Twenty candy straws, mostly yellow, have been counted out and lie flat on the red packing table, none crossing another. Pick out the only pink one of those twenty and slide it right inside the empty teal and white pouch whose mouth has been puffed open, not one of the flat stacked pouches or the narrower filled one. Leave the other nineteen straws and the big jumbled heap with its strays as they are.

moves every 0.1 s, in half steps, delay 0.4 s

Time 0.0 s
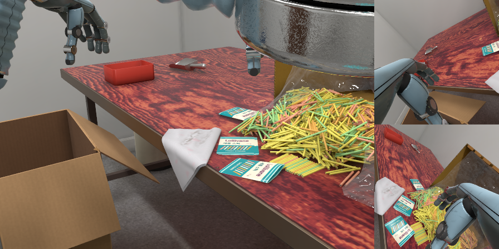C519 R524525405500600500528500596108t516523626i525655627m507655627r489656622l472656603e516494295 L445529468500600500472500404108t516477626i525345627m506345627r489344622l472344603e402546407

hold
Ri499500500m500498500
Ri497500500m499478502r500488503l500497502
Ri494500500m498444491r499453501l502470515
Ri493500500m500427472r500421478l507429508
Ri494500500m502440455r501424450l509413473
Ri497500500r501456452l505440449
Rr501487476l502476457
Rm500497494r501498492l501496481
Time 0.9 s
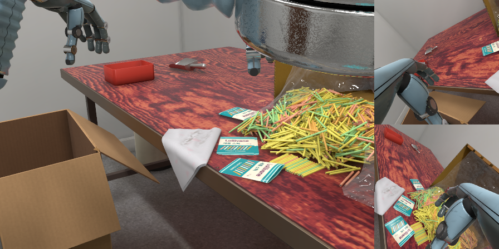C519 R524525405500600500528500596096t516523626i520655627m505615625r488624626l473638614e516494295 L445529468500600500472500404108t516477626i525345627m506345627r489344622l472344603e402546407

Rl502500496
Rl502500497
R500506506t500507500i500492500r500500497l501500495
R503536529500504500500t500509502i500488500
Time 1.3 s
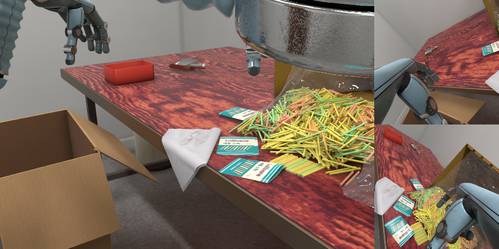C519 R524525405500600500528500596073t516523627i516655627m507570583r489564576l478561570e516494295 L445529468500600500472500404108t516477626i525345627m506345627r489344622l472344603e402546407

R506564550500508500500t500511501i500488500l501500497
R509578556500510500500t500508501i500500501
R507580552502510499500t500507502i500490502m500500498r500500498l501500498
R507582544502510499500t500499500i500496500m500501500r500500501l501500499
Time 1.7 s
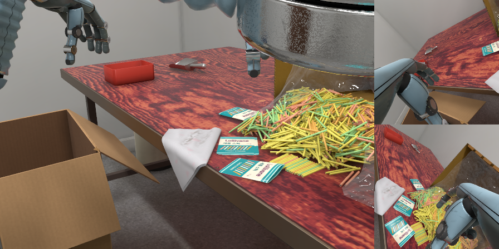C519 R524527407500600500528500596067t516526627i516651627m507569582r490563572l479560565e516494296 L445529468500600500472500404108t516477626i525345627m506345627r489344622l472344603e402546407

R504584541503510500500t500500498i500497499m500500501r500500501l501500500
R503586537503508500500t500501498i500502499m500500501
R502584530t500504499
R501576523500502500500t500499500i500498500
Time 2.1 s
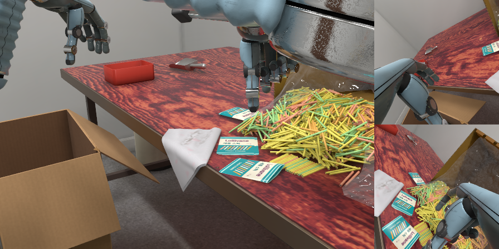C519 R526544418500600499535501594052t516536629i516640629m507569581r490563570l479560562e523499306 L445529468500600500472500404108t516477626i525345627m506345627r489344622l472344603e402546407

R502564517t500506502i501486502m500499497r500500497l501500497
R501548510t500501500i500501500m501500500r500499500l501500500
R501534504t500505500i500494501m500500499r500500499l501500499
R500516503t500499498i499508498m500500502r500500501l501500501
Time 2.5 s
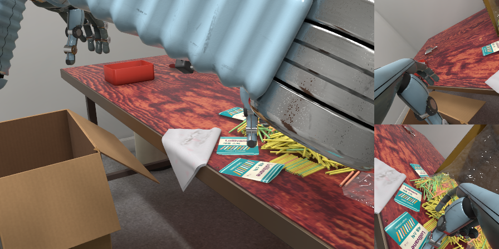C519 R527562426500600500539500592051t516536627i516640628m507569582r490563572l479560563e522513315 L445529468500600500472500404108t516477626i525345627m506345627r489344622l472344603e402546407

Rt500499499
Ri500506499m500500501r500500501
hold
R499502498500498500500
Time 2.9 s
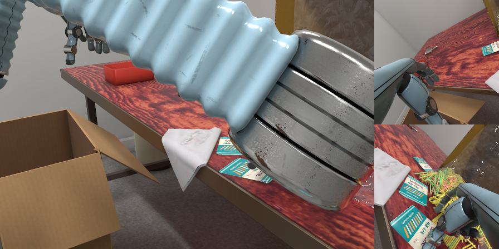C519 R528572428500600500540500592046t516539628i516634629m507569580r491563571l479560562e519520317 L445529468500600500472500404108t516477626i525345627m506345627r489344622l472344603e402546407

R496514495500496500500
R496522493500494500500
R498522494
R499516498
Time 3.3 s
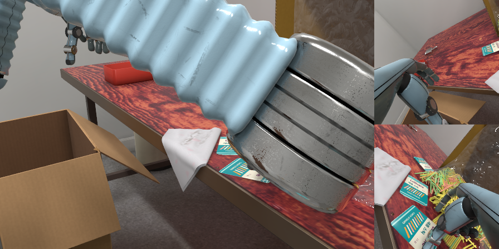C519 R528572428500600500540500592050t516538627i516640627m507569582r491563571l479560563e519521317 L445529468500600500472500404108t516477626i525345627m506345627r489344622l472344603e402546407

R498512501
R498506501
R500502500
hold
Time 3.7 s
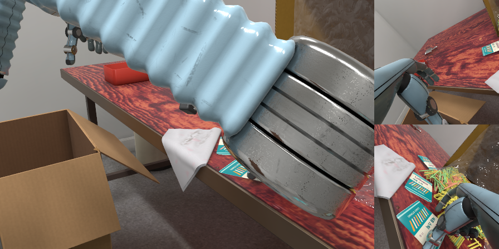C519 R527576427500600500537500593050t516538627i516640627m507569582r491563571l479560563e518521316 L445529468500600500472500404108t516477626i525345627m506345627r489344622l472344603e402546407

hold
hold
hold
hold
R500500500
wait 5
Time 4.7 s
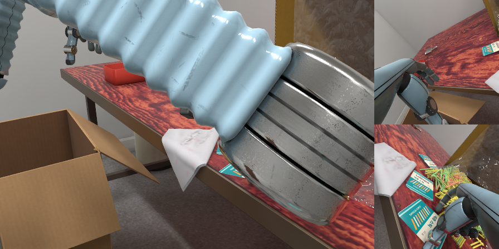C519 R527578427500600500537500593050t516538627i516640627m507569582r491563571l479560563e518522317 L445529468500600500472500404108t516477626i525345627m506345627r489344622l472344603e402546407

hold
R499502498
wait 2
R499500498500490500500t500503500i500496500
R496500495500478500500t500501500i500499500m500500499r500500499
R496500493500470500500t500501500i500499500m500500498l501500499
R495500491500466500500t500501500i500499500r500500498
R492500491500466500500l501500498
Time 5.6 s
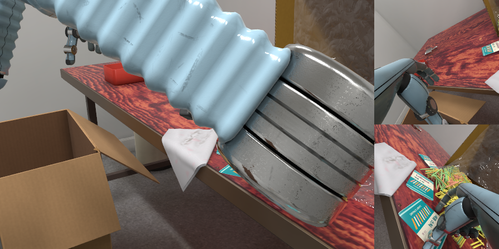C519 R527578427500600500536500593050t516538627i516640627m507569582r491563571l479560563e518523316 L445529468500600500472500404108t516477626i525345627m506345627r489344622l472344603e402546407

R489498494500468500500m500499499
R489500494500468500500i500499500
R489500494498468501500t499501500i500499500
R492500497498472501500
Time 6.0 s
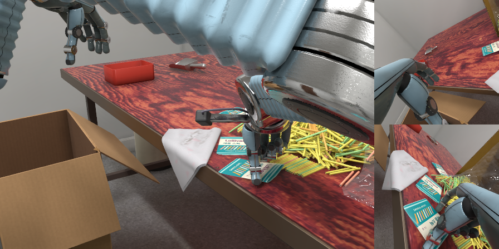C519 R526578425500600500513500599047t517541627i516638627m507569580r491563570l480560562e525510317 L445529468500600500472500404108t516477626i525345627m506345627r489344622l472344603e402546407

R497500497500480500500
R499500496500482500500t500501500i500499500
R500498494498486501500
hold
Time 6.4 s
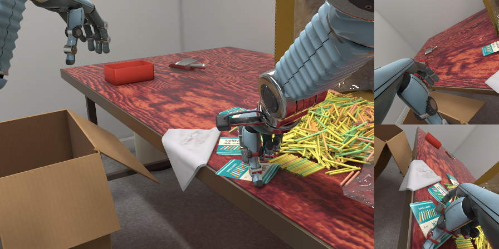C519 R524578424500600500489500599045t516541627i516637627m507569580r491563569l480560561e533491325 L445529468500600500472500404108t516477626i525345627m506345627r489344622l472344603e402546407

Ri500499500m500500502r499500502l500500502
L499498498
Rm500500501
hold
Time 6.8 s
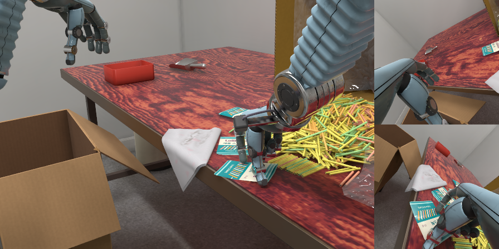C519 R524578424500600500477500597044t516542627i516637627m507569580r491563569l480560561e537478338 L445529468500600500472500404108t516477626i525345627m506345627r489344622l472344603e402546407

hold
hold
R500500500
hold
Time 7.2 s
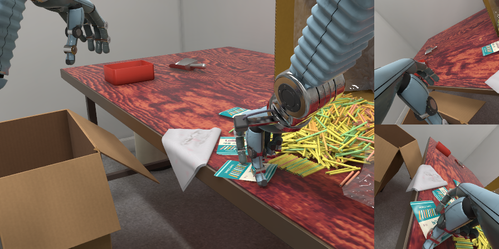C519 R524578423500600500477500597044t516542627i516636627m507569582r490563571l479560563e537477338 L445529468500600500472500404108t516477626i525345627m506345627r489344622l472344603e402546407

R499498498
hold
hold
hold
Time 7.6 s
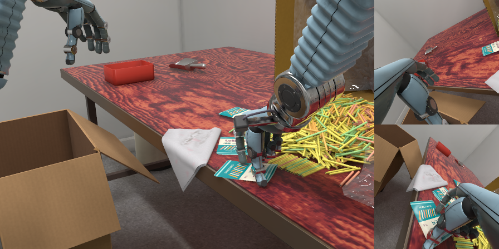C519 R524578423500600500477500597044t516542627i516636627m507569581r490563571l479560563e537477338 L445529468500600500472500404108t516477626i525345627m506345627r489344622l472344603e402546407

hold
hold
R500500500
hold
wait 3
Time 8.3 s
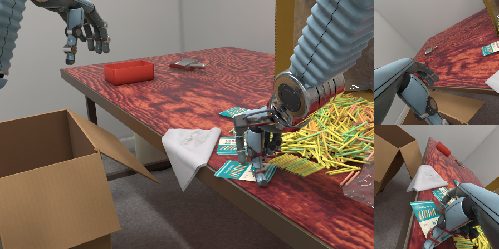C519 R524578423500600500477500597044t516542627i516636627m507569581r490563571l479560563e537477338 L445529468500600500472500404108t516477626i525345627m506345627r489344622l472344603e402546407

hold
hold
hold
hold
hold
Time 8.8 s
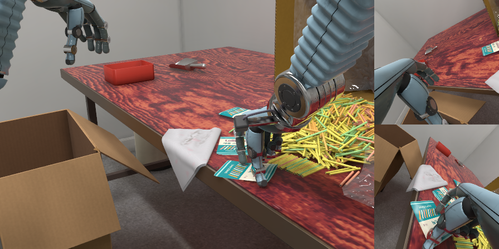C519 R524578423500600500477500597044t516542627i516636627m507569581r490563571l479560563e537477338 L445529468500600500472500404108t516477626i525345627m506345627r489344622l472344603e402546407

hold
hold
hold
hold
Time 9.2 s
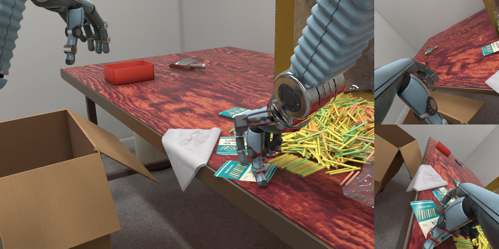C519 R524578423500600500477500597044t516542627i516636627m507569581r490563571l479560563e537477338 L445529468500600500472500404108t516477626i525345627m506345627r489344622l472344603e402546407

hold
hold
hold
hold
hold
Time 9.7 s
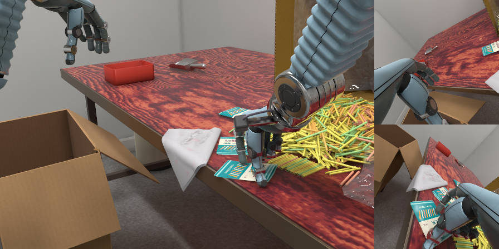C519 R524578423500600500477500597044t516542627i516636627m507569581r490563571l479560563e537477338 L445529468500600500472500404108t516477626i525345627m506345627r489344622l472344603e402546407

hold
hold
hold
hold
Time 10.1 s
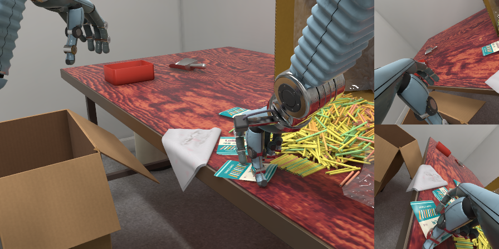C519 R524578423500600500477500597044t516542627i516636627m507569581r490563571l479560563e537477338 L445529468500600500472500404108t516477626i525345627m506345627r489344622l472344603e402546407

hold
hold
hold
hold
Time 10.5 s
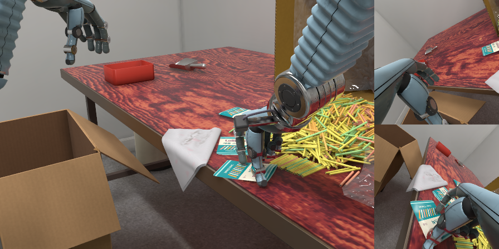C519 R524578423500600500477500597044t516542627i516636627m507569581r490563571l479560563e537477338 L445529468500600500472500404108t516477626i525345627m506345627r489344622l472344603e402546407

hold
hold
hold
hold
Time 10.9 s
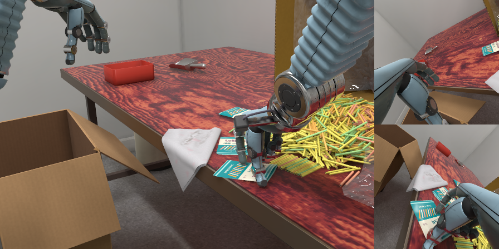C519 R524578423500600500477500597044t516542627i516636627m507569581r490563571l479560563e537477338 L445529468500600500472500404108t516477626i525345627m506345627r489344622l472344603e402546407

hold
hold
hold
hold
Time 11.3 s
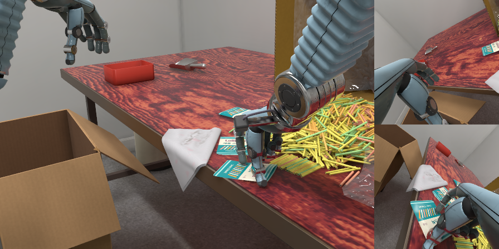C519 R524578423500600500477500597044t516542627i516636627m507569581r490563571l479560563e537477338 L445529468500600500472500404108t516477626i525345627m506345627r489344622l472344603e402546407

hold
hold
hold
hold
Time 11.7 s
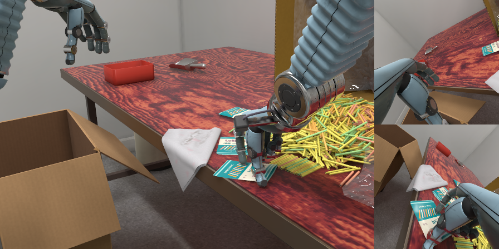C519 R524578423500600500477500597044t516542627i516636627m507569581r490563571l479560563e537477338 L445529468500600500472500404108t516477626i525345627m506345627r489344622l472344603e402546407

hold
hold
hold
hold
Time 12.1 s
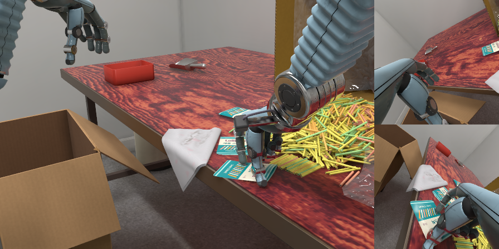C519 R524578423500600500477500597044t516542627i516636627m507569581r490563571l479560563e537477338 L445529468500600500472500404108t516477626i525345627m506345627r489344622l472344603e402546407

hold
hold
hold
hold
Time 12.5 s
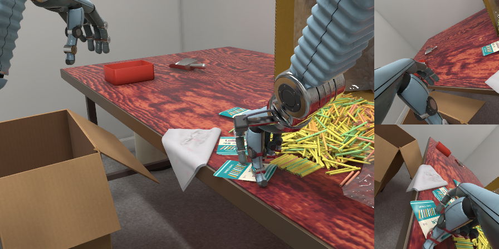C519 R524578423500600500477500597044t516542627i516636627m507569581r490563571l479560563e537477338 L445529468500600500472500404108t516477626i525345627m506345627r489344622l472344603e402546407

hold
hold
hold
hold
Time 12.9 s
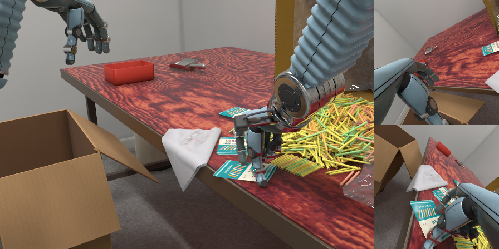C519 R524578423500600500477500597044t516542627i516636627m507569581r490563571l479560563e537477338 L445529468500600500472500404108t516477626i525345627m506345627r489344622l472344603e402546407

hold
hold
hold
hold
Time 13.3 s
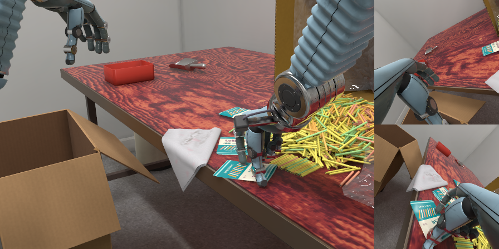C519 R524578423500600500477500597044t516542627i516636627m507569581r490563571l479560563e537477338 L445529468500600500472500404108t516477626i525345627m506345627r489344622l472344603e402546407

R498492504t500498500i500502500
R498484507500502500500t500495499i500504500
R499488508502508499500
R495496507500512500500
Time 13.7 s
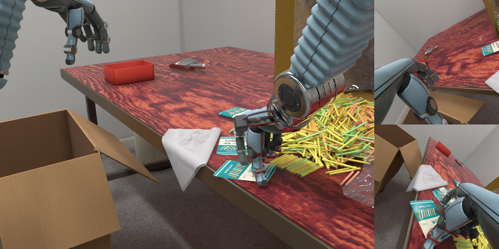C519 R524578423500600500477500597044t516542627i516636627m507569581r490563571l479560563e537477338 L445529468500600500472500404108t516477626i525345627m506345627r489344622l472344603e402546407

R497500503498512501500t500498500e489562444
R503496503500516500500e478586429
R507494502499522498500
R511494504500528497500
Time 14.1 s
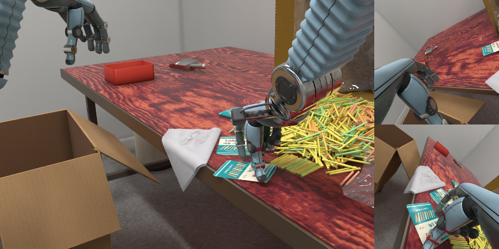C519 R523576425500600500480500598048t516540627i516639627m507569581r490563571l479560563e537478337 L445529468500600500472500404108t516477626i525345627m506345627r489344622l472344603e402546407

R507498505502528499500
R502500506502526499500
R500498506502524499500
R498502504502518499500
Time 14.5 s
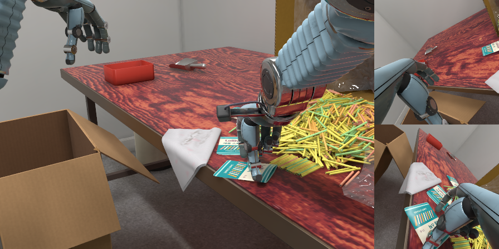C519 R523576425499600499492501600050t516538627i516640627m507569581r490563571l479560563e532494323 L445529468500600500472500404108t516477626i525345627m506345627r489344622l472344603e403546407

R498510501
R498510501
R498508501
hold
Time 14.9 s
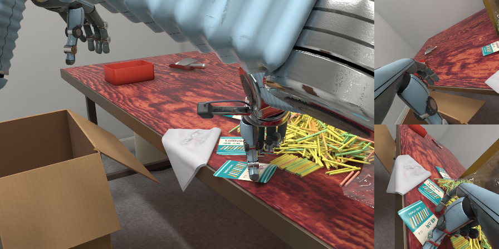C519 R525576426500600499513501599050t516538627i516640627m507569581r490563571l479560563e524511316 L445529468500600500472500404108t516477626i525345627m506345627r489344622l472344603e403546407

hold
R500500500
hold
hold
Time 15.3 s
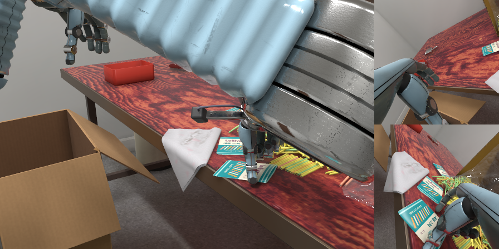C519 R525578426500600499516501599050t516538627i516640627m507569581r490563571l479560563e522515316 L445529468500600500472500404108t516477626i525345627m506345627r489344622l472344603e402546407

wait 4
R500502500
hold
hold
R497500497500494500500i500499501
R499500496500488500500i500498501m500500499r500500499l501500499
R498500494500484500500
R496500495498484501500m500500498r500500498l501501498
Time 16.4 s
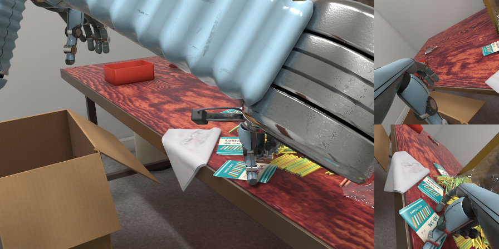C519 R525578426500600500516500599050t516538627i516640627m507569581r490563571l479560563e522516316 L445529468500600500472500404108t516477626i525345627m506345627r489344622l472344603e402546407

R496502495498482501500
R498502494500486500500l501500499
R499502496499494498500m500499499
hold
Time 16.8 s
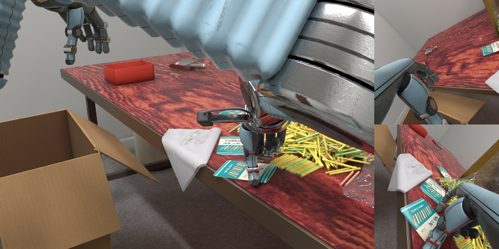C519 R524578426500600500508500600050t516538627i516639628m507569581r490563571l479560562e525510316 L445529468500600500472500404108t516477626i525345627m506345627r489344622l472344603e402546407

hold
R500500500500500500500
hold
R500500500500498500500
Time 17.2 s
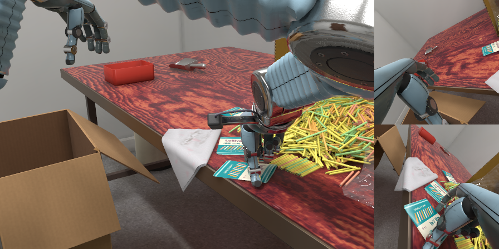C519 R524578425500600500499500600050t516538627i516639628m507569579r490563569l479561561e529502319 L445529468500600500472500404108t516477626i525345627m506345627r489344622l472344603e402546407

R499500498498496501500
R497500497498490501500
R493502495498482501500
R492502497500480500500
R497502497499486498500
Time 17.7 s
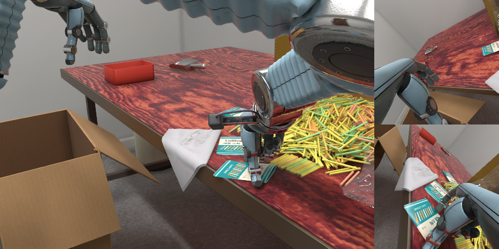C519 R524578425500600500498500600049t516538627i516639628m507568579r490563569l479560561e529502319 L445529468500600500472500404108t516477626i525345627m506345627r489344622l472344603e402546407

R494502500497488500500
R495502497497488500500
R502500496499488498500
R500500494498484501500
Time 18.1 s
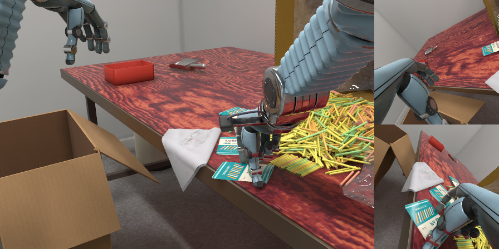C519 R523578424500600501486499599049t516538627i516639628m507568579r490563569l479560561e534490326 L445529468500600500472500404108t516477626i525345627m506345627r489344622l472344603e402546407

R498500494498482501500
R495500494497480500500
R495502494497480500500
R496502495498488501500
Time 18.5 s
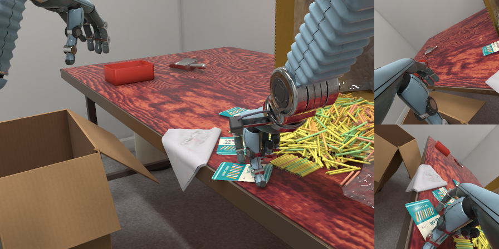C519 R523578424501600501477500597049t516538627i516639628m507568579r490563569l479560561e537478338 L445529468500600500472500404108t516477626i525345627m506345627r489344622l472344603e402546407

hold
hold
hold
hold
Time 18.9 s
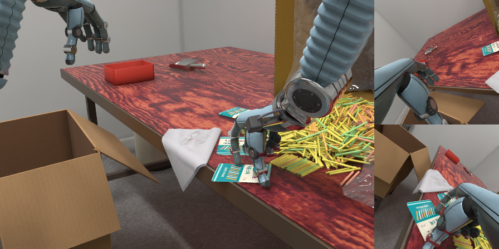C519 R523578423500600500464500593049t516538627i516638628m507568579r490563569l479560561e537474344 L445529468500600500472500404108t516477626i525345627m506345627r489344622l472344603e402546407

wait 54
R498500501t500501500i501498500
R498502504499502498500t500503500i501495500m500500498r500501498l501500498
R497502505t500505501i501493501m500499496r500500496l501500496
R497500503500500500500t500506501i500492501
R497500500500494500500t499506501i500492501m500499496r500500496l501500497
R497502497499486498500t499505500i500494500m500499496r500500496l501500497
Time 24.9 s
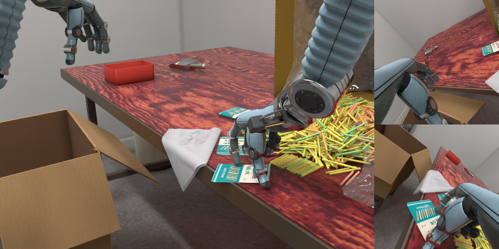C519 R523578423500600500464500593049t516538627i516638628m507568579r490563569l479560561e537474344 L445529468500600500472500404108t516477626i525345627m506345627r489344622l472344603e402546407

R499502496499480498500t499504500i500495500l501500497
R500502494500478500500t500503500i500497500m501499496r499500496l500500497
R500502494500478500500t500503500m501500496r499501497l500501498
R499502496497478500500r499502499
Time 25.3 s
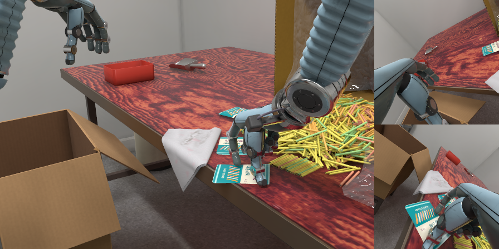C519 R522578424500600500463500593039t517543628i516631628m507568575r491562565l479561557e538474345 L445529468500600500472500404108t516477626i525345627m506345627r489344622l472344603e402546407

R500502497497476500500m500500499r500502502l501500502
R503502497500476500500m500499502r500501504l501499503
R505502496500478500500m500499503r500500504l501499504
R505502496499480498500m500499504r500500504l501500503
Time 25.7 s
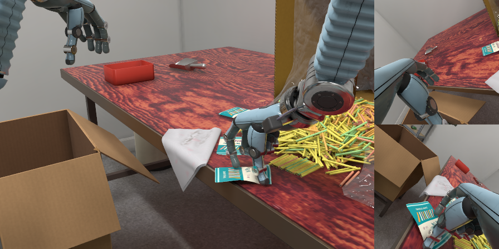C519 R522578423500600500449500586034t517547628i516627628m507568572r491562561l479561553e538474348 L445529468500600500472500404108t516477626i525345627m506345627r489344622l472344603e402546407

R502502499499486498500i500500499m500499504l501500503
Rm500499504r500500503
Rm500500504l501500502
Ri500500501
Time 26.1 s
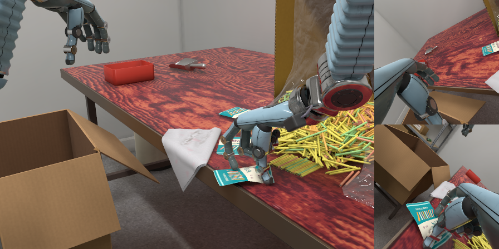C519 R523578422500600500434500576033t517548628i516627628m507569573r491563564l479561556e538476352 L445529468500600500472500404108t516477626i525345627m506345627r489344622l472344603e402546407

R500500500i500500501r500500501
R505500496t499500500i500502501r500500502l501500501
R505502493t499498499i500504500m500500504r500500502l501500502
R506502495500498500500t499496499i500505500m500500505r499500503
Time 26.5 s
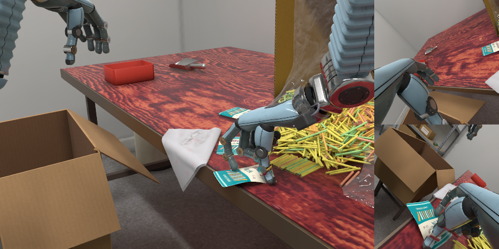C519 R523578422501600500430501571034t517548628i516627627m507569576r491563568l479561560e538476353 L445529468500600500472500404108t516477626i525345627m506345627r489344622l472344603e402546407

R506502498500492500500i500504500l500500502
R503500500500486500500i500503500
R504500502499482498500
R506500500499480498500i501502500l501500500
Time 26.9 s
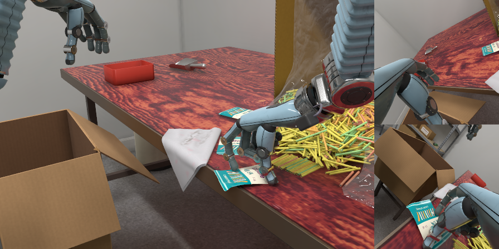C519 R524578421500600500430500571037t517547628i516631627m507569578r491563570l480561562e538476353 L445529468500600500472500404108t516477626i525345627m506345627r489344622l472344603e402546407

R506500500500478500500
R507500502500478500500
R507500502500478500500i500499501
R507500502500480500500
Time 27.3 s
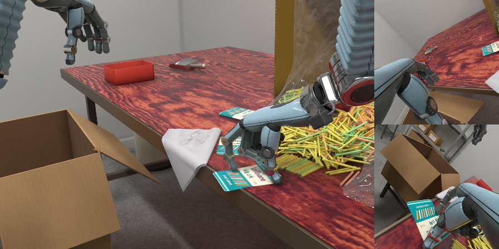C519 R525578421500600500422501563040t517545628i516635627m507569581r490563572l479560563e538477355 L445529468500600500472500404108t516477626i525345627m506345627r489344622l472344603e402546407

R507500502499482498500i500498500
R504500502499484498500
R504500502499488498500i500498500
R501500502500494500500i500498500
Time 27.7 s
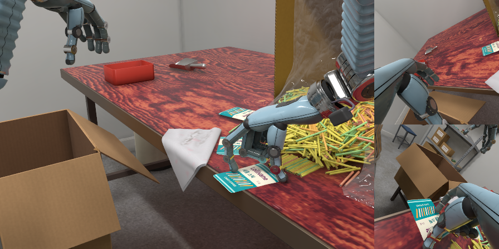C519 R526578421500600500413500549040t517545628i517636627m507569582r490563572l479560563e538481360 L445529468500600500472500404108t516477626i525345627m506345627r489344622l472344603e402546407

hold
hold
Ri499500500
hold
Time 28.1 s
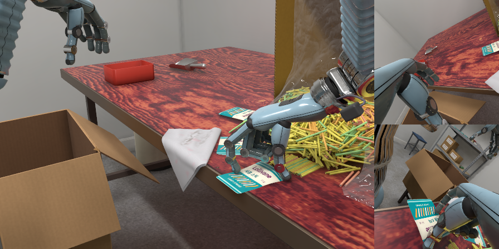C519 R528578422500600500408500539040t517545628i517634627m507569582r490563572l479560563e537483364 L445529468500600500472500404108t516477626i525345627m506345627r489344622l472344603e402546407

Rt499498500
hold
hold
hold
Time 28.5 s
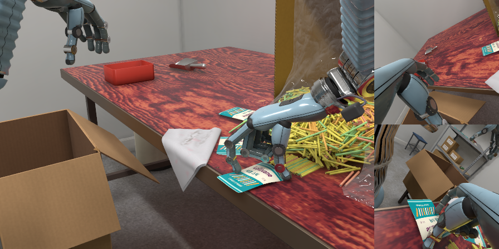C519 R528578422500600500408500539039t517545628i516633627m507569582r490563572l479560563e537483365 L445529468500600500472500404108t516477626i525345627m506345627r489344622l472344603e402546407

hold
Ri501501501
hold
hold
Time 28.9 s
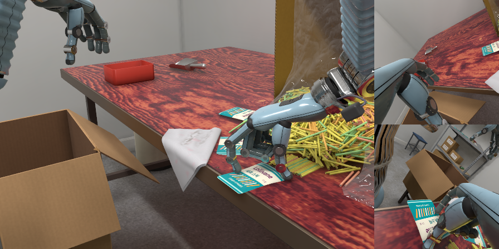C519 R528578422500600500408500539041t516544628i516633627m507569582r490563572l479560563e537483365 L445529468500600500472500404108t516477626i525345627m506345627r489344622l472344603e402546407

hold
hold
Rm500500499r500500499l501500499
Rm500499498
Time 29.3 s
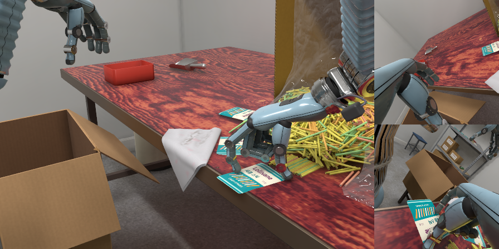C519 R528578422500600500408500539041t516543628i516634628m507569582r490563572l479560563e537483365 L445529468500600500472500404108t516477626i525345627m506345627r489344622l472344603e402546407

Rr500500498l501500498
hold
Rm501500498
hold
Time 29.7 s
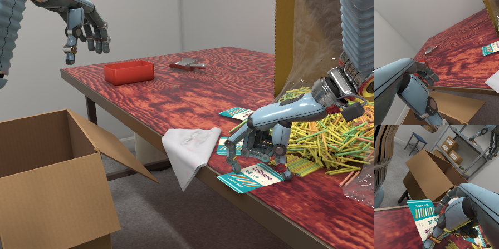C519 R528578422500600500408500539041t516543628i516634628m507569581r490563571l479560563e537483365 L445529468500600500472500404108t516477626i525345627m506345627r489344622l472344603e402546407

hold
Rr500500499
hold
hold
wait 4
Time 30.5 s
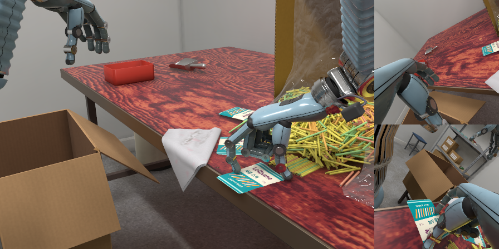C519 R528578422500600500408500539041t516543628i516634628m507569580r490563569l479560561e537483365 L445529468500600500472500404108t516477626i525345627m506345627r489344622l472344603e402546407

hold
hold
hold
hold
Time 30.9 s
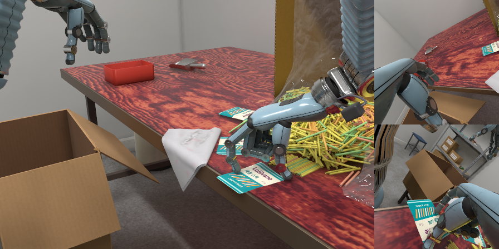C519 R528578422500600500408500539041t516543628i516634628m507569580r490563569l479560561e537483365 L445529468500600500472500404108t516477626i525345627m506345627r489344622l472344603e402546407

hold
hold
hold
hold
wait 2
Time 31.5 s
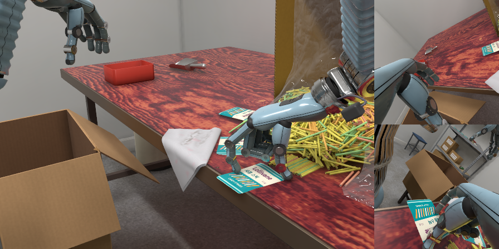C519 R528578422500600500408500539041t516543628i516634628m507569580r491563569l479560561e537483365 L445529468500600500472500404108t516477626i525345627m506345627r489344622l472344603e402546407

hold
hold
hold
hold
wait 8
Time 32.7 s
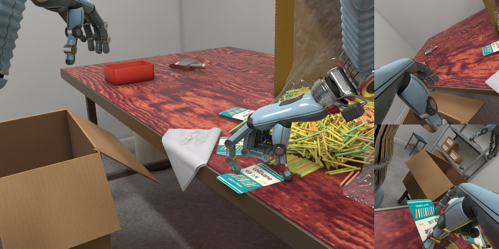C519 R528578422500600500408500539041t516543628i516634628m507569580r491563569l479560561e537483365 L445529468500600500472500404108t516477626i525345627m506345627r489344622l472344603e402546407

hold
hold
hold
hold
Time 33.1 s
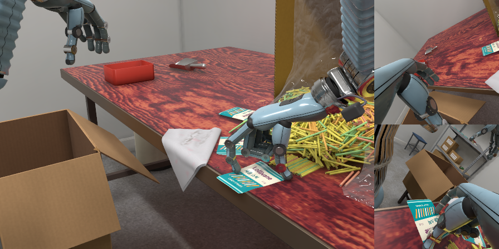C519 R528578422500600500408500539041t516543628i516634628m507569580r491563569l479560561e537483365 L445529468500600500472500404108t516477626i525345627m506345627r489344622l472344603e402546407

hold
R500498500
R500494500499502498500t500498500i500502500m500499500r500500501
R500482500500514500500t500496499i500504499m500500501r500500502l501500501
R500474500503526500500t500495499i500506499l501500502
R500476500504532502500m500500501
R503482503507532505500
R507484508511532506500
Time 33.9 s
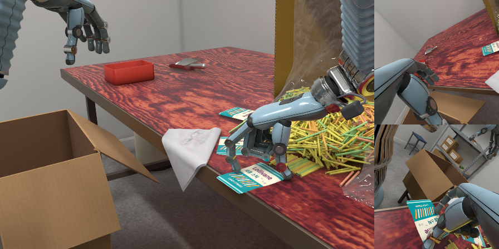C519 R528577422500600499409501541043t516542628i517635628m507569580r491563570l479560561e537483364 L445529468500600500472500404108t516477626i525345627m506345627r489344622l472344603e402546407

R509486513511532506500
R510488518509532508500
R513488521509532508500e500490487 Le498500501
R515488524510532505500e499490490
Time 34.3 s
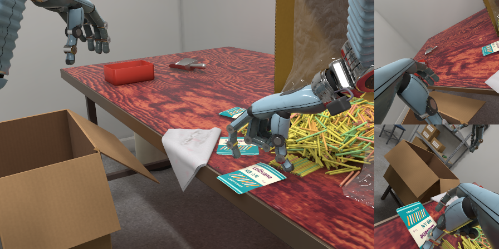C519 R528572422499600503421497561048t517539627i517640627m507568582r491563571l480560563e538477356 L445529468500600500472500404108t516477626i525345627m506345627r489344622l472344603e402546407

R515488527510532505500e501500489
R516492528510532505500
R520492530510532505500
R520494530510532505500
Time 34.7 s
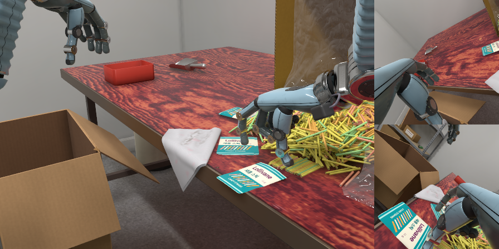C519 R531570427495599511439488578048t516539627i517640627m507568582r491563571l480560563e538475351 L445529468500600500472500404108t516477626i525345627m506345627r489344622l472344603e402546407

R519494531510532505500
R519496531510532505500
R520496533510532505500
R522498531510532505500
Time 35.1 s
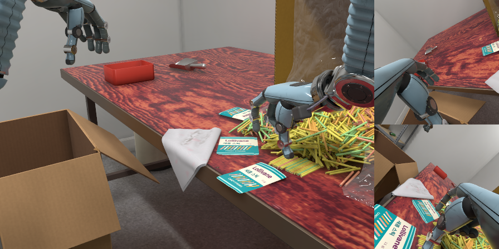C519 R535568434495598519461480590048t516539627i517640627m507568582r491563571l480560563e538475348 L445529468500600500472500404108t516477626i525345627m506345627r489344622l472344603e402546407

R523500530508532503500
R530504532504534502500
R533506532502532499500
R529510528500528497500
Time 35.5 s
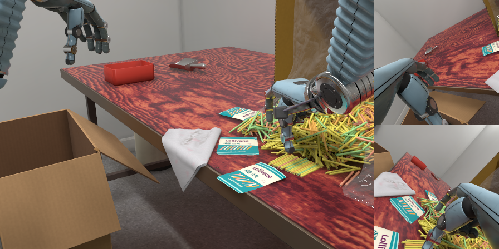C519 R540567441496596527485473595048t516539627i517640627m507568582r491563571l480560563e538478347 L445529468500600500472500404108t516477626i525345627m506345627r489344622l472344603e402546407

R523512520502524499500
R516516515502516499500
R508520509
R504514505
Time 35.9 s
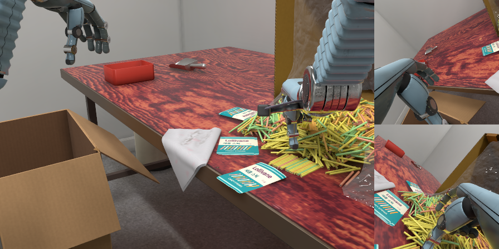C519 R547568448502596529508471595048t516539627i517640627m507568582r491563571l480560563e538483347 L445529468500600500472500404108t516477626i525345627m506345627r489344622l472344603e402546407

hold
hold
hold
hold
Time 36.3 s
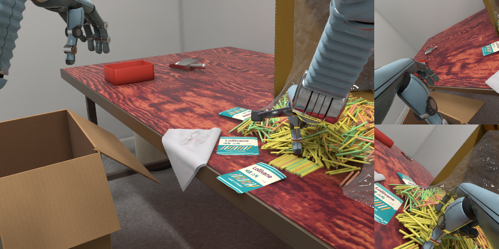C519 R550572450505596529517471594048t516539627i517640627m507568582r491563571l480560563e538487349 L445529468500600500472500404108t516477626i525345627m506345627r489344622l472344603e402546407

hold
R500498500
R500496500
hold
R500498500
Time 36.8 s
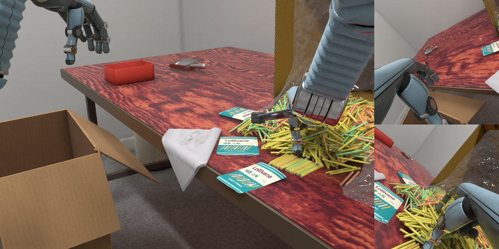C519 R550572451505596529517471594048t516539627i517640627m507568582r491563571l480560563e538488349 L445529468500600500472500404108t516477626i525345627m506345627r489344622l472344603e402546407

hold
hold
hold
hold
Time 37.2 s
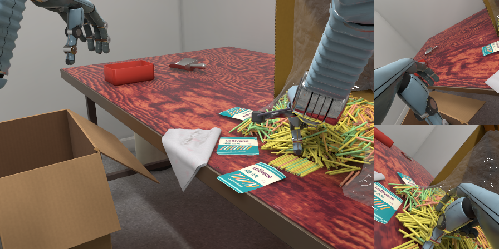C519 R550572451505596529517470594048t516539627i517640627m507568582r491563571l480560563e538488349 L445529468500600500472500404108t516477626i525345627m506345627r489344622l472344603e402546407

hold
R499502498t500499500i500499500
R497504497
R497504497
R497504500
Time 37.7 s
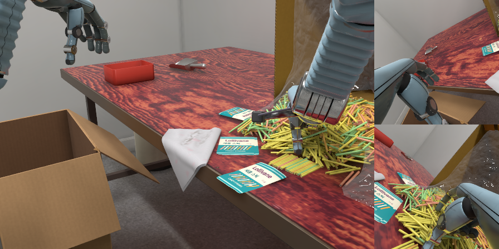C519 R550572451505596529517470594048t516539627i517640627m507568582r491563571l480560563e538488349 L445529468500600500472500404108t516477626i525345627m506345627r489344622l472344603e402546407

hold
hold
hold
hold
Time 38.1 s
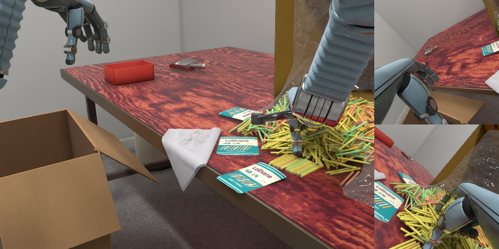C519 R550573450505596529517470594049t517539627i517640627m507568582r491563571l480560563e538488349 L445529468500600500472500404108t516477626i525345627m506345627r489344622l472344603e402546407

hold
hold
hold
R499500498
hold
hold
R500500500
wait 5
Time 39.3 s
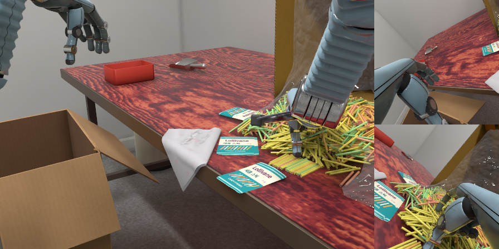C519 R550573450505596529517470594049t517538627i517640627m507568582r491563571l480560563e538488349 L445529468500600500472500404108t516477626i525345627m506345627r489344622l472344603e402546407

R500500500
Ri499499501
hold
hold
Ri500499500
hold
R499502498
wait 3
Ri501499500
hold
hold
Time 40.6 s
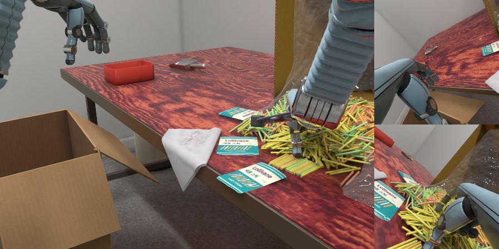C519 R550574450505595529517470594049t517538627i516639628m507568582r491563571l480560563e538489349 L445529468500600500472500404108t516477626i525345627m506345627r489344622l472344603e402546407

Rt499500500
Ri500500499
hold
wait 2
Ri500500501
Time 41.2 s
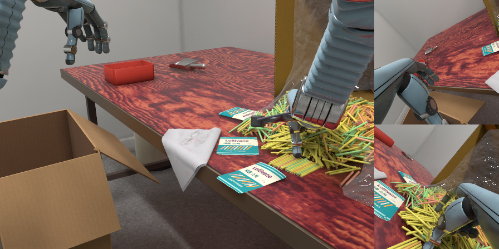C519 R550574450505596529517470594048t516539627i517638628m507568582r491563571l480560563e538489349 L445529468500600500472500404108t516477626i525345627m506345627r489344622l472344603e402546407

Rt500501500
hold
hold
hold
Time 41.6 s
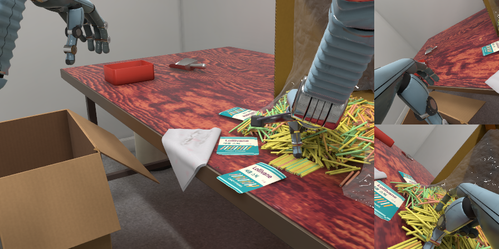C519 R550574450505596529517470594048t516539627i517639627m507568582r491563571l480560563e538489349 L445529468500600500472500404108t516477626i525345627m506345627r489344622l472344603e402546407

Rt500499500
hold
hold
Ri499500500
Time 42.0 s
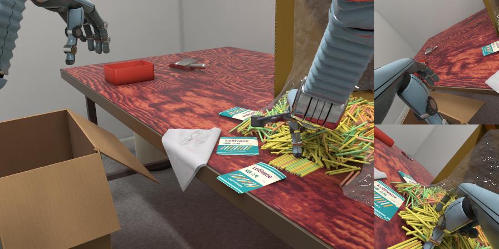C519 R550574450505596529517470594048t516539627i516639627m507568582r491563571l480560563e538489349 L445529468500600500472500404108t516477626i525345627m506345627r489344622l472344603e402546407

hold
hold
hold
hold
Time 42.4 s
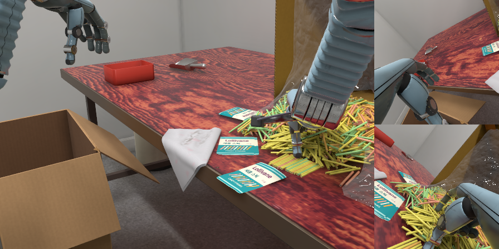C519 R550574450505596529517470594049t516539627i516639627m507568582r491563571l480560563e538489349 L445529468500600500472500404108t516477626i525345627m506345627r489344622l472344603e402546407

hold
Ri501499501
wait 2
Rt500501500
hold
Ri500500499
hold
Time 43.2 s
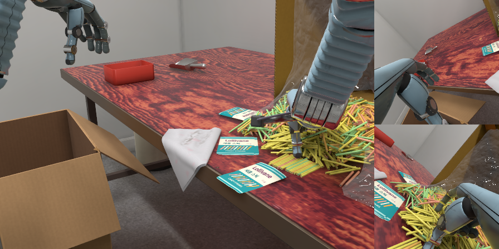C519 R550574450505596529517470594049t516539627i516639628m507568582r491563571l480560563e538489349 L445529468500600500472500404108t516477626i525345627m506345627r489344622l472344603e402546407

Rt500499500
hold
hold
hold
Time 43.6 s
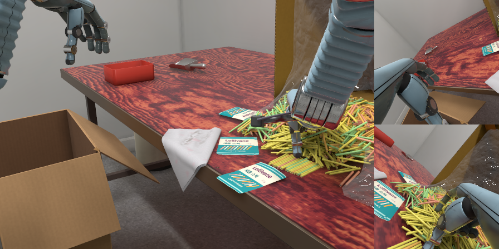C519 R550574450505596529517470594048t516539627i516639628m507568582r491563571l480560563e538489349 L445529468500600500472500404108t516477626i525345627m506345627r489344622l472344603e402546407

hold
hold
hold
hold
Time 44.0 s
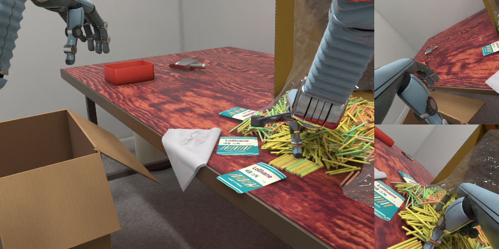C519 R550574450505596529517470594049t516539627i516639627m507568582r491563571l480560563e538489349 L445529468500600500472500404108t516477626i525345627m506345627r489344622l472344603e402546407

hold
Ri500499501
hold
Rt500501500
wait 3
Rt500499500
hold
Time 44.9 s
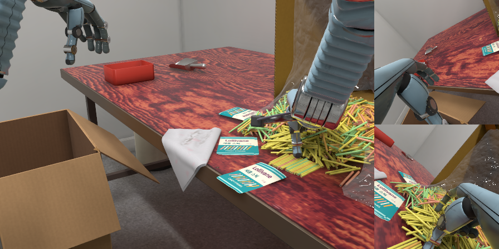C519 R550574450505596529517470594048t516539627i516639628m507568582r491563571l480560563e538489349 L445529468500600500472500404108t516477626i525345627m506345627r489344622l472344603e402546407

hold
Ri500500499
hold
hold
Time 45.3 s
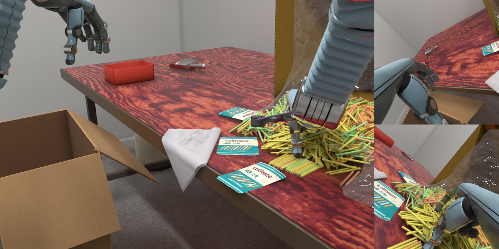C519 R550574450505596529517470594048t516539627i516639628m507568582r491563571l480560563e538489349 L445529468500600500472500404108t516477626i525345627m506345627r489344622l472344603e402546407

Ri499500500
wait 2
Rt500501500
hold
Ri501500501
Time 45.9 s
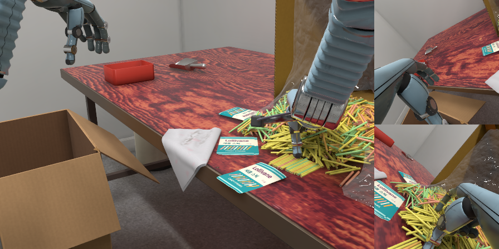C519 R550574450505596529517470594049t516538627i516639627m507568582r491563571l480560563e538489349 L445529468500600500472500404108t516477626i525345627m506345627r489344622l472344603e402546407

hold
hold
R498498501t500499500
Ri500499500
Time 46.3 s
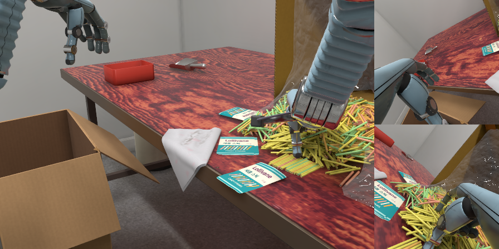C519 R550574450505596529517470594048t516539627i515639627m507568582r491563571l480560563e538489349 L445529468500600500472500404108t516477626i525345627m506345627r489344622l472344603e402546407

hold
hold
hold
R500500500
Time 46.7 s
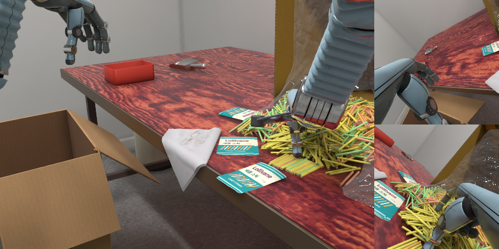C519 R550574450505596529517470594048t516539627i516640628m507568582r491563571l480560563e538489350 L445529468500600500472500404108t516477626i525345627m506345627r489344622l472344603e402546407

R499502498
R496500498
R493500495
R492500494
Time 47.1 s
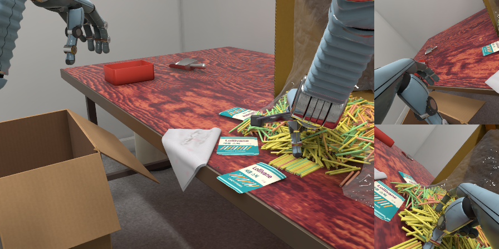C519 R550574450505596529517470594049t516538627i516639628m507568582r491563571l480560563e538489350 L445529468500600500472500404108t516477626i525345627m506345627r489344622l472344603e402546407

R491500492
R491500492
R493500492t500501500
R492500494
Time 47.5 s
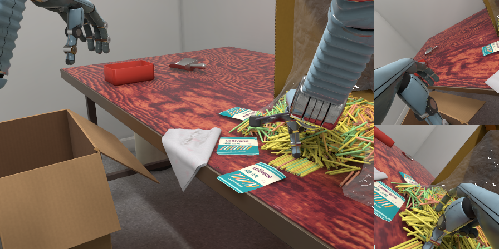C519 R549574450505596529517470594049t516538627i516639628m507568582r491563571l480560563e538489349 L445529468500600500472500404108t516477626i525345627m506345627r489344622l472344603e402546407

R492500494
R492500494
R492500494
R492500494t500499500
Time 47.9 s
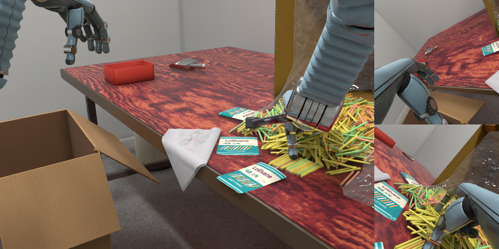C519 R548574448505596529517470594048t516539627i516639628m507568582r491563571l480560563e538488349 L445529468500600500472500404108t516477626i525345627m506345627r489344622l472344603e402546407

hold
hold
hold
hold
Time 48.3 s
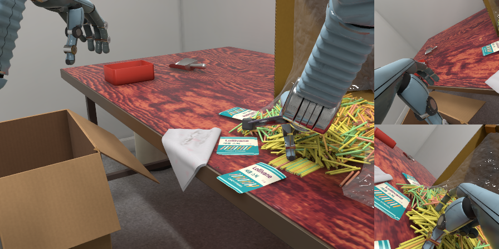C519 R546574447505596529517470594048t516539627i516639628m507568582r491563571l480560563e538487348 L445529468500600500472500404108t516477626i525345627m506345627r489344622l472344603e402546407

hold
hold
hold
hold
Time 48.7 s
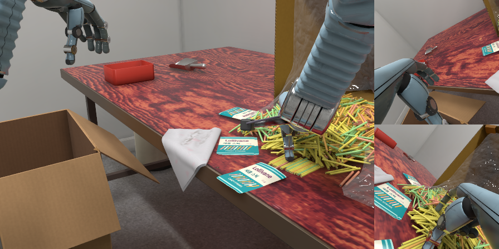C519 R545574447505596529517471594048t516539627i516639628m507568582r491563571l480560563e538487348 L445529468500600500472500404108t516477626i525345627m506345627r489344622l472344603e402546407

Rt499500499
hold
hold
hold
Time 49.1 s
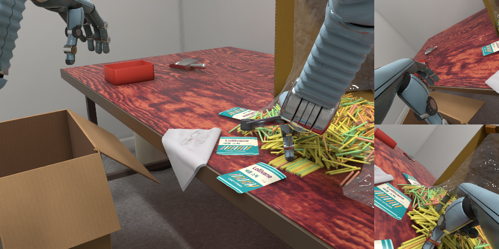C519 R545574447505596529517471594048t516539627i516639628m507568582r491563571l480560563e538487348 L445529468500600500472500404108t516477626i525345627m506345627r489344622l472344603e402546407

Rt500498499
Rt500497499
hold
Rt500496499
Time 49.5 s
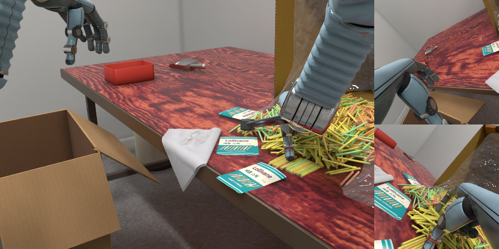C519 R545574447505596529517471594047t516541627i516639628m507569582r491563571l480560563e538487348 L445529468500600500472500404108t516477626i525345627m506345627r489344622l472344603e402546407

hold
hold
R499498498t500497499
R497496500
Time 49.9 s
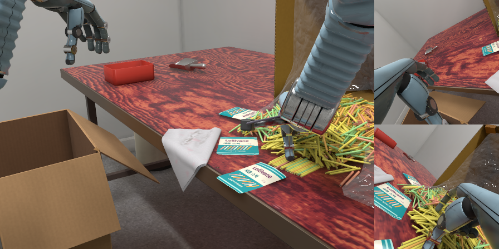C519 R545574447505596529517471594047t516540627i516639628m507569582r491563571l480560563e538487348 L445529468500600500472500404108t516477626i525345627m506345627r489344622l472344603e402546407

hold
Rt500499500
R500500503t499500500
R498502501t500501500
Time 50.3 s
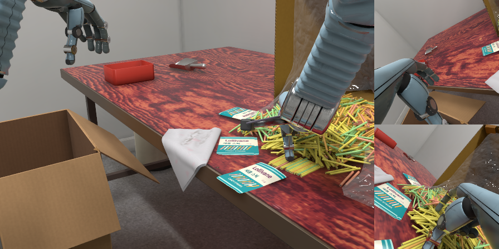C519 R545574447505596529517471594048t516539627i516639628m507569582r491563571l480560563e538487348 L445529468500600500472500404108t516477626i525345627m506345627r489344622l472344603e402546407

Rt500501500
R496500495
R495500494
R493500492
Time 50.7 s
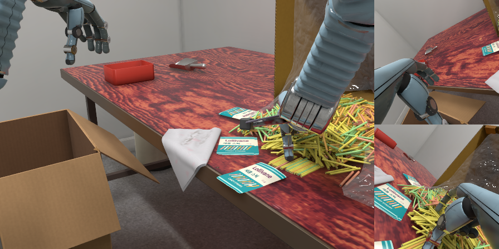C519 R545574447505596529517471594049t516538627i516639628m507569582r491563571l480560563e538487348 L445529468500600500472500404108t516477626i525345627m506345627r489344622l472344603e402546407

R492500494
R492500494
R492500494t500499500
R491500492
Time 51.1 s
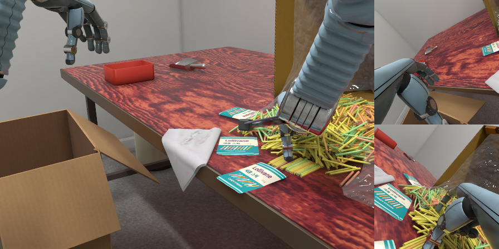C519 R544574446505596529517470594048t516539627i516639628m507569582r491563571l480560563e538487347 L445529468500600500472500404108t516477626i525345627m506345627r489344622l472344603e402546407

R491500492
R493500492
R495500494
R493500495
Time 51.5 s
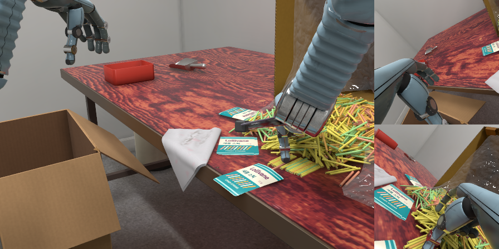C519 R543574445505596529517470594048t516539627i516639628m507569582r491563571l480560563e538486347 L445529468500600500472500404108t516477626i525345627m506345627r489344622l472344603e402546407

hold
hold
hold
R501498502
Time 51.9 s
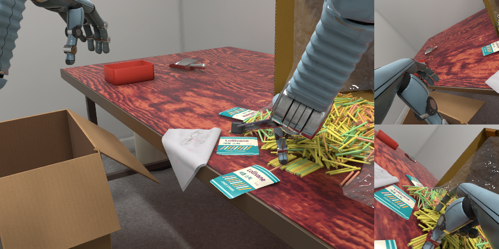C519 R541574443505596529517471594049t516538627i516639628m507569582r491563571l480560563e538486346 L445529468500600500472500404108t516477626i525345627m506345627r489344622l472344603e402546407

R501496502
R504496505
R507498508
R505502506
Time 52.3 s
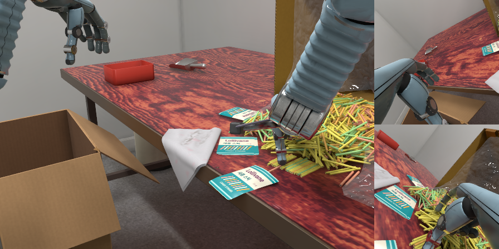C519 R541574443505596529517471594049t516538627i516639628m507569582r491563571l480560563e538485346 L445529468500600500472500404108t516477626i525345627m506345627r489344622l472344603e402546407

hold
R499502498
R497500497
R493500495
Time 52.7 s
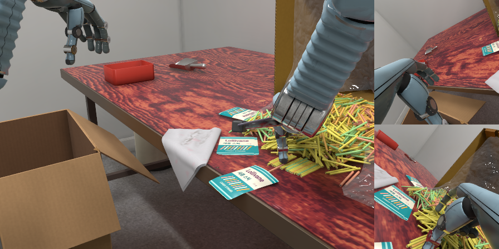C519 R542573444505596529517470594049t516538627i516639628m507569582r491563571l480560563e538486346 L445529468500600500472500404108t516477626i525345627m506345627r489344622l472344603e402546407

R493500495t500501500
R495500494
R495500494
R495500497
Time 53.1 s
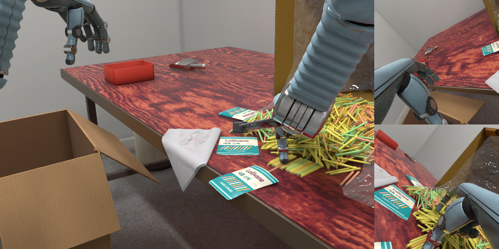C519 R542574444505596529517470594049t516538627i516639628m507569582r491563571l480560563e538486346 L445529468500600500472500404108t516477626i525345627m506345627r489344622l472344603e402546407

hold
hold
Rt500499500
hold
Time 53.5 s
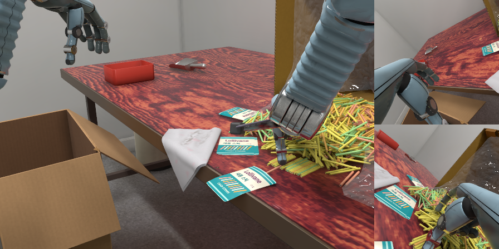C519 R541574443505596529517471594048t516539627i516639628m507569582r491563571l480560563e538486346 L445529468500600500472500404108t516477626i525345627m506345627r489344622l472344603e402546407

hold
hold
hold
Lt501500500i500499500
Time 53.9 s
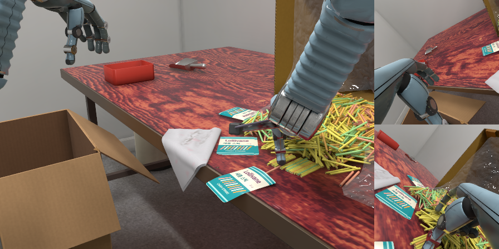C519 R541574443505596529517471594048t516539627i516639628m507569582r491563571l480560563e538486346 L445529468500600500472500404108t516477626i525345627m506345627r489344622l472344603e402546407

Lt521491502i501490496m500494500r500499500
Lt550458494i502475486m500475495r499491497l498498498
Lt561427471i503463474m499454482r496470487l493491491
Lt537409445i503467471m498452474r493458473l487484480
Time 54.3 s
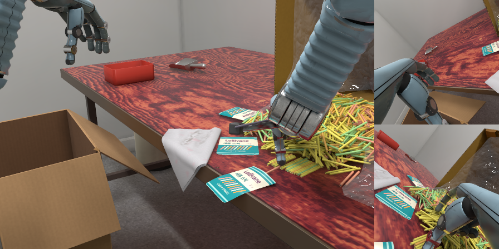C519 R541574443505596529517471594048t516539627i516639628m507569582r491563571l480560563e538485346 L445529468500600500472500404108t516477626i525345627m506345627r489344622l472344603e402546407

Lt493419440m498468476r493464472l486483477
Lt477451460i501490487m499486484
Lt482481485i501494492m500495492l495495491
Lt491497501i501501502m500511512r500502502
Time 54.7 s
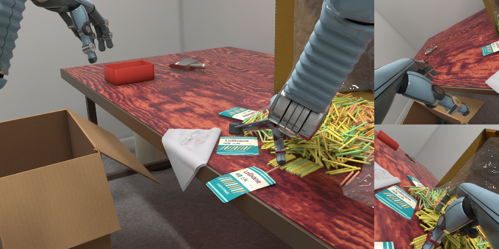C519 R541574443505596529517471594048t516539627i516639628m507569582r491563571l480560563e538486346 L445529468500600500472500404105t565441621i527320614m506318622r487332619l470343602e402546407

Lt494505512i502515520m500564541r502531529l500510511
Lt488511518i503523527m501629521r507603536l509559530
Lt480516519i502525526m501633466r509637487l519603504
Lt480513511i501517515m499585437r507608444l519598461
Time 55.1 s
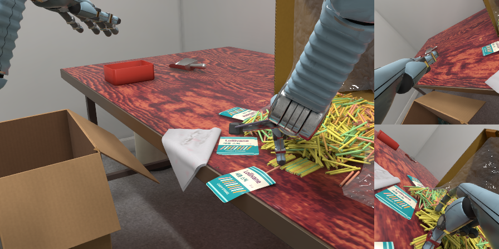C519 R541574443505596529517471594048t516539627i516639628m507569582r491563571l480560563e538486346 L445529468500600500472500404054t563362562i529298591m505286597r481296591l458328584e402546407

Lt485507505i500511508m500526453r503545441l516552445
Lt494504503i500508506l506512466
Lt497502502m500501492l500501487
Lm500500494r500500497l501500495
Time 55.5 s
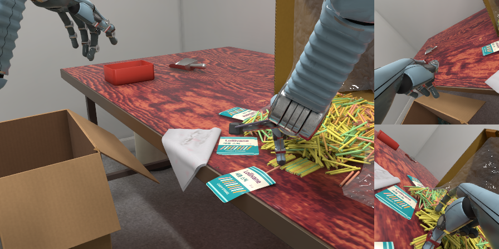C519 R541574443505596529517471594048t516539627i516639628m507569582r491563571l480560563e538486346 L445529468500600500472500404000t550372580i532319616m506412621r487398627l463391616e402546407

L502500499500504500500t499501501r500500497l501499496
L516502494498516501500t500501499r500500497l501500498e490500513
L529504491498526501500r500500497e480498525
L532506488497530503500e475498529
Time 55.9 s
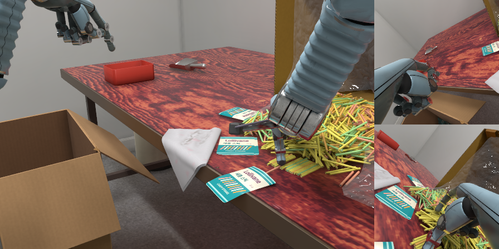C519 R541574443505596529517471594048t516539627i516639628m507569582r491563571l480560563e538485346 L445529468500600500472500404000t536380586i532332626m506438573r490443568l478443561e402546407

Rt500500499 L532508485496532501500e475496529
L531510484496534501500r500499498e474498528
L531512484497534500500e472498526
R500498500t499498499 L531514481497532500500e471496525
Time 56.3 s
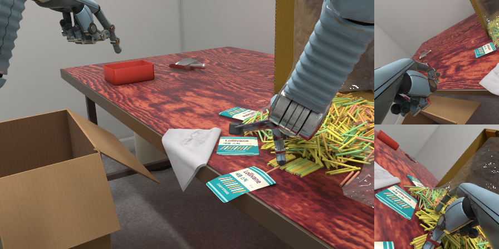C519 R541574443505596529517471594048t516539627i516639628m507569582r491563571l480560563e538485346 L448530467499600500462499408000t535381585i532333627m506438569r491443565l479442557e400546410

L530514480496532501500e473494523
L530516480496532501500e473494523
Rt500498500 L529518478497532500500e471494525
L529520475497534500500e470492526
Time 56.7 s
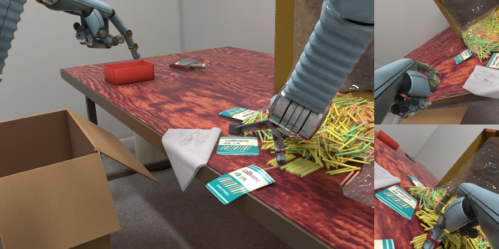C519 R541574443505596529517471594046t516541627i516639628m507569582r491563571l480560563e538486346 L455532464496600498440496420000t535381585i532333627m506438569r491442563l479442557e395545416

L529520475496534501500e472490526
L526520472497532503500e474488525
L524522466498532501500e471488525
L520524456498532501500e467486526
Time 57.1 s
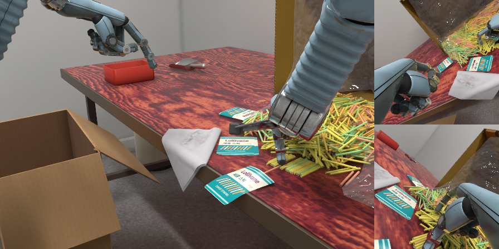C519 R541574443505596529517471594047t516540627i516639628m507569582r491563571l480560563e538486346 L462536459494600497423493437000t535381585i532333627m506438569r491442563l479442557e389544422

L515528447497532503500e465484527
L513530439497534503500e470488518
L512534431498534501500e483502502
L513538429498532501500
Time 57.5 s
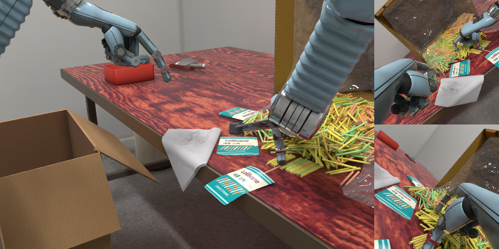C519 R541574443505596529517470594048t516539627i516639628m507569582r491563571l480560563e538485346 L467541452491600497410490458000t535381585i532333627m506438569r491442563l479442557e383541428

L513542429497532503500
L518542435498532504500
L522546439498532504500
L531552444498528501500e508494506
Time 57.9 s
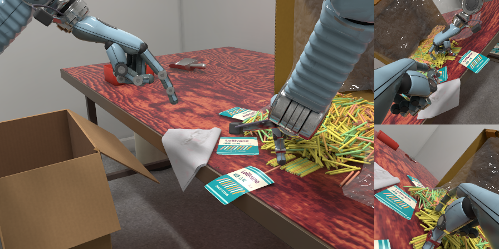C519 R541574443505596529517470594048t516539627i516639628m507569582r491563571l480560563e538486346 L470547440487599499403487481000t535381585i532333627m506438569r491442563l479442557e377539431

L535556452498524501500e511490509
L533552461500520500500e515486514
L532546467500516500500e518488508
L524538476500512500500
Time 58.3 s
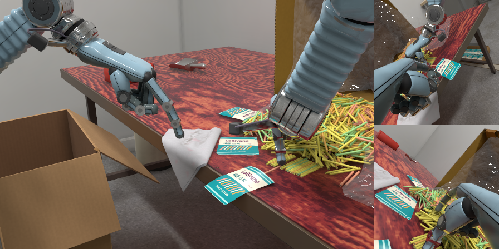C519 R541574443505596529517470594048t516539627i516639628m507569582r491563571l480560563e538485346 L474557425484599501401484506000t535381585i532333627m506438569r491442563l479442557e379541429

L518526484500508500500
L508512493
L502502499
hold
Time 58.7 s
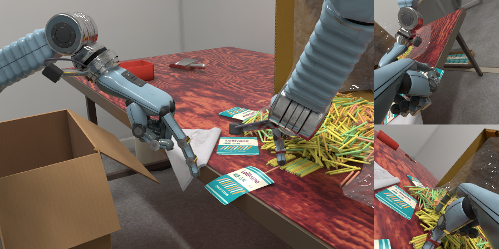C519 R541574443505596529517470594048t516539627i516639628m507569582r491563571l480560563e538485346 L481569416483598504404482521000t535381585i532333627m506438569r491442563l479442557e382538431

hold
R500498500 L504516499
L510534499
R503498503 L510542499
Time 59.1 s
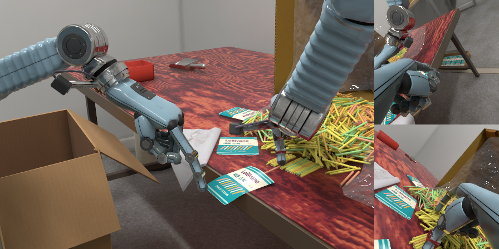C519 R541574443505596529517470594048t516539627i516639628m507569582r491563571l480560563e538485346 L483572414483598505405482525000t535381585i532333627m506438569r491442563l479442557e384539430

R504498505 L510542499
R505498506 L511528504
R507498505 L513508510
R507500505 L515498511
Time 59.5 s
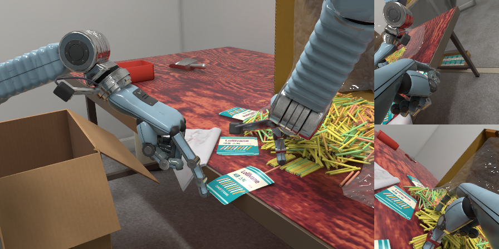C519 R541574443505596529517470594048t516539627i516639628m507569582r491563571l480560563e538485346 L484576414483598505405482525000t535381585i532333627m506438569r491442563l479442557e385539429

R508500506 L513496510
R507498508 L512494508
R505498506 L509494508
R505500503 L509494508
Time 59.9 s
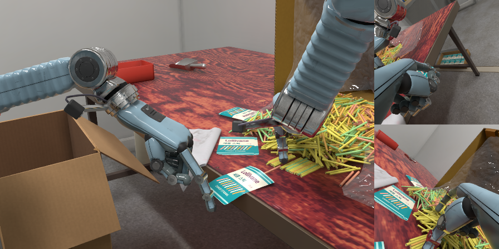C519 R542573444505596529517470594048t516539627i516639628m507569582r491563571l480560563e538486346 L487582415483598504405482525000t535381585i532333627m506438569r491442563l479442557e386540427

R505500503 L511494506
R503498503 L510496505
R501498502 L507496505
hold
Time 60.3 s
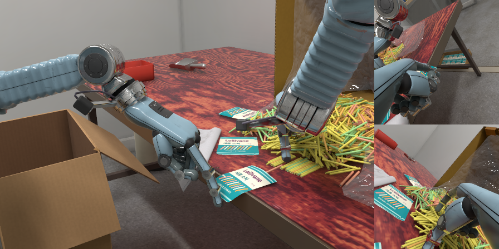C519 R544573446505596529517471594048t516539627i516639628m507569582r491563571l480560563e538486347 L490581417483598504405482525000t535381585i532333627m506438569r491442563l479442557e389539428

L501498502
hold
hold
hold
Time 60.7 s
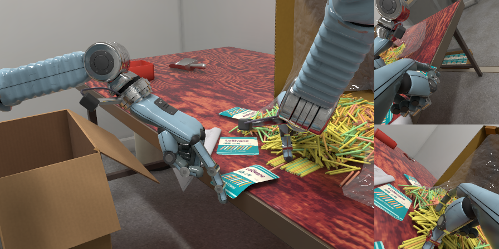C519 R545573446505596529517471594048t516539627i516639628m507569582r491563571l480560563e538487347 L492580418483598504405482525000t535381585i532333627m506438569r491442563l479442557e391538428

hold
hold
hold
hold
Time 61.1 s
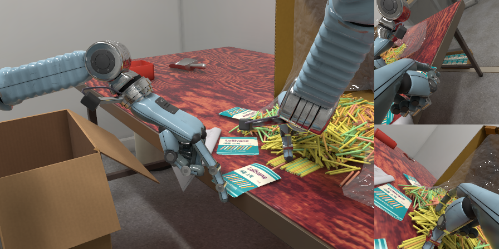C519 R545573446505596529517470594048t516539627i516639628m507569582r491563571l480560563e538487347 L492580418483598505405482525000t535381585i532333627m506438569r491442563l479442557e391537429

R497500503 L500498500
R495500504
R496500501 L501496502
R496500498 L503496503
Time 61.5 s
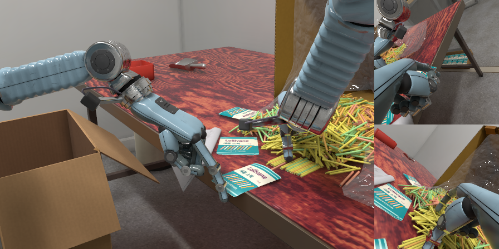C519 R545573446505596529517470594048t516539627i516639628m507569582r491563571l480560563e538487347 L492580418483598505405482524000t535381585i532333627m506438569r491442563l479442557e391538429

R496500498
R495500497 L501498502
R493500495 L501498502
R495500494 L503498500
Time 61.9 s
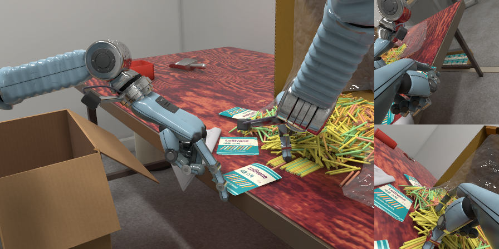C519 R544574447505596529517470594048t516539627i516639628m507569582r491563571l480560563e538487347 L493580418483598505405482524000t535381585i532333627m506438569r491442563l479442557e392537429

R495500494
R495500494
R495500494 L500500500
R495500494
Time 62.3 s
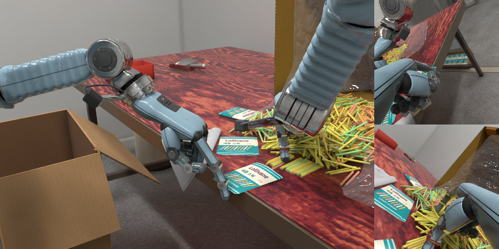C519 R543574446505596529517470594048t516539627i516639628m507569582r491563571l480560563e538487347 L493580419483598505405482524000t535381585i532333627m506438569r491442563l479442557e392537429

hold
hold
hold
hold
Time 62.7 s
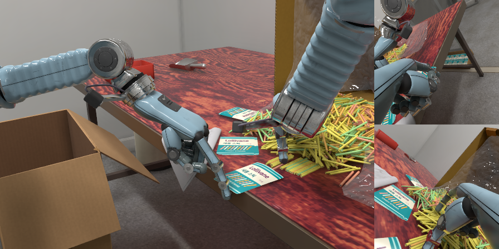C519 R542574445505596529517470594048t516539627i516639628m507569582r491563571l480560563e538486347 L493580419483598505405482524000t535381585i532333627m506438569r491442563l479442557e393537429

hold
hold
hold
hold
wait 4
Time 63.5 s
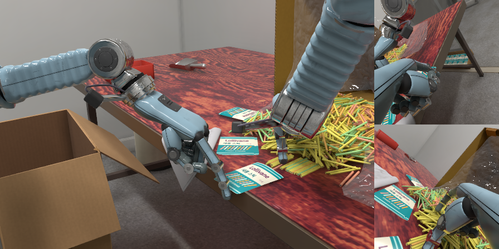C519 R542574444505596529517471594048t516539627i516639628m507569582r491563571l480560563e538486346 L494580419483598505405482524000t535381585i532333627m506438569r491442563l479442557e393537429

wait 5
Rt500500499
hold
hold
R499498498t500498500
Rt500498500
R496498495
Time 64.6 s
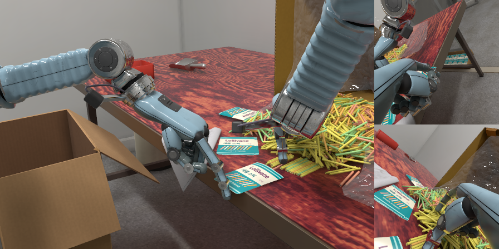C519 R542574444505596529517471594048t516539627i516639628m507569582r491563571l480560563e538486346 L494580419483598505405482524000t535381585i532333627m506438569r491442563l479442557e393537429

R495500494
R492500494
R492500494
R492500494
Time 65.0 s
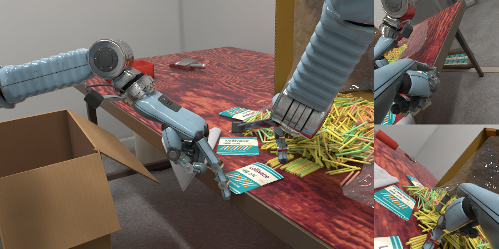C519 R542574444505596529517470594048t516539627i516639628m507569582r491563571l480560563e538486346 L494580419483598505405482524000t535381585i532333627m506438569r491442563l479442557e393537429

R492500494
R495500494
R495500494
R493500495
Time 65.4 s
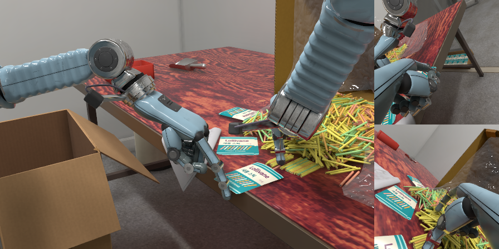C519 R540574443505596529517470594048t516539627i516639628m507569582r491563571l480560563e538486346 L494580419483598505405482524000t535381585i532333627m506438569r491442563l479442557e393537429

R495498497
R497498497
hold
R500500500
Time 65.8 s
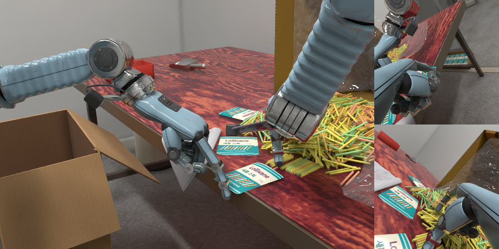C519 R539574442505596529517470594048t516539627i516639628m507569582r491563571l480560563e538485345 L494580419483598505405482524000t535381585i532333627m506438569r491442563l479442557e393537429

hold
hold
hold
hold
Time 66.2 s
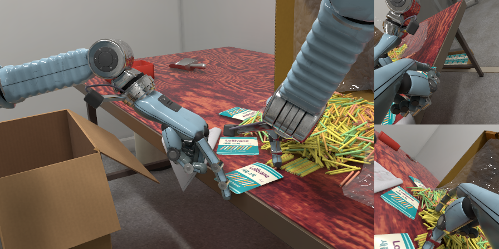C519 R538574441505596529517471594048t516539627i516639628m507569582r491563571l480560563e538485345 L494580419483598505405482524000t535381585i532333627m506438569r491442563l479442557e393537429

hold
hold
hold
hold
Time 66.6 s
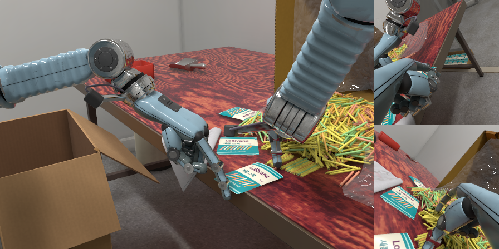C519 R538574441505596529517470594048t516539627i516639628m507569582r491563571l480560563e538485345 L494580419483598505405482524000t535381585i532333627m506438569r491442563l479442557e393537429

hold
hold
hold
hold
hold
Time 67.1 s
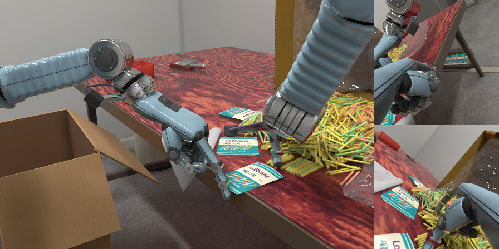C519 R538574441505596529517470594048t516539627i516639628m507569582r491563571l480560563e538485345 L494580419483598505405482524000t535381585i532333627m506438569r491442563l479442557e393537429

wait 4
R497500497
R495500497
R495500497
R495500497
R495500494
R495500494
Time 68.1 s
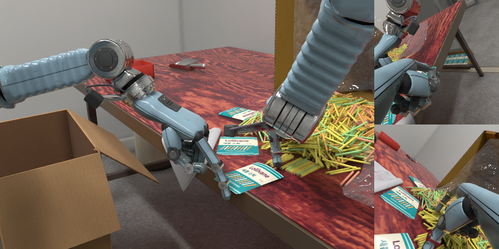C519 R538574441505596529517470594048t516539627i516639628m507569582r491563571l480560563e538485345 L494580419483598505405482524000t535381585i532333627m506438569r491442563l479442557e393537429

R495500497
R495500497
hold
hold
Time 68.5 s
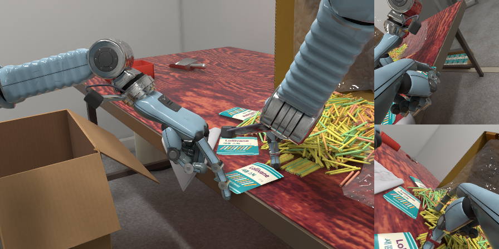C519 R537574440505596529517470594048t516539627i516639628m507569582r491563571l480560563e538485345 L494580419483598505405482524000t535381585i532333627m506438569r491442563l479442557e393537429

hold
hold
hold
hold
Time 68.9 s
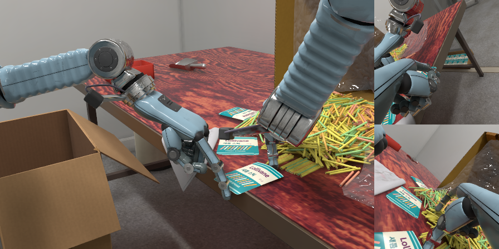C519 R536574439505596529517471594048t516539627i516639628m507569582r491563571l480560563e538485344 L494580419483598505405482524000t535381585i532333627m506438569r491442563l479442557e393537429

R497498500
R495498497
hold
R495500497
R495500497
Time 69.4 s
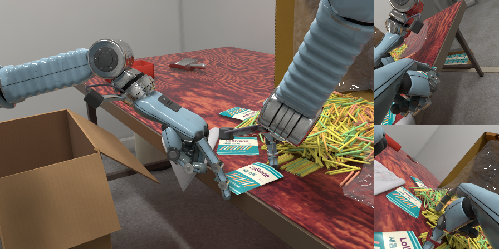C519 R537574439505596529517470594048t516539627i516639628m507569582r491563571l480560563e538485344 L494580419483598505405482524000t535381585i532333627m506438569r491442563l479442557e393537429

hold
hold
R499500498
hold
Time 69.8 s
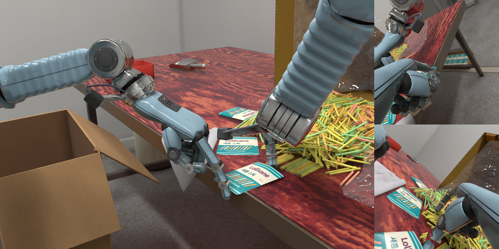C519 R536574439505596529517470594048t516539627i516639628m507569582r491563571l480560563e538485344 L494580419483598505405482524000t535381585i532333627m506438569r491442563l479442557e393537429

hold
hold
R497498500
R496498498
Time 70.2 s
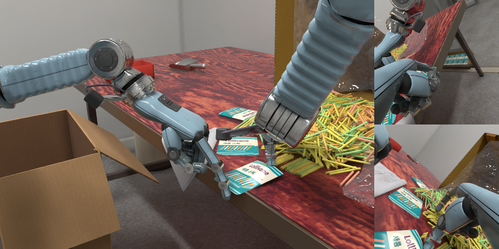C519 R535574439505596529517470594048t516539627i516639628m507569582r491563571l480560563e538484344 L494580419483598505405482524000t535381585i532333627m506438569r491442563l479442557e393537429

R496500498e501494507
R497500497e501494507
Re500498500
R499500498
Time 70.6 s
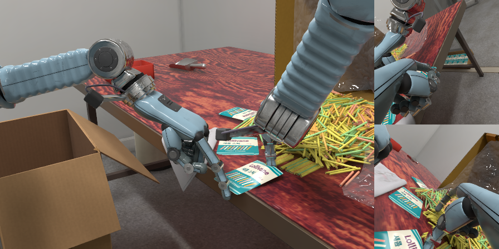C519 R535574438505596529517470594048t516539627i516639628m507569582r491563571l480560563e538484344 L494580419483598505405482524000t535381585i532333627m506438569r491442563l479442557e393537429

hold
hold
hold
R501498502
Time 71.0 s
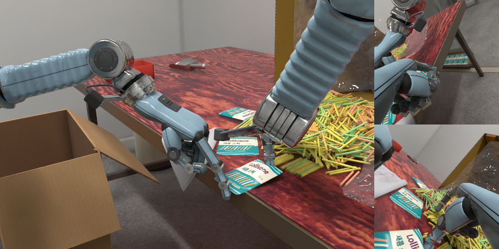C519 R535574438505596529517470594048t516539627i516639628m507569582r491563571l480560563e538484345 L493580419483598505405482524000t535381585i532333627m506438569r491442563l479442557e393537429

R504498505
R505498506
R508496506
R508494506
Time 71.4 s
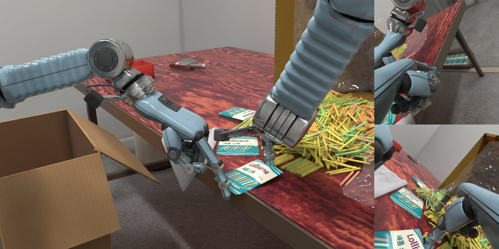C519 R535574438505596529517470594048t516539627i516639628m507569582r491563571l480560563e538484345 L494580419483598505405482524000t535381585i532333627m506438569r491442563l479442557e393537429

R509490508
R511484509
R512480511
R508486506
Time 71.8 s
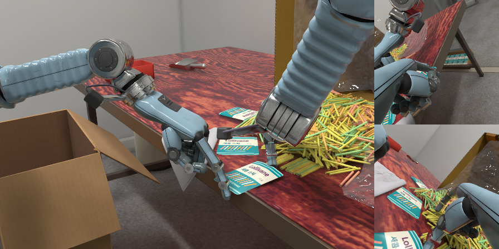C519 R536574439505596529517470594048t516539627i516639628m507569582r491563571l480560563e538484345 L494580419483598505405482524000t535381585i532333627m506438569r491442563l479442557e393537429

hold
hold
hold
R502482499t500492501i500512500 L501498502
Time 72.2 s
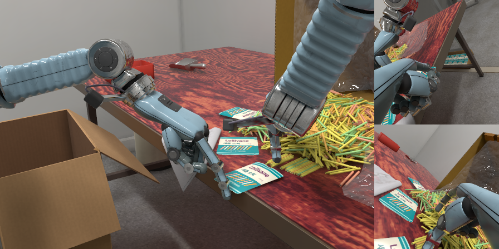C519 R538571441505596529517471594048t516539627i516639628m507569582r491563571l480560563e538482345 L494580419483598505405482524000t535381585i532333627m506438569r491442563l479442557e393537429

R504466499t500486500i500516500 L503500503
R506460498t500484499 L504500502
R506462498t500488498 L503498503
R509462498 L496498498
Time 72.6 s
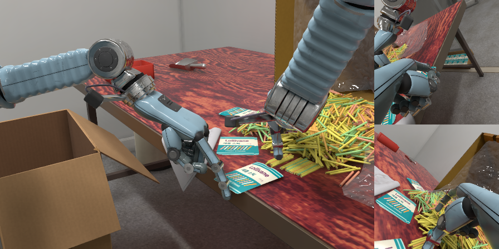C519 R539570441505596529517471594048t516539627i516639628m507569582r491563571l480560563e538482345 L494580419483598505405482524000t535381585i532333627m506438569r491442563l479442557e393537429

R510464497 L486496493
R512464495 L478488490
R512464495t500501500 L469476492
R513466494 L461454504
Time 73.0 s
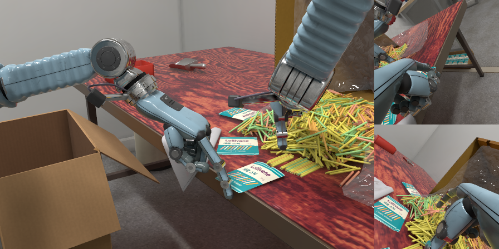C519 R541562441505596529517470594072t516523627i516655628m507569582r491563571l480560563e537475343 L494579419483598505405482524000t535381585i532333627m506438569r491442563l479442557e393536429

R515466493 L455432518
R519466492 L451426526500496500500
R519468489 L451428532499490498500
R521468487 L451430542497486500500
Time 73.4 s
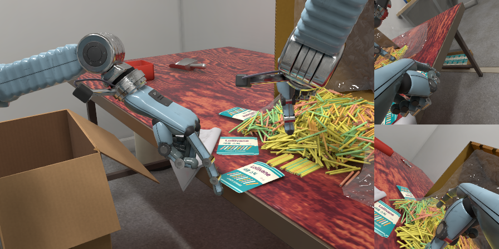C519 R543554440505596529517471594073t516522627i516655628m507569582r491563571l480560563e536468340 L489576418483598505405483524000t535381585i532333627m506438569r491442563l479442557e389537430

R521470487 L454434548498486501500
R519474489 L463448543500488500500
R518480490 L473464533500490500500
R512484492 L486482517
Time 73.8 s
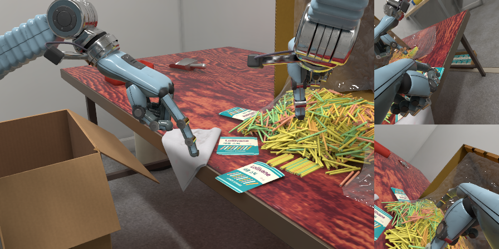C519 R547547438505596529517470594072t516523627i516655628m507569582r491563571l480560563e534462338 L479560424485599504403484519000t535381585i532333627m506438569r491442563l479442557e381534436

R509488495 L495494507
hold
R502498499
hold
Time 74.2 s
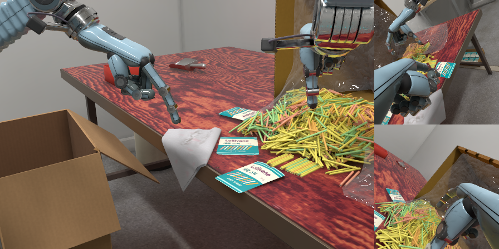C519 R552541435505596529517471594072t516523627i516655628m507569582r491563571l480560563e533457336 L472550433485599502402485511000t535381585i532333627m506438569r491442563l479442557e375530440

hold
hold
hold
hold
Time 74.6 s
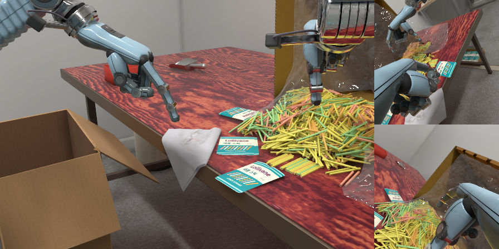C519 R553540435505596529517471594072t516523627i516655628m507569582r491563571l480560563e532456335 L471550433485599502402484511000t535381585i532333627m506438569r491442563l479442557e375530441

hold
hold
hold
hold
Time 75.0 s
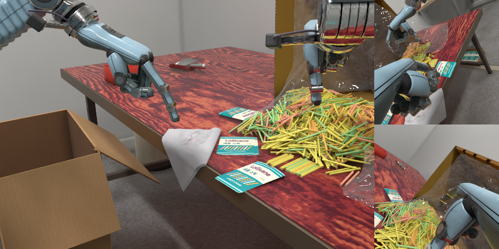C519 R553540435505596529517471594072t516523627i516655628m507569582r491563571l480560563e532456335 L471550433484599502402484511000t535381585i532333627m506438569r491442563l479442557e375530441

hold
hold
hold
hold
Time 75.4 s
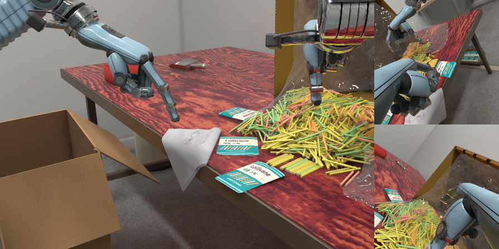C519 R553540435505596529517471594072t516523627i516655628m507569582r491563571l480560563e532456335 L471550433484599502402484511000t535381585i532333627m506438569r491442563l479442557e375530441

done
